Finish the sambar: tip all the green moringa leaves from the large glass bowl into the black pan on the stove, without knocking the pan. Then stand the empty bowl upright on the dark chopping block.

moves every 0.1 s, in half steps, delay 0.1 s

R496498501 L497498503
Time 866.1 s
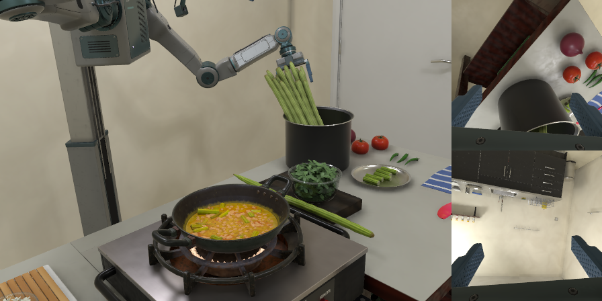C520 R509498505576529442554521582110e392491486 L570595696521590462593469480110e475581720

hold
R496500498503502497500
R496504495509504495500
R498512491519508492500
R501520486526510488500
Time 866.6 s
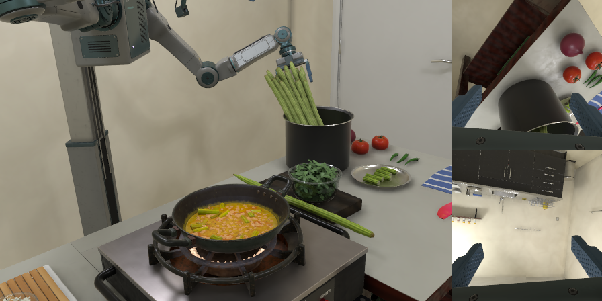C520 R509499504576530442556515582110e392494486 L570595696521590462593470480110e475581720

R503528482534514484500e515552495
R506538479544518481500
R509546477550522478500
R510556478559526476500
R512566480563530475500
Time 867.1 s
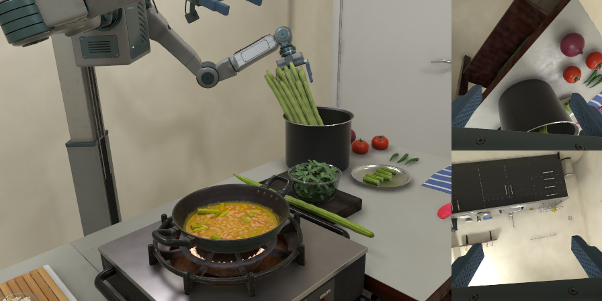C520 R512508499573539443566481572110e396508485 L570595696521590462593470480110e475581720

R517576486570532474500
R519586492576536475500
R524594500580538474500
R528602511583540477500
R531608524584542478500
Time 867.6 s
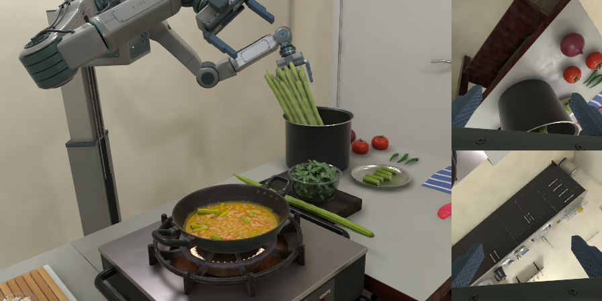C520 R517527497568555451572438530110e404532489 L570595696521590462593470480110e475582720

R534614537585544483500
R539618546576542488500
R540622553566536494500
R539626558554530499500
R536628567548528501500
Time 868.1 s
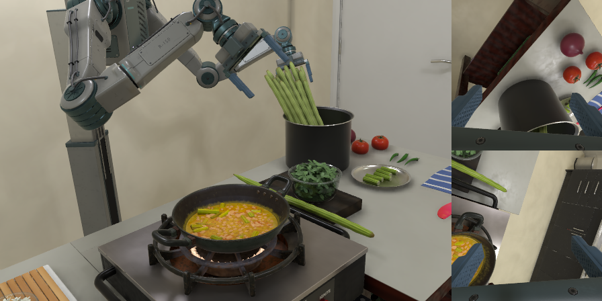C520 R526553506561572468567431472110e417560503 L570595696521590462593470480110e475582720

R532624575545526504500
R530620585542524506500
R527614590539524509500
R524608595538522510500
R519598599536520511500
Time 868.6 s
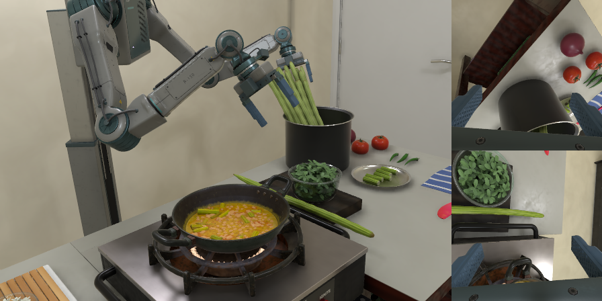C520 R532576521554582480562446443110e425578521 L570595696521590462593470480110e475582720

R516588599533518511500
R512576595529516509500
R509566590526514509500
R506556581522512510500
R504546573519510510500
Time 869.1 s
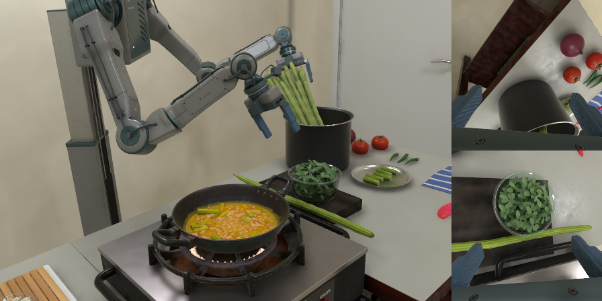C520 R536596543545589494556467424110e433592545 L570595696521590462593470480110e475582720

R504536563515508508500
R502526548512506505500
R502516533
R499508517
hold
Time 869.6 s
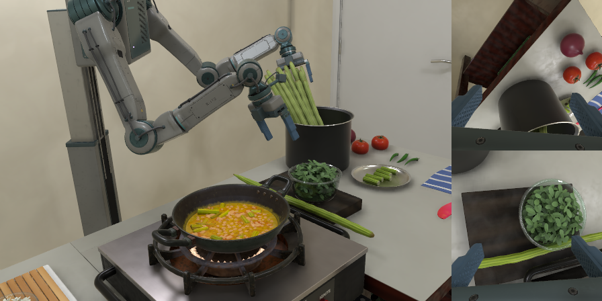C520 R537602552541591500554475420110e435595554 L570595696521590462593470480110e475582720

hold
hold
hold
hold
R496496501
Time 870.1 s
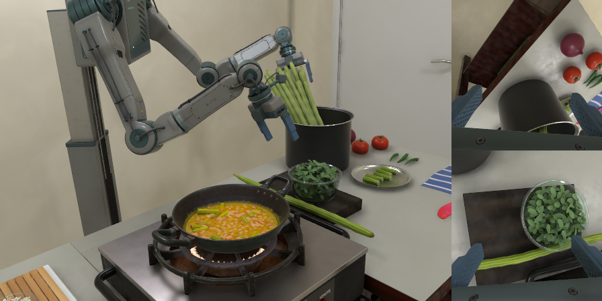C520 R537602552541591500554475420110e434595555 L570595696521590462593470480110e475582720

R496494501
hold
hold
hold
R507508505501500502460
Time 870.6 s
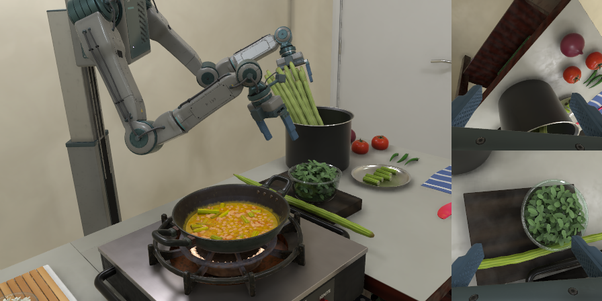C520 R537602553541591500554475420110e434595554 L570595696521590462593470480110e475582720

R516520510501500502460
R529538515500500500460
R534550515500500500460
R537562516500500500460
R536568511500500500460
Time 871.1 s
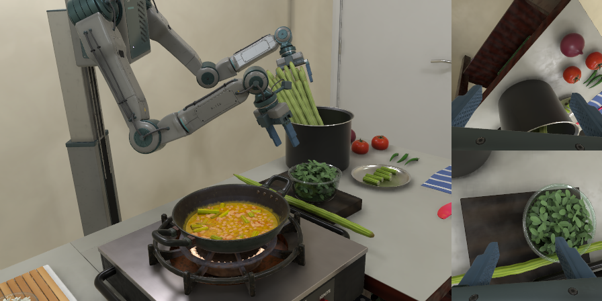C520 R542609555540591500555476420070e436596559 L570595696521590462593470480110e475582720

R531570508499500498460
R525566502499500498472
R520558499
R516550497
R513542497
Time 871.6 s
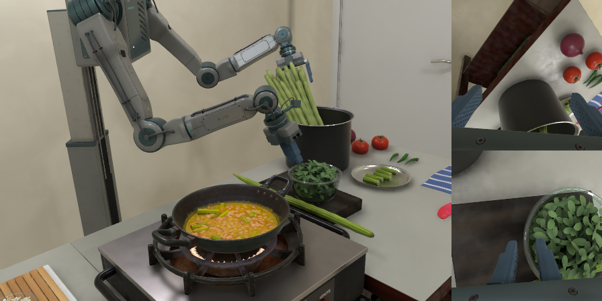C520 R549624556541591500555476420023e439596565 L570595696521590462593470480110e475582720

R510534499
R507520499
hold
hold
hold
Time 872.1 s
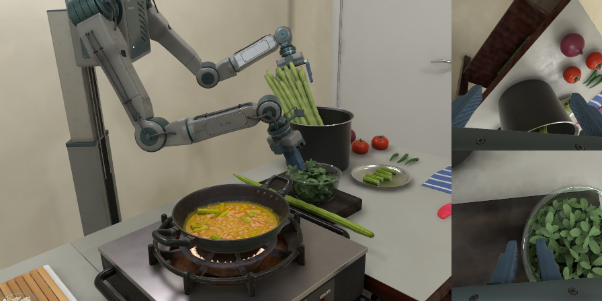C520 R550629555541591500555476420023e439596565 L570595696521590462593470480110e475582720

hold
hold
hold
hold
hold
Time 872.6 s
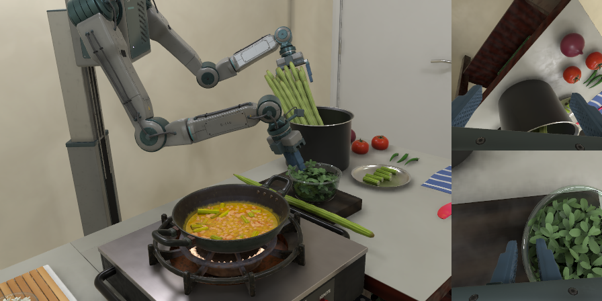C520 R550629555541591500555476420023e439596565 L570595696521590462593470480110e475582720

hold
hold
hold
hold
hold
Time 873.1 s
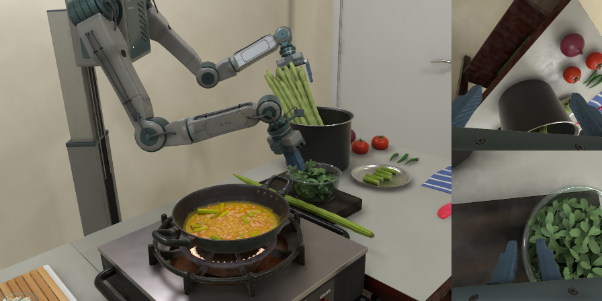C520 R550629555541591500555476420023e439596565 L570595696521590462593470480110e475582720

hold
hold
hold
hold
hold
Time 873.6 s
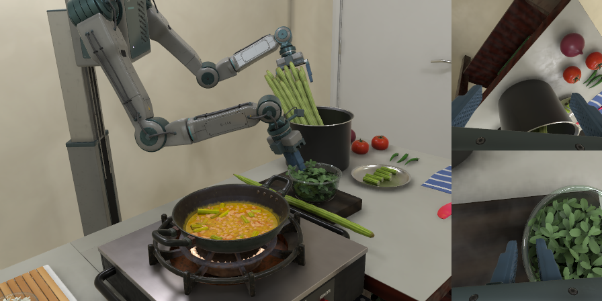C520 R550629555541591500555476420023e439596565 L570595696521590462593470480110e475582720

hold
hold
hold
hold
hold
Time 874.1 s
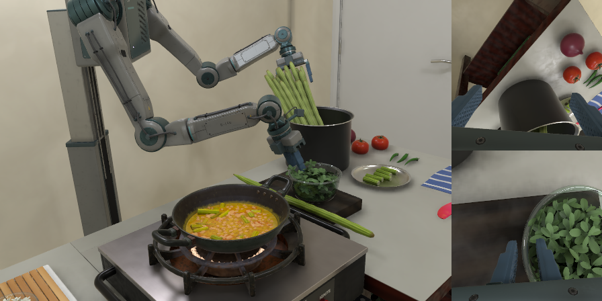C520 R550629555541591500555476420023e439596565 L570595696521590462593470480110e475582720

hold
hold
hold
hold
hold
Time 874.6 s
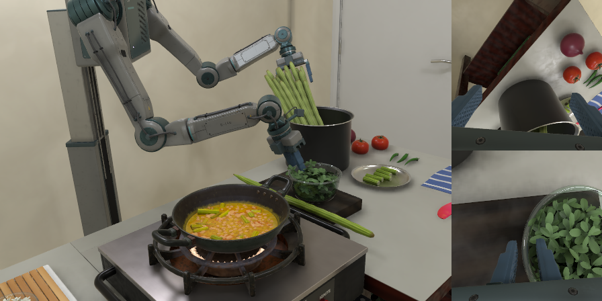C520 R550629555541591500555476420023e439596565 L570595696521590462593470480110e475582720

hold
hold
hold
hold
hold
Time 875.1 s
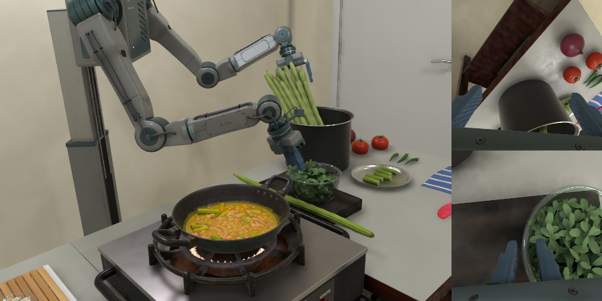C520 R550629555541591500555476420023e439596565 L570595696521590462593470480110e475582720

R497496503500500500477
hold
hold
R498498501
hold
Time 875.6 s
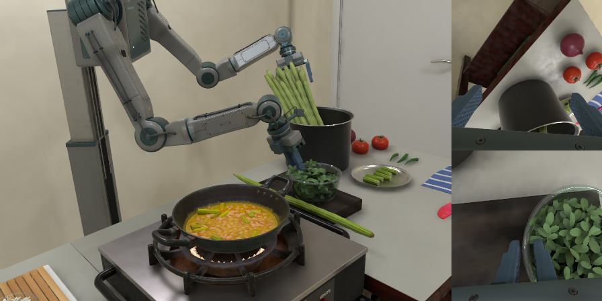C520 R550629555541591500554476420008e439596565 L570595696521590462593470480110e475582720

hold
R497488500503500500500
R496462498504502502500
R492430494505504503500
R487398485507508505500
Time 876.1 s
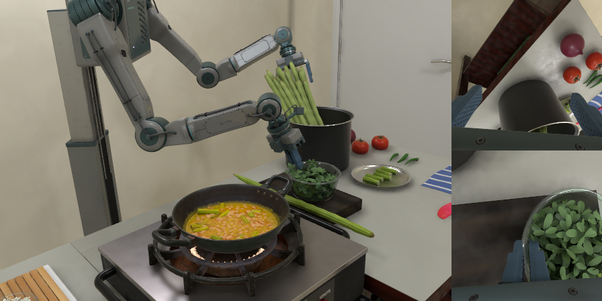C520 R550626555540592501555477419006e439596565 L570595696521590462593470480110e475582720

R479374473511512507500
R469364464513518510500
R460364453519520513500
R453368445520522514500
R447374438523524515500
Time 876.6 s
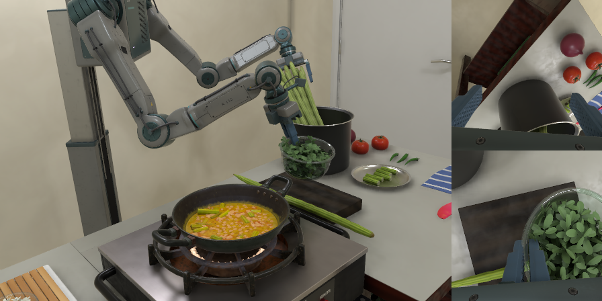C520 R544602549533594507546490412006e444590554 L570595696521590462593470480110e475582720

R439380431524526513500
R434390425526528512500
R431398422526526512500
R432410424526526512500
R436424428525522510500
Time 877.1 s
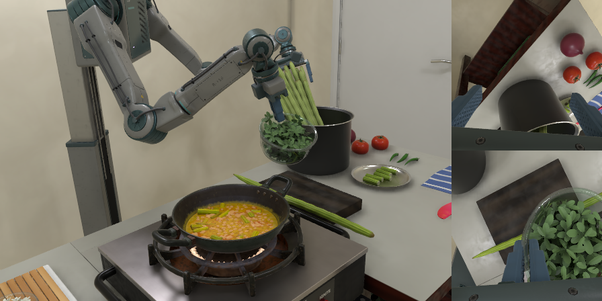C520 R532580534525595520529513405006e442577530 L570595696521590462593470480110e475582720

R449442441519518507500
R469462464
hold
R494490500500502500500
hold
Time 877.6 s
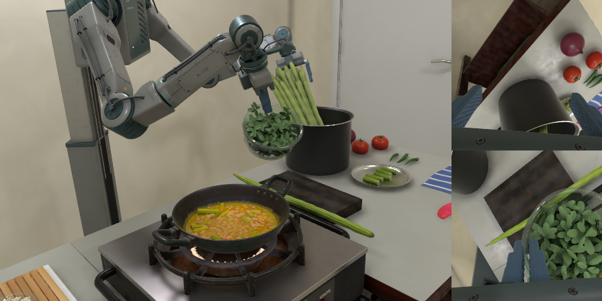C520 R524572525524593529519524405006e433566514 L570595696521590462593470480110e475582720

R497494503
hold
R492490497500502500500
R478480477507506502500
R461472457517512504500
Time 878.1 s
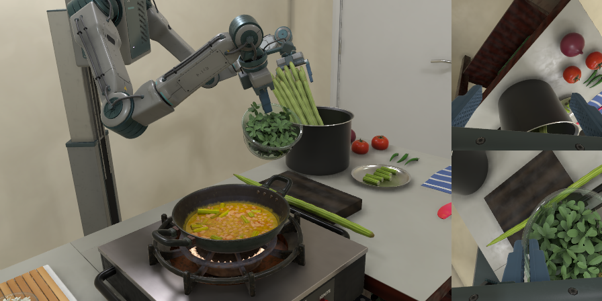C520 R524571524524593530517526405006e432565512 L570595696521590462593470480110e475582720

R448468439528518508500
R440470430533520508500
R440474430538520507500
R446478433541518507500
R452482438541518507500
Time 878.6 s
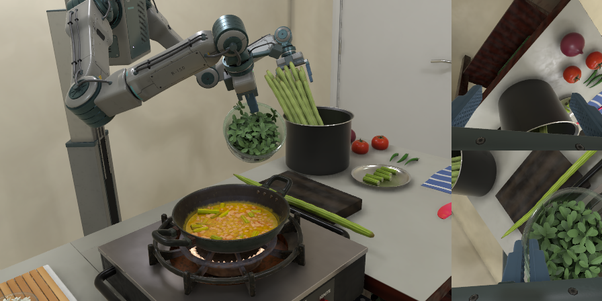C520 R513566510524584549503550413006e415550497 L570595696521590462593470480110e475582720

R461484442541516507500
R466488445541516505500
R470490447542516503500
R473490447541516502500
R476488450541516502500
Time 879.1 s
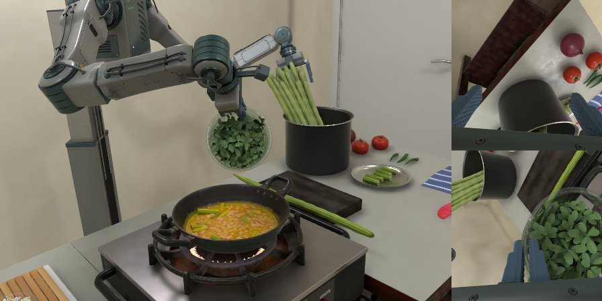C520 R507565499527568568493572431006e408542493 L570595696521590462593470480110e475582720

R481486453541516502500
R485486455543516501500
R489486457543516498500 L498498504
R491486455541516496500
R494484456541518496500
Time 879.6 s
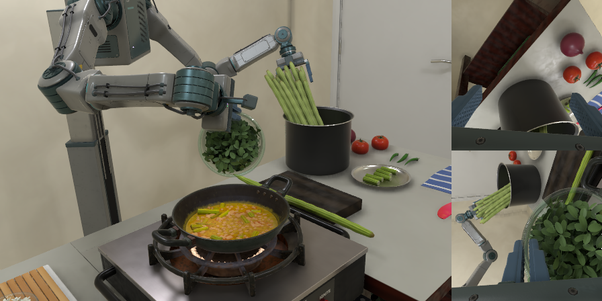C520 R504563487538541583486591461006e408543493 L570595696521590462593470480110e475582720

R492482454543518495500
R492480454542518493500
R492478454542518493500
R494478453542520491500
R492476451542520491500
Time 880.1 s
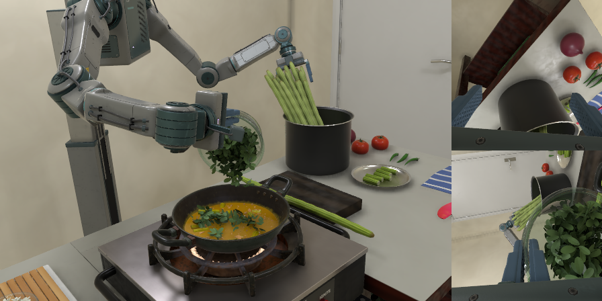C520 R503560476550513585487599493006e412546495 L570595696521590462593470480110e475581720

R491476452541520489500
R488476458541518489500
R487478464538516489500
R487480469533514490500
R486484475528510489500
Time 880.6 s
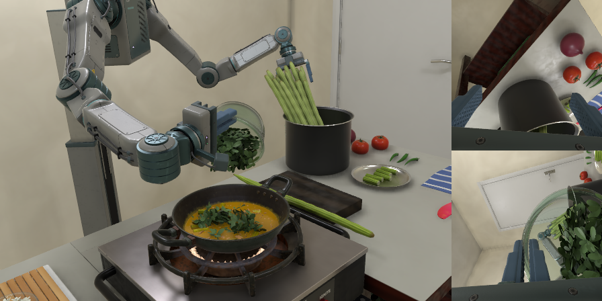C520 R501556466561486578496598522006e416548496 L570595696521590462593470480110e475581720

R489486483523508490500
R491490492
hold
R494492502506502498500
hold
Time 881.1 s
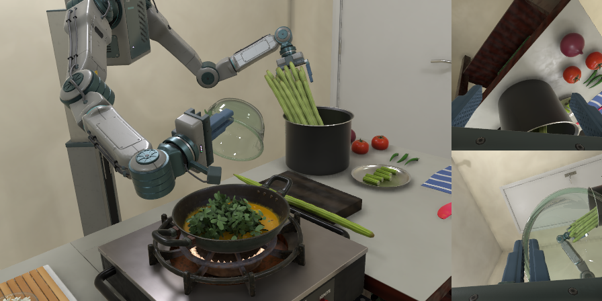C520 R500556463563476574500595531006e417549497 L570595696521590462593470480110e475581720

hold
R497494505
hold
hold
hold
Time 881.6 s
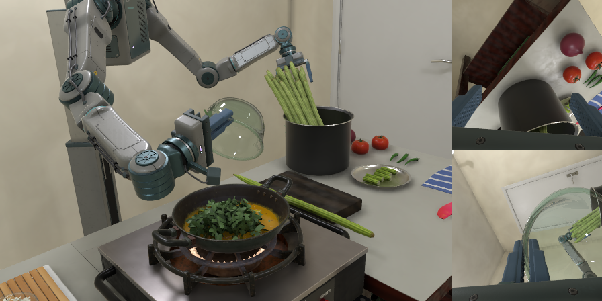C520 R500556463563475573501595532006e416549497 L570595696521590462593470480110e475581720

R497492508
R496490511
hold
hold
hold
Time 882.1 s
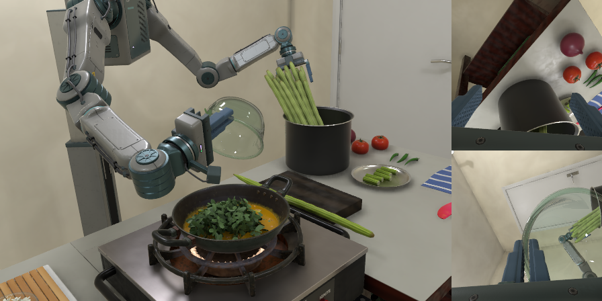C520 R500555464563475573501595532006e415549497 L570595696521590462593470480110e475581720

hold
hold
hold
hold
hold
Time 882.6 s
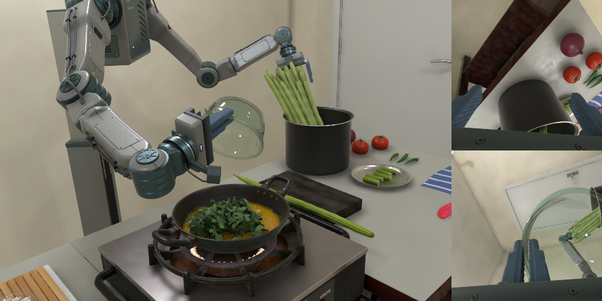C520 R500555464563475573501595532006e415549497 L570595696521590462593470480110e475581720

hold
hold
hold
hold
hold
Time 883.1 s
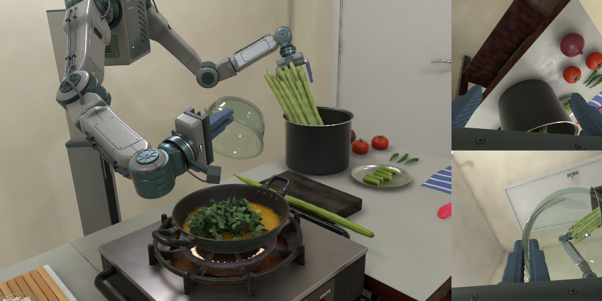C520 R500555464563475573501595532006e415549497 L570595696521590462593470480110e475581720

hold
hold
hold
hold
hold
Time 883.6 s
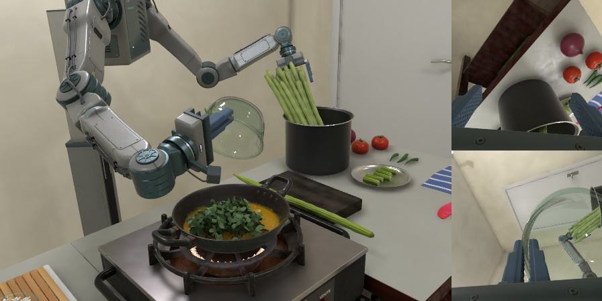C520 R500555464563475573501595532006e415549497 L570595696521590462593470480110e475581720

hold
hold
hold
hold
hold
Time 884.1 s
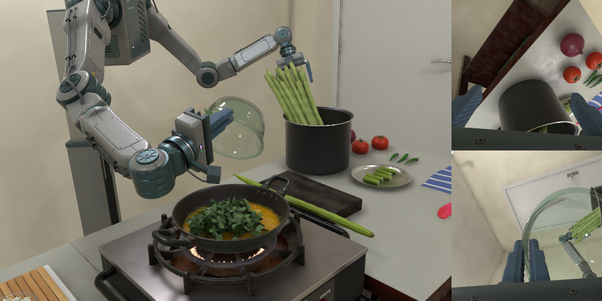C520 R500555464563475573501595532006e415549497 L570595696521590462593470480110e475581720

hold
hold
hold
hold
hold
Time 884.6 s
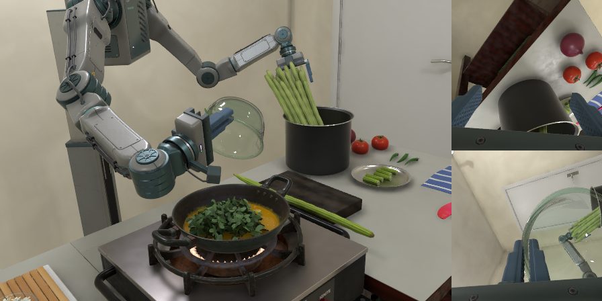C520 R500555464563475573501595532006e415549497 L570595696521590462593470480110e475581720

hold
hold
hold
hold
hold
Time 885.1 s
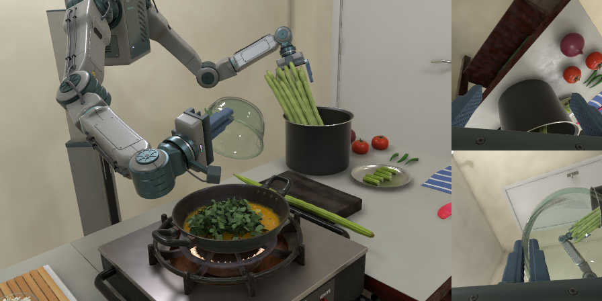C520 R500555464563475573501595532006e415549497 L570595696521590462593470480110e475581720

hold
hold
hold
hold
hold
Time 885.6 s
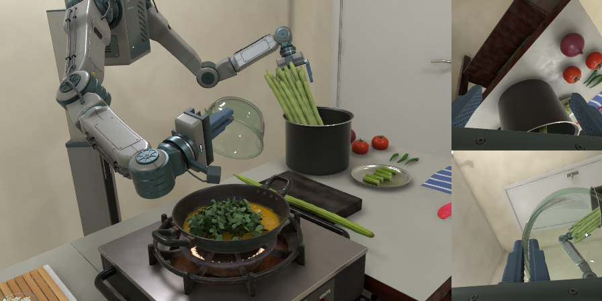C520 R500555464563475573501595532006e415549497 L570595696521590462593470480110e475581720

hold
hold
hold
hold
hold
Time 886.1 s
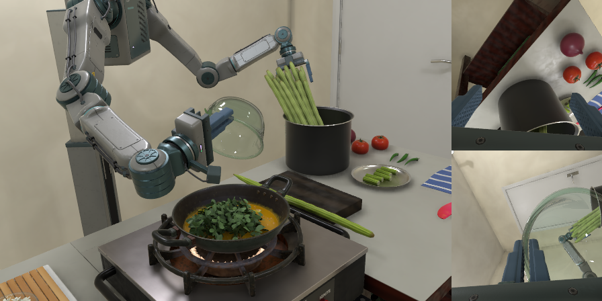C520 R500555464563475573501595532006e415549497 L570595696521590462593470480110e475581720

hold
hold
hold
hold
hold
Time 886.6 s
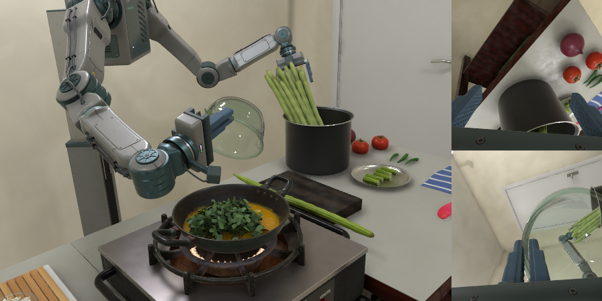C520 R500555464563475573501595532006e415549497 L570595696521590462593470480110e475581720

hold
hold
hold
hold
hold
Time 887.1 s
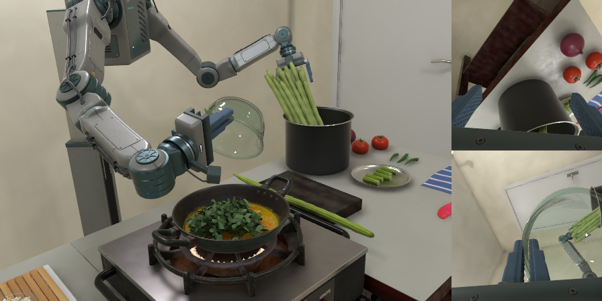C520 R500555464563475573501595532006e415549497 L570595696521590462593470480110e475581720

R510488521494494502500
R524484537485488505500
R540480556475482508500
R546480566468480509500
R550480573464480510500
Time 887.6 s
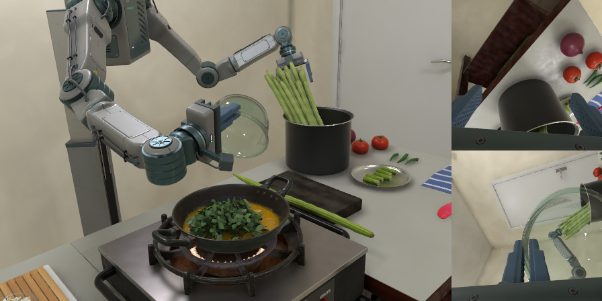C520 R505554469558485580495597522006e417549497 L570595696521590462593470480110e475581720

R549482576461480510500
R548486578460480508500
R545488577461478507500
R543492579460478505500
R545496580460480505500
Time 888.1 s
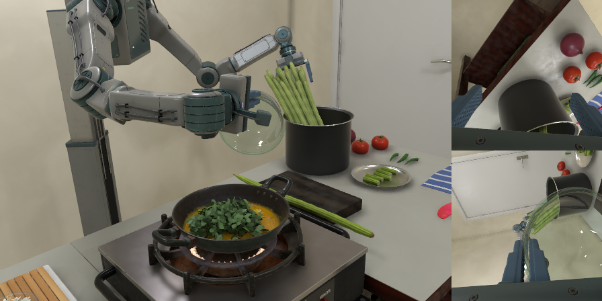C520 R517552487543517588487598487006e425548499 L570595696521590462593470480110e475582720

R542500580460480503500
R542504580459480501500
R538512578460480500500
R538520578459480498500
R534528576461482497500
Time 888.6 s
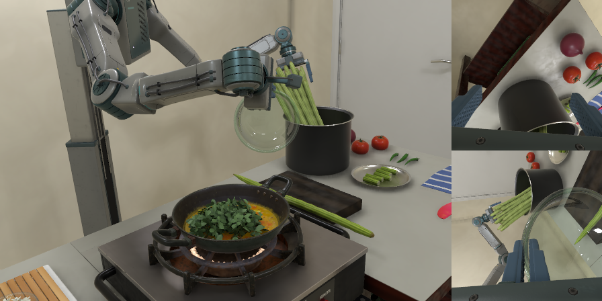C520 R525554501531543585489590459006e433550502 L570595696521590462593470480110e475582720

R534534576459482495500
R532542575459482495500
R531548573459480495500
R530552572459480495500
R530554572459480493500
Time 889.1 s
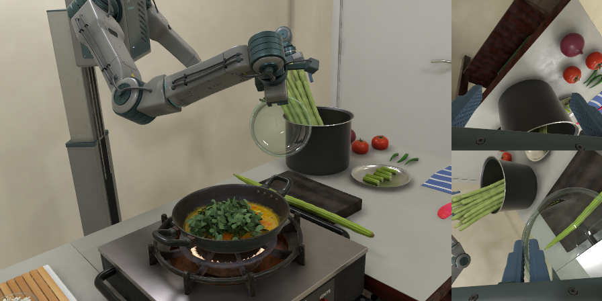C520 R534565518521569570500571430006e443558513 L570595696521590462593470480110e475582720

R529554570460480490500
R527556569460480490500
R526554567460480490500
R526554567460480487500
R526554567461478486500
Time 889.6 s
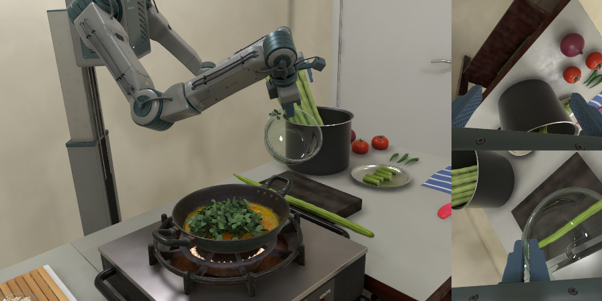C520 R541578532518586548517546413006e450568526 L570595696521590462593470480110e475582720

R524554569461478486500
R524554569461478486500
R524556569462480483500
R523558564462480480500
R521564561463480479500
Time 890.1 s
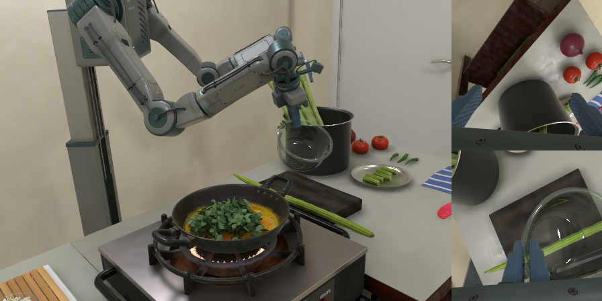C520 R547592546523594526535517408006e453580544 L570595696521590462593470480110e475582720

R517570554463480479500
R513578546463480479500
R509586535466480479500
R505588525470480481500
R502588514476484481500
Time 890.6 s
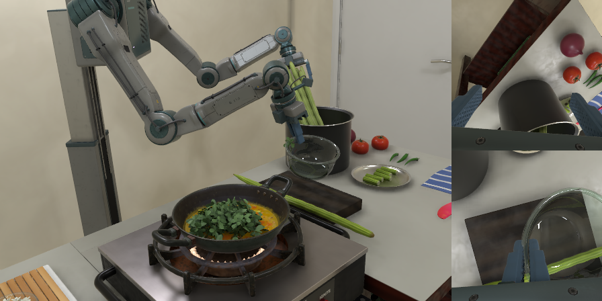C520 R550609555535594506549488414006e447591561 L570595696521590462593470480110e475582720

R500584506480488486500
R497576503485492489500
R496564498491494492500
R496550498
R497536500
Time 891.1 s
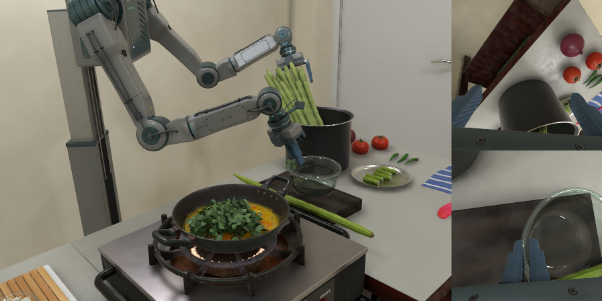C520 R550625556541591500553476419006e440596565 L570595696521590462593470480110e475582720

R497520500497500497500
R496508501
hold
hold
hold
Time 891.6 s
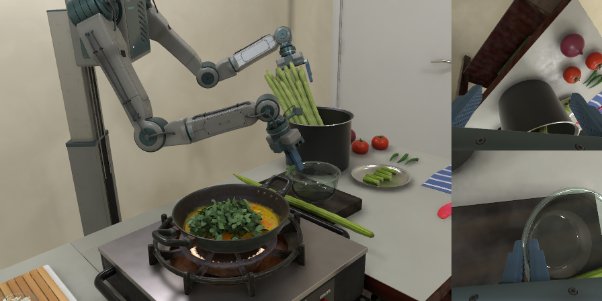C520 R550628556543590498553473420006e438597567 L570595696521590462593470480110e475582720

hold
hold
R497496500502500499500
hold
hold
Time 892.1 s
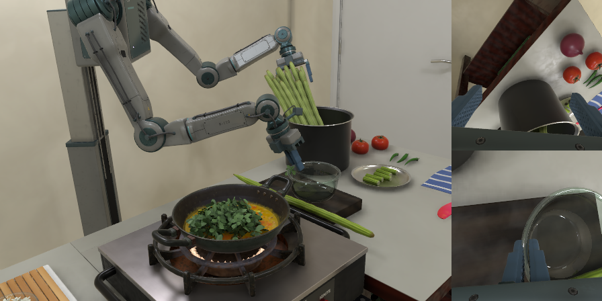C520 R550628556543590498553473420006e438597567 L570595696521590462593470480110e475582720

hold
R497496500
hold
hold
hold
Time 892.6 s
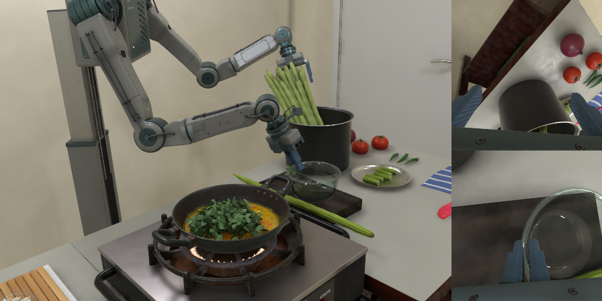C520 R550628556543590498553473420006e438597566 L570595696521590462593470480110e475582720

R498498501500500500517
hold
hold
hold
R497496500
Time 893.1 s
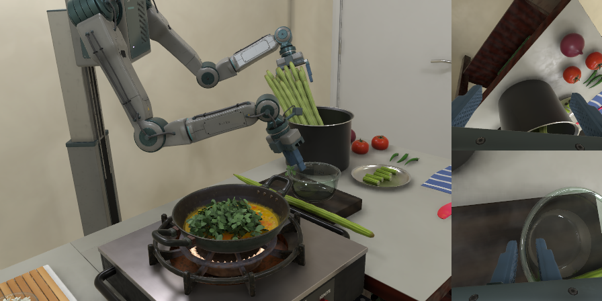C520 R550628556543590498553473420023e438597567 L570595696521590462593470480110e475582720

R496490498501508502500
R493480498504518502500
R490472498508530501500
R490468498510538499500
R490468495512544498500
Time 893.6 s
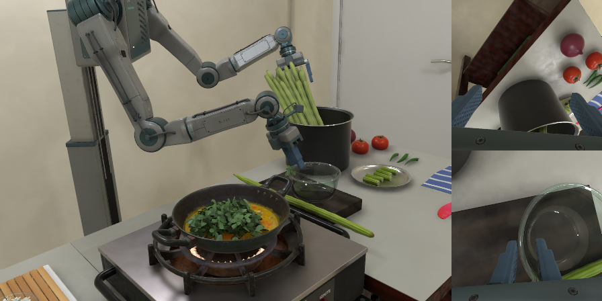C520 R549625556542591496544476413023e438597567 L570595696521590462593470480110e475582720

R491468492512546498500
R492468491513548497500
R492470488513548497500
R491474484514548498500
R492480478513548500500
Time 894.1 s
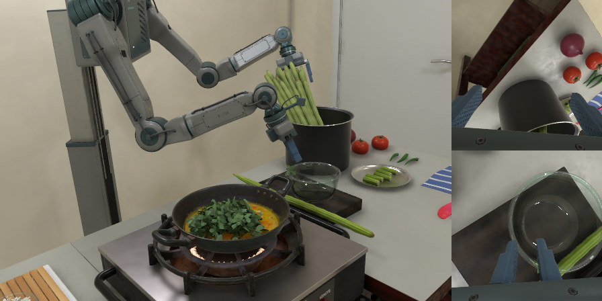C520 R548619554541591489508485401023e439597567 L570595696521590462593470480110e475582720

R492492475513546500500
R490504477512546498500
R492514481512544498500
R493518485512542498500
R494518490512538498500
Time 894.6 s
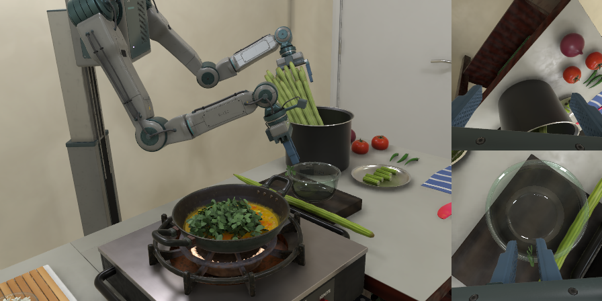C520 R546620549537591485475494403023e439596566 L570595696521590462593470480110e475582720

R496518493509534498500
R496520495507528499500
R497522497506524498500
R499522496504516499500
R499526496
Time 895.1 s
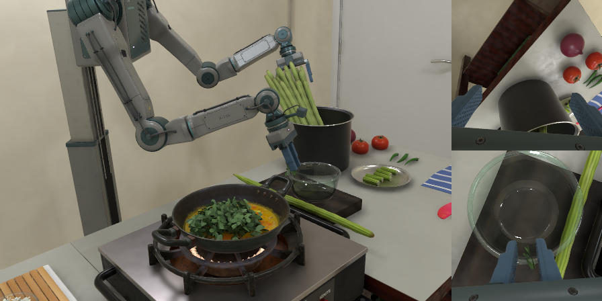C520 R546625548535592482455500411023e439597566 L570595696521590462593470480110e475582720

R500520497
hold
hold
hold
R497500500500500500497
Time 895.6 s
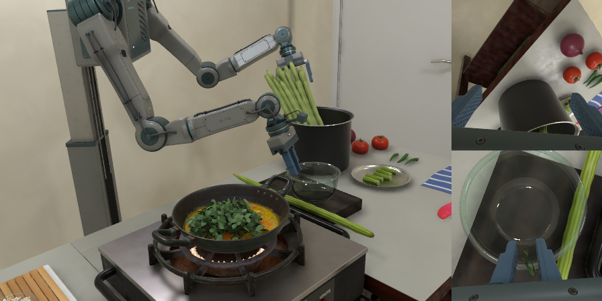C520 R547627547535592482454500411023e439597567 L570595696521590462593470480110e475582720

hold
R497502500
R496502501500500500496
hold
R497500500500500500497
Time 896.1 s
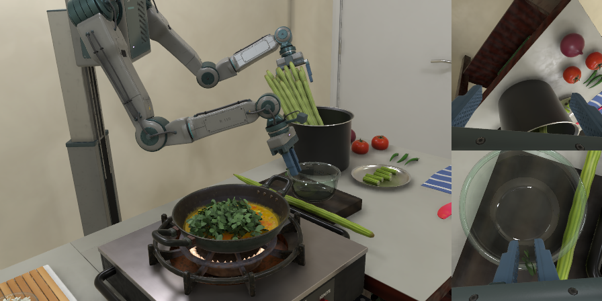C520 R547628547535592482454500411019e439597567 L570595696521590462593470480110e475582720

hold
R497498500500500500497
hold
R497496500500500500497
hold
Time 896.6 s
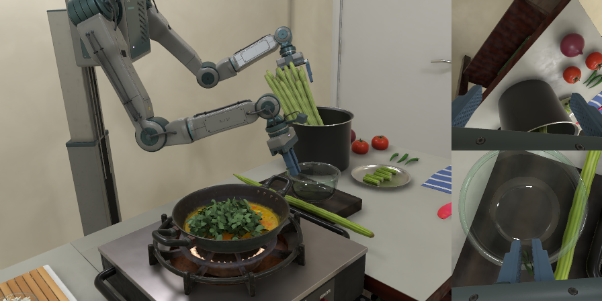C520 R546628547535592482454500411010e439597567 L570595696521590462593470480110e475582720

R497496500500500500497
hold
R497498500500500500497
hold
hold
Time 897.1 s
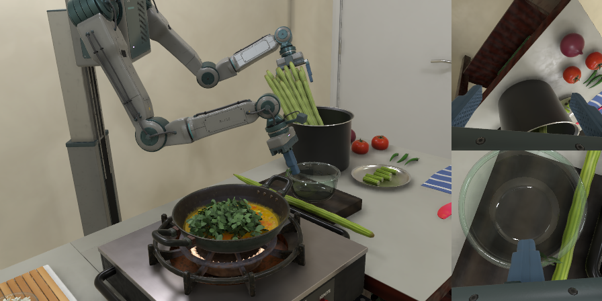C520 R546628547534592482454500411000e439597567 L570595696521590462593470480110e475582720

R497498500
hold
R496500501
hold
hold
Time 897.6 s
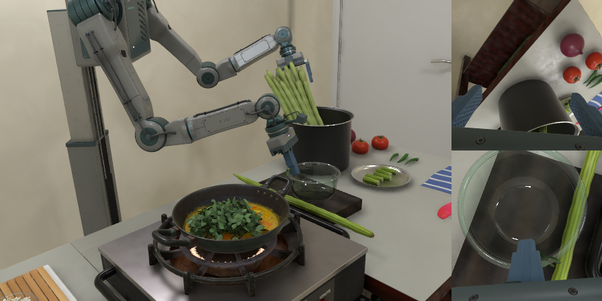C520 R546628547535592482454500411000e439597567 L570595696521590462593470480110e475582720

hold
hold
hold
hold
hold
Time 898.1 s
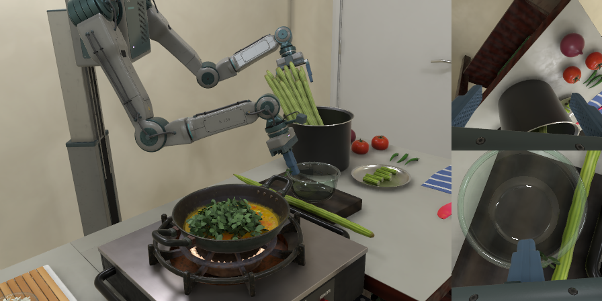C520 R546628547535592482454500411000e439597567 L570595696521590462593470480110e475582720

hold
hold
hold
hold
hold
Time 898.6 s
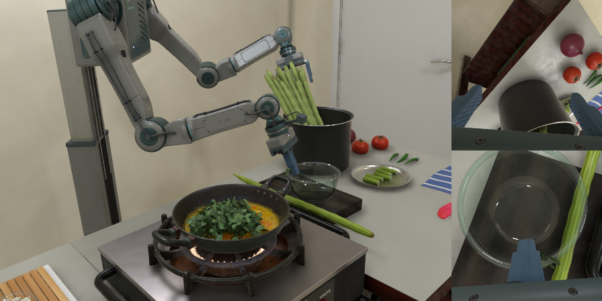C520 R546628547535592482454500411000e439597567 L570595696521590462593470480110e475582720

hold
hold
hold
hold
hold
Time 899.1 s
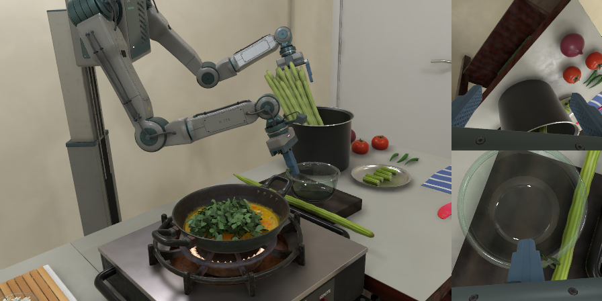C520 R546628547535592482454500411000e439597567 L570595696521590462593470480110e475582720

hold
hold
hold
hold
hold
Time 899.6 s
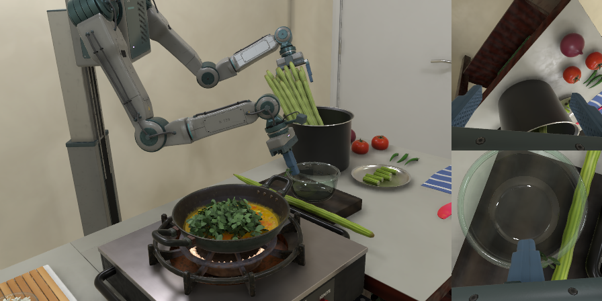C520 R546628547535592482454500411000e439597567 L570595696521590462593470480110e475582720

hold
hold
hold
hold
hold
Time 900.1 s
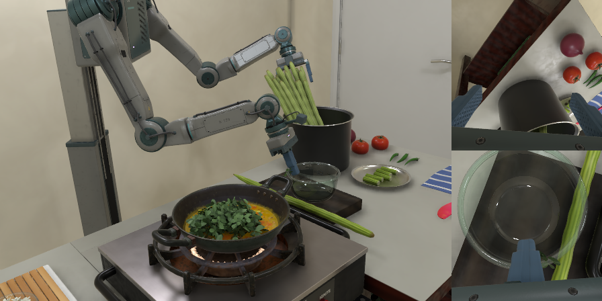C520 R546628547535592482454500411000e439597567 L570595696521590462593470480110e475582720

hold
hold
hold
hold
hold
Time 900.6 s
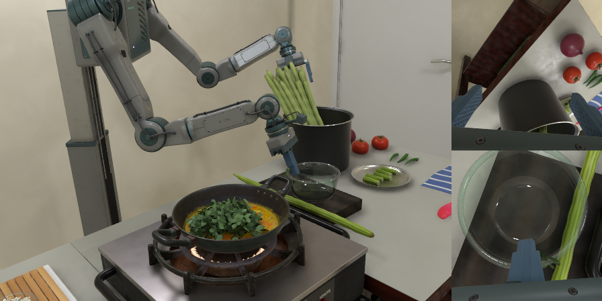C520 R546628547535592482454500411000e439597567 L570595696521590462593470480110e475582720

hold
hold
hold
hold
hold
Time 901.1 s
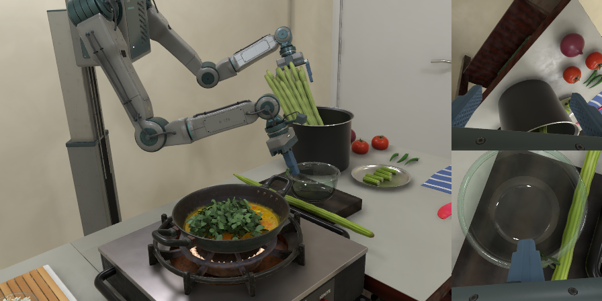C520 R546628547535592482454500411000e439597567 L570595696521590462593470480110e475582720

hold
hold
R506492495500486500526
R514486488500470500500
R516482481500458500500
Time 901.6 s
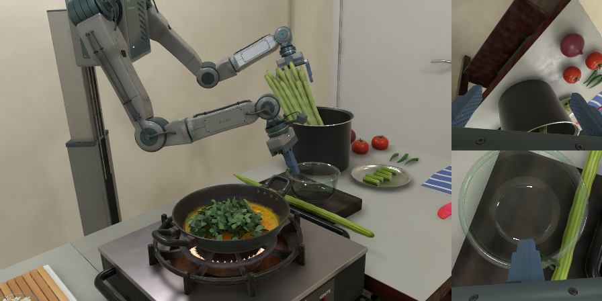C520 R547628547535592483458500409000e439597566 L570595696521590462593470480110e475582720

R509480479502454499500
R500484482502460499500
R491488487502468499500
R489494493500480500500
hold
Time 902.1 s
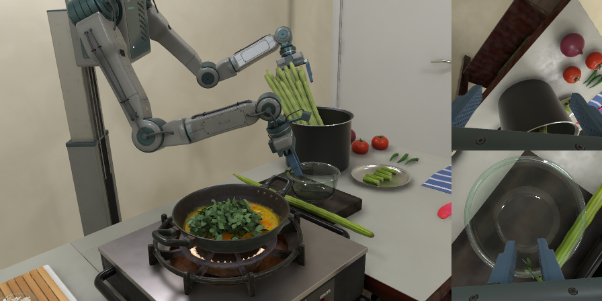C520 R547625543539592495486500401026e438594557 L570595696521590462593470480110e475582720

R497496500
hold
hold
hold
hold
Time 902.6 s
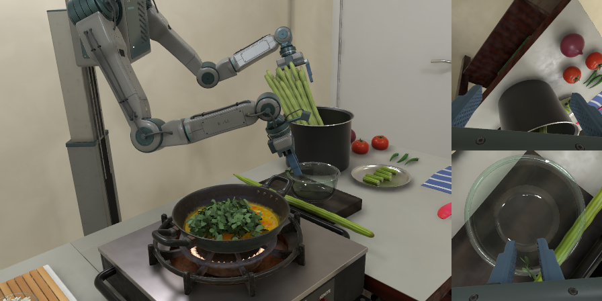C520 R547625543538592495487500401026e438594557 L570595696521590462593470480110e475582720

hold
R497498497
R499500496
hold
hold
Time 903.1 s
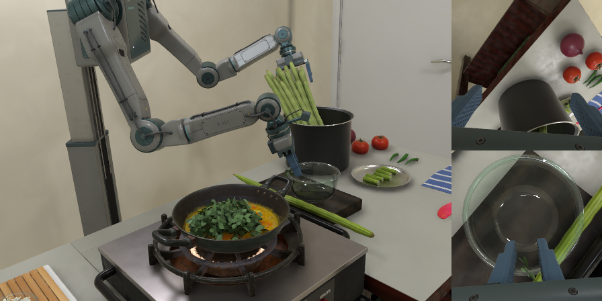C520 R547626542538592495487500401026e438594556 L570595696521590462593470480110e475582720

hold
R497498503500500500492
R494500505500502500500
R489504509
R487504509500504500500
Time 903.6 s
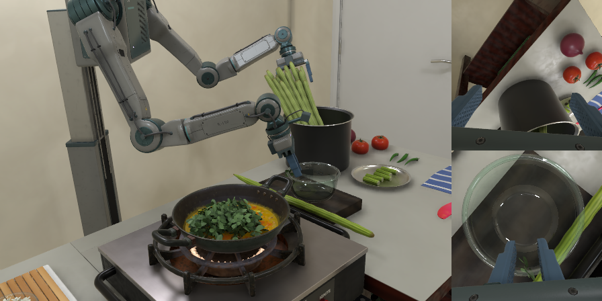C520 R547626543538592495487500401026e438594557 L570595696521590462593470480110e475582720

R485504507
R487504503
R488502502500502500500
hold
R496498501
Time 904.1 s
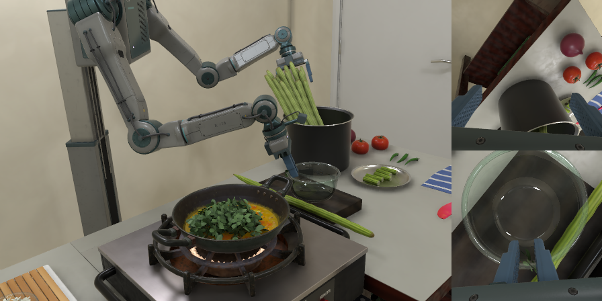C520 R545627544538592494485500401018e436596557 L570595696521590462593470480110e475582720

hold
hold
R496500501500500500490
hold
hold
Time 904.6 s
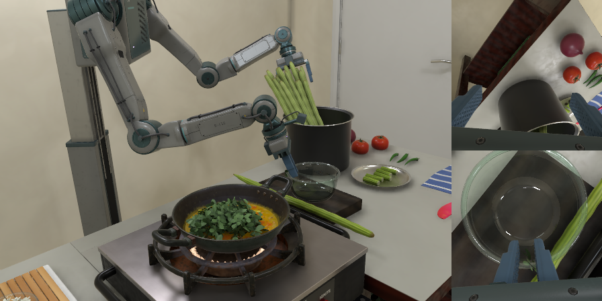C520 R545627544538592494485500401018e435596557 L570595696521590462593470480110e475582720

hold
R497498500
hold
hold
hold
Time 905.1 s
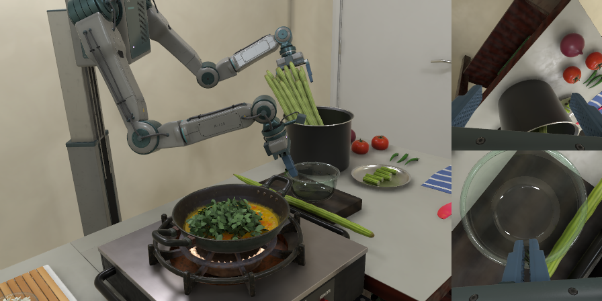C520 R544627544538592494485500401006e435596557 L570595696521590462593470480110e475582720

hold
hold
hold
hold
hold
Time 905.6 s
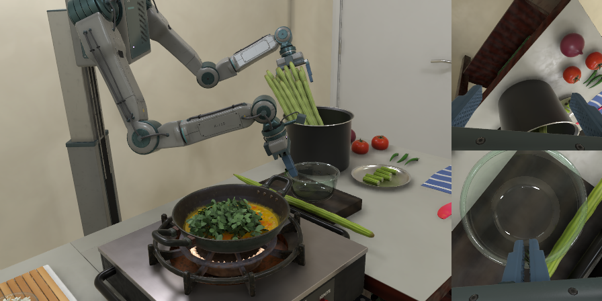C520 R544627544538592494485500401006e435596557 L570595696521590462593470480110e475582720

hold
hold
hold
hold
hold
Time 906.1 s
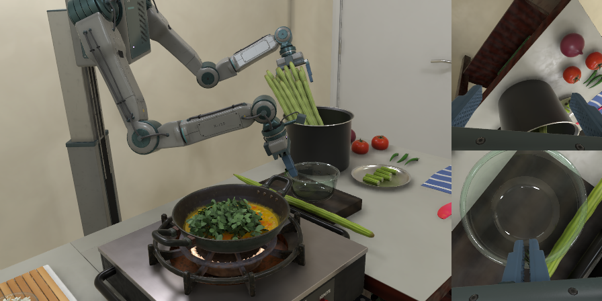C520 R544627544538592494485500401006e435596557 L570595696521590462593470480110e475582720

hold
hold
hold
hold
hold
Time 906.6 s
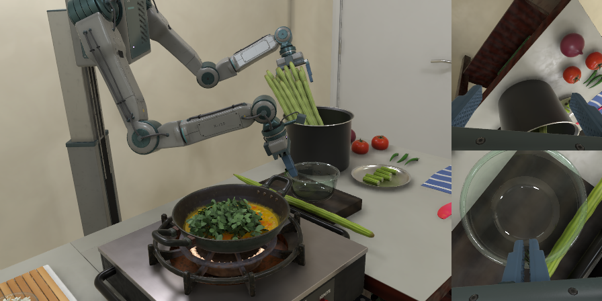C520 R544627544538592494485500401006e435596557 L570595696521590462593470480110e475582720

R500494500
R502492499
R504486499
R509484498
R513480500
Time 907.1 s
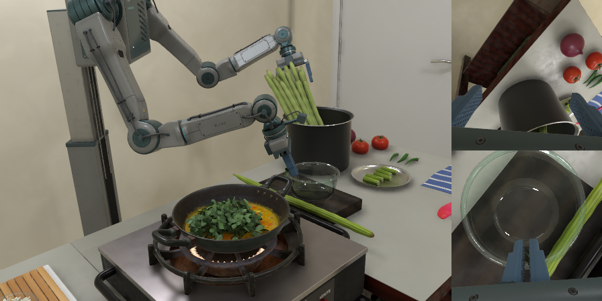C520 R545626544538592494485500401006e436596557 L570595696521590462593470480110e475582720

R517480499
R521484497
R523486496
R519490497
hold
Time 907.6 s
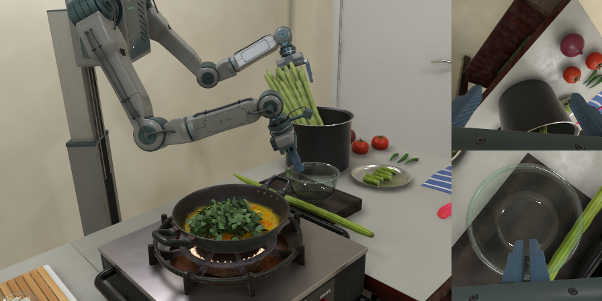C520 R550623543538592494485500401006e441593558 L570595696521590462593470480110e475582720

hold
hold
R496488501496486498540
R493482501495472497540
R489480499493462498540
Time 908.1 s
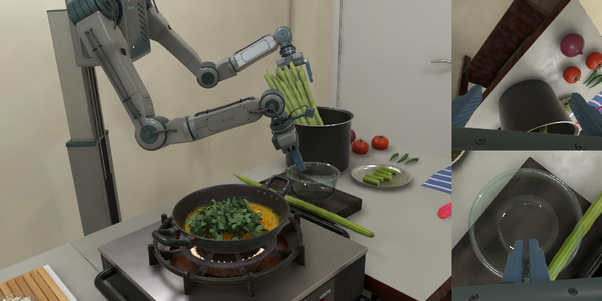C520 R550622543539592495491499400006e441593557 L570595696521590462593470480110e475582720

R487482500492456499540
R486486502492454499540
R484488500492452499529
R482490500490454498500
R482490500490454498500
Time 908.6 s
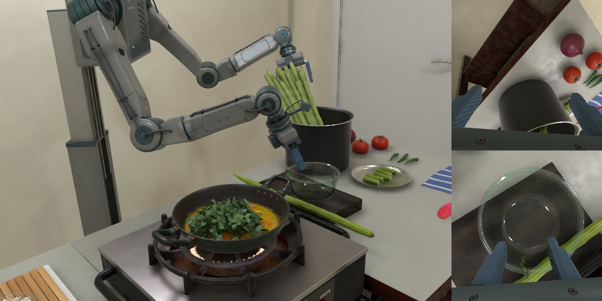C520 R547619543540592503524492403050e438592552 L570595696521590462593470480110e475582720

R482492500490454498500
R482492500492452499500
R482494500492452499500
R480496501493452498500
R480498501493454498500
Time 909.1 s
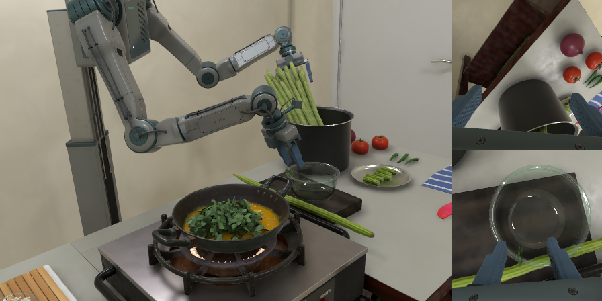C520 R544619543539592510553486416050e436592549 L570595696521590462593470480110e475582720

R480502501492454499500
R480504501492454499500
R482506500490454498500
R486508502490454498500
R487510503490452498500
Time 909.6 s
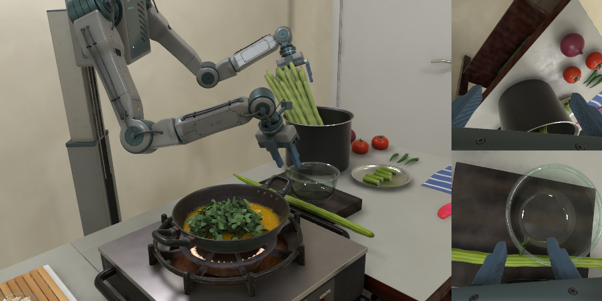C520 R540620543535592517580480443050e434591545 L570595696521590462593470480110e475582720

R490512503492452499500
R493512504492454499500
R495512504492456499500
R497514505493458498500
R495512504493460498500
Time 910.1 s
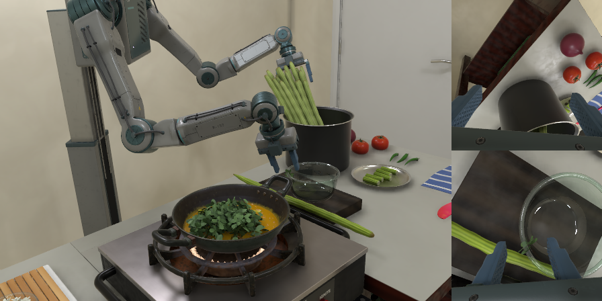C520 R539623543529593522593477471050e435591545 L570595696521590462593470480110e475582720

R498514504493466498500
R501520504494474500500
R505526506497484500500
R504520505
hold
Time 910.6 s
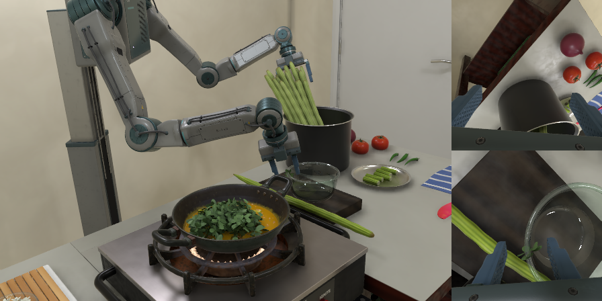C520 R540628544525594524597476492050e437590546 L570595696521590462593470480110e475582720

hold
hold
hold
hold
hold
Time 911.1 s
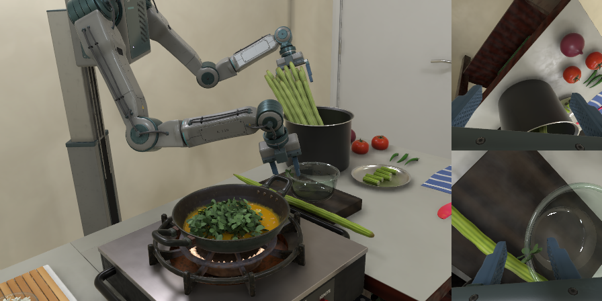C520 R540629544525594524597476492050e438590547 L570595696521590462593470480110e475582720

hold
hold
hold
hold
hold
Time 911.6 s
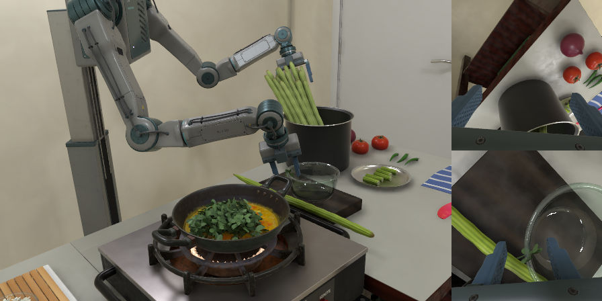C520 R540629544525594524597476492050e438590547 L570595696521590462593470480110e475582720

R500500500499500498462
R503502500
R503502500
hold
hold
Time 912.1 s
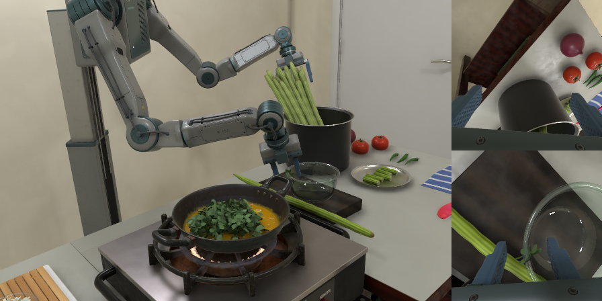C520 R541629544526594524597476492033e438590547 L570595696521590462593470480110e475582720

hold
hold
hold
hold
hold
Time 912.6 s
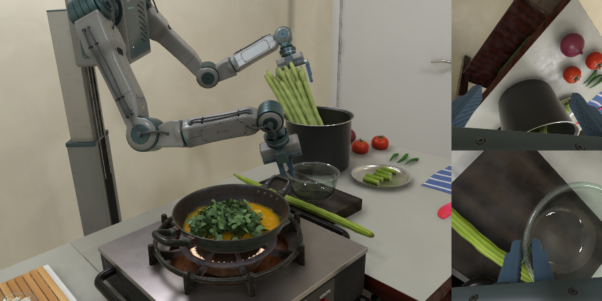C520 R540629544526594524597476492012e438590547 L570595696521590462593470480110e475582720

hold
hold
hold
hold
hold
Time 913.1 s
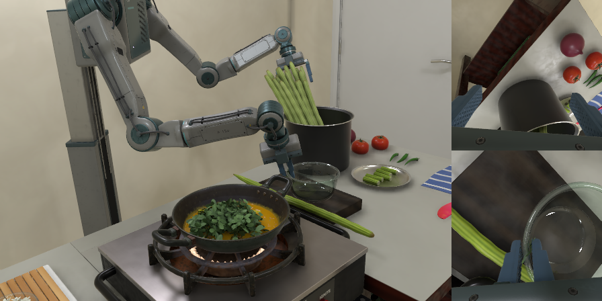C520 R540629544526594524597476492012e438590547 L570595696521590462593470480110e475582720

hold
hold
hold
R498494501
R497490500
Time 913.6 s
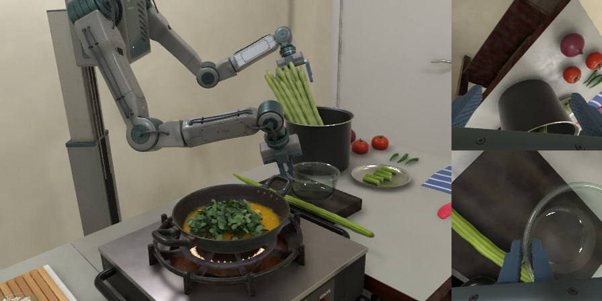C520 R541629544526594524597476492012e438590547 L570595696521590462593470480110e475582720

R496484498
R493478498
R492472497
R489468496
R490466495
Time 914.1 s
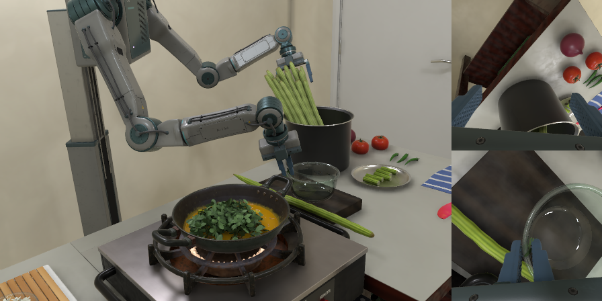C520 R540625544526594524597476492012e437590546 L570595696521590462593470480110e475582720

R496466495
R510470494
R527476495
R544486496
R551492498
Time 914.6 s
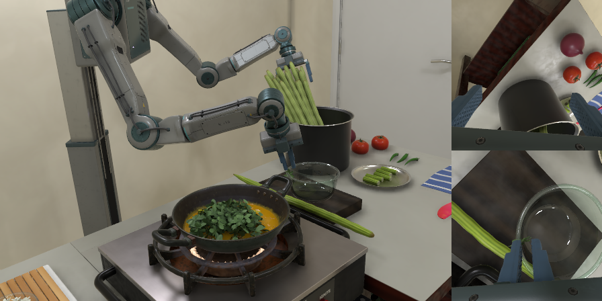C520 R543620542526594524597476492012e441588545 L570595696521590462593470480110e475582720

R538496499
R520496499
hold
R497494500500500500500
hold
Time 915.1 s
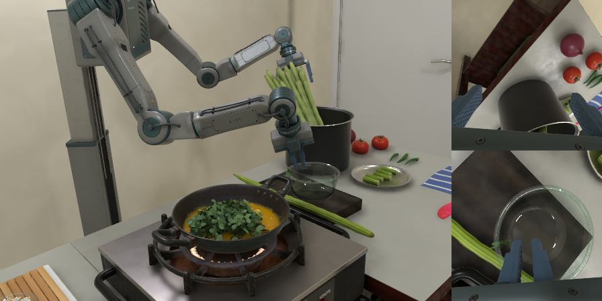C520 R548620542525594524597476492012e447586547 L570595696521590462593470480110e475582720

R498496501
hold
hold
hold
hold
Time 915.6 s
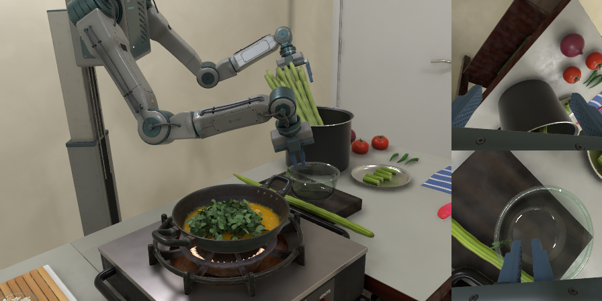C520 R548620542525594524597476492012e447585547 L570595696521590462593470480110e475582720

hold
hold
hold
hold
hold
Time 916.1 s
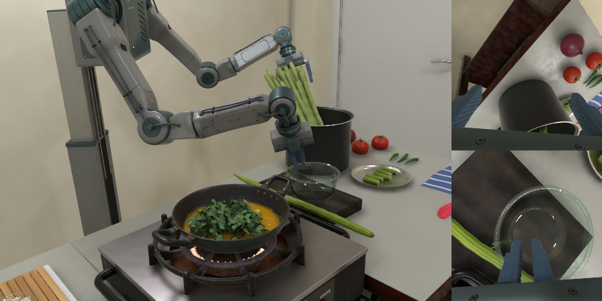C520 R548620542525594524597476492012e447585547 L570595696521590462593470480110e475582720

hold
hold
R496496501499500498534
R488496502497500497500
R477494501495502491500
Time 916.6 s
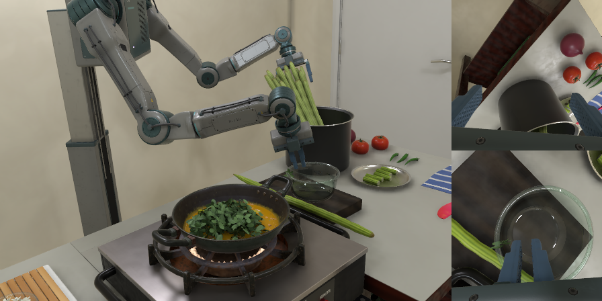C520 R548620542526594524597476492012e447585547 L570595696521590462593470480110e475582720

R466494503491504484500
R457498502486504478500
R454510505481506469500
R457524505477508464500
R470538505478508461500
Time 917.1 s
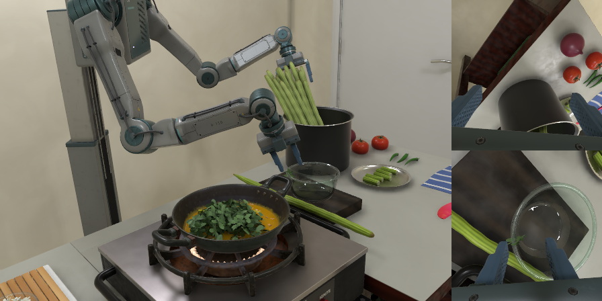C520 R540621542542590512591458492046e429593545 L570595696521590462593470480110e475582720

R487542503478508461500
R505538503480506464500
R520528502482506470500
R530516501487504479500
R531506500
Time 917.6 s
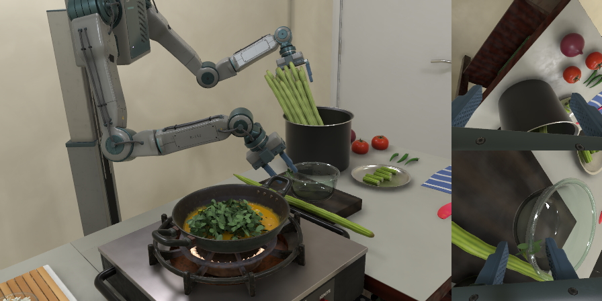C520 R541629543563578498578437496046e417599552 L570595696521590462593470480110e475581720

R523498499
R510496499
hold
hold
hold
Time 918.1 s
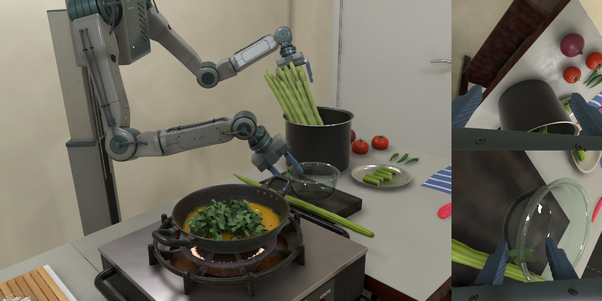C520 R544629543564577497577436496046e419599553 L570595696521590462593470480110e475582720

hold
hold
hold
hold
hold
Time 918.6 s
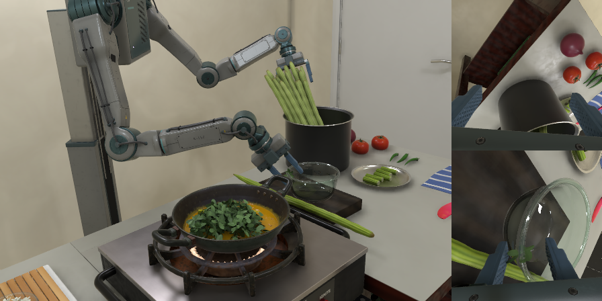C520 R544629543564577497577436496046e419599553 L570595696521590462593470480110e475582720

hold
hold
hold
hold
hold
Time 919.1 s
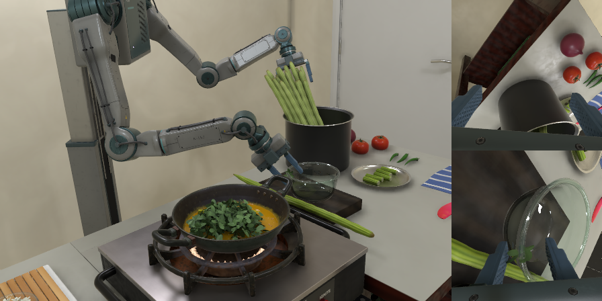C520 R544629543564577497577436496046e419599553 L570595696521590462593470480110e475582720

R498492501
R500486503
R498478504
R495476504
R494474502
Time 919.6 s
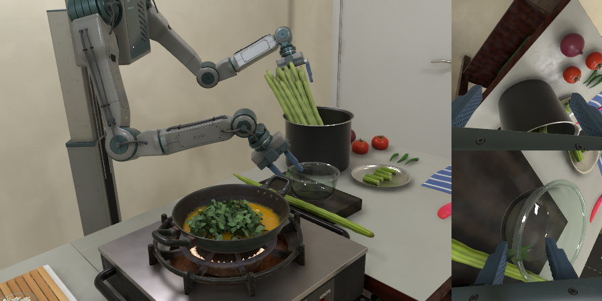C520 R544626543564577497577436496046e420599553 L570595696521590462593470480110e475582720

R491474502
R491474502
R490476501
R493480501
R494480500
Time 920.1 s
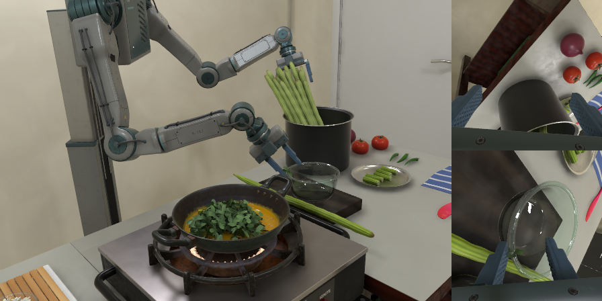C520 R543622543564577497577436496046e419599551 L570595696521590462593470480110e475582720

R498482501
R503482500
R511484501
R518484500
R526488499
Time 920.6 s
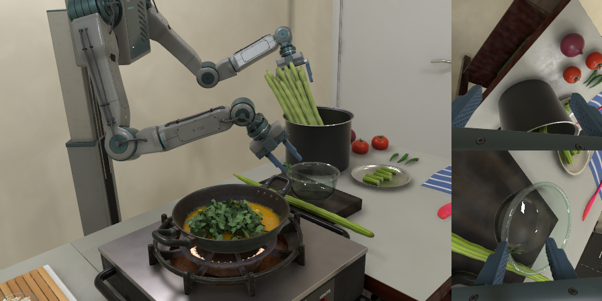C520 R544619543564577497577436496046e421598551 L570595696521590462593470480110e475582720

R530490498
R523494499
hold
hold
R498496501
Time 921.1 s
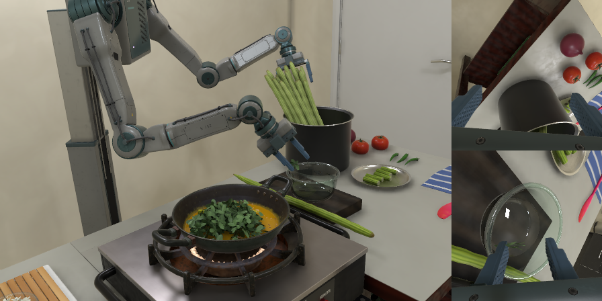C520 R549618543564577497577436496046e425597552 L570595696521590462593470480110e475582720

hold
hold
hold
hold
hold
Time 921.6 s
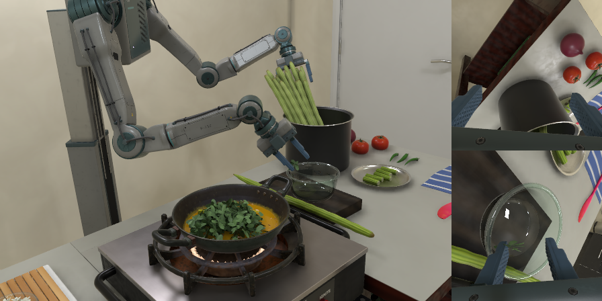C520 R549618543564577497577436496046e426597552 L570595696521590462593470480110e475582720

hold
hold
hold
hold
hold
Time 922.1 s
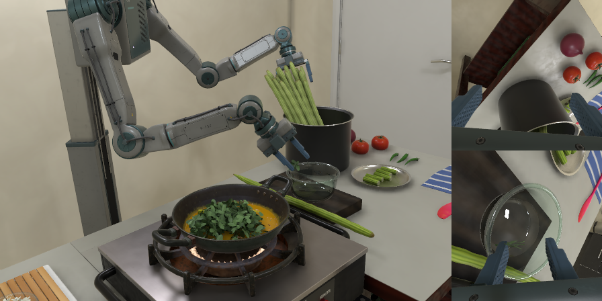C520 R549618543564577497577436496046e426597552 L570595696521590462593470480110e475582720

hold
hold
hold
hold
hold
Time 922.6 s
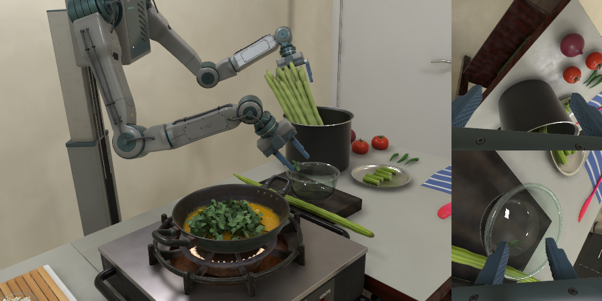C520 R549618543564577497577436496046e426597552 L570595696521590462593470480110e475582720

hold
hold
hold
hold
hold
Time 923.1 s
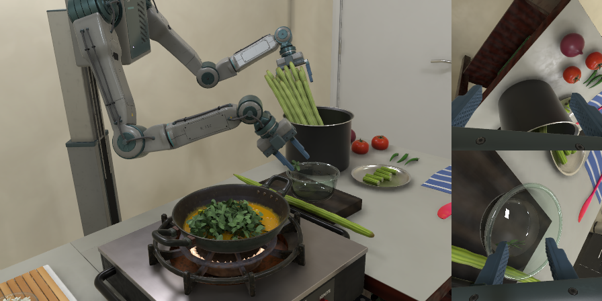C520 R549618543564577497577436496046e426597552 L570595696521590462593470480110e475582720

hold
hold
hold
hold
hold
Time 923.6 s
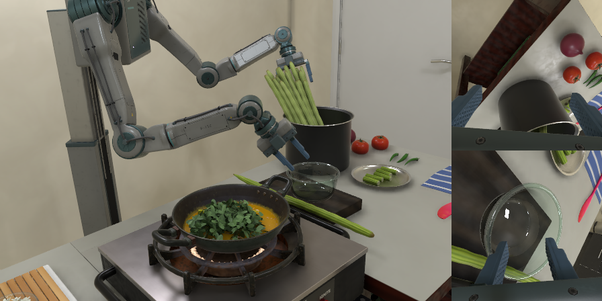C520 R549618543564577497577436496046e426597552 L570595696521590462593470480110e475582720

hold
hold
hold
hold
hold
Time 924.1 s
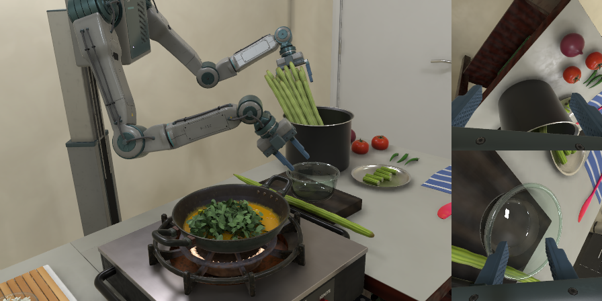C520 R549618543564577497577436496046e426597552 L570595696521590462593470480110e475582720

hold
hold
hold
hold
R488470502501500504514
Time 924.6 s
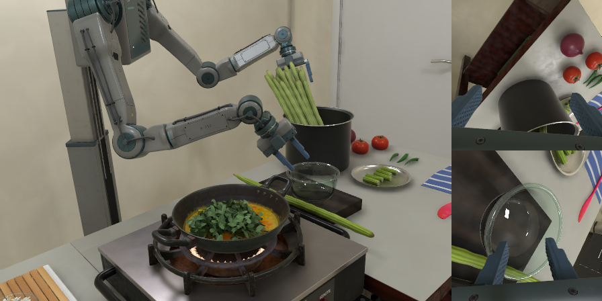C520 R549618543564577497577436496046e426597552 L570595696521590462593470480110e475582720

R477444501501500510500
R460416503500500516500
R444406503500500521500
R434406503500500524500
R429414503502500524500
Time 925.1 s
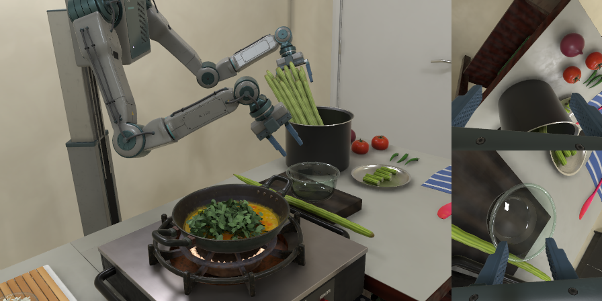C520 R542605543557582497582443496046e427595548 L570595696521590462593470480110e475582720

R432424503503500521500
R440436504501500517500
R457458502
hold
R491492502500500503500
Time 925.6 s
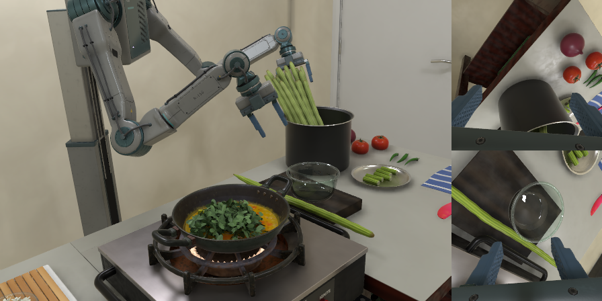C520 R530591544546589498589454495060e428591540 L570595696521590462593470480110e475582720

hold
R498498501
hold
hold
hold
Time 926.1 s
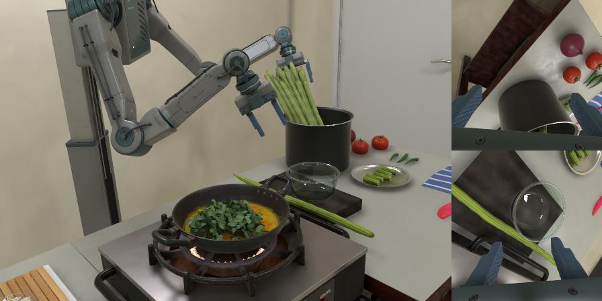C520 R530591544545589498589455495060e428591540 L570595696521590462593470480110e475582720

hold
hold
hold
hold
hold
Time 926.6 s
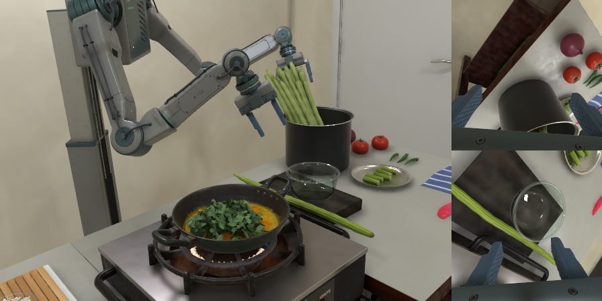C520 R530591544545589498589455495060e428591540 L570595696521590462593470480110e475582720

hold
hold
hold
hold
hold
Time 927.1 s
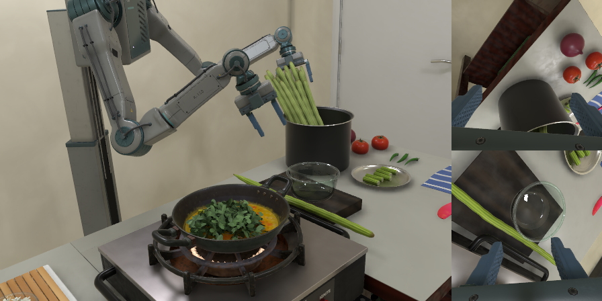C520 R530591544545589498589455495060e428591540 L570595696521590462593470480110e475582720

hold
hold
hold
hold
hold
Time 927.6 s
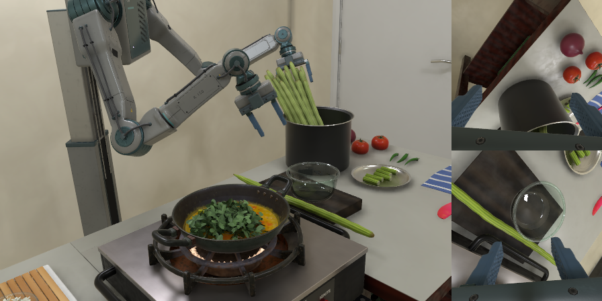C520 R530591544545589498589455495060e428591540 L570595696521590462593470480110e475582720

done
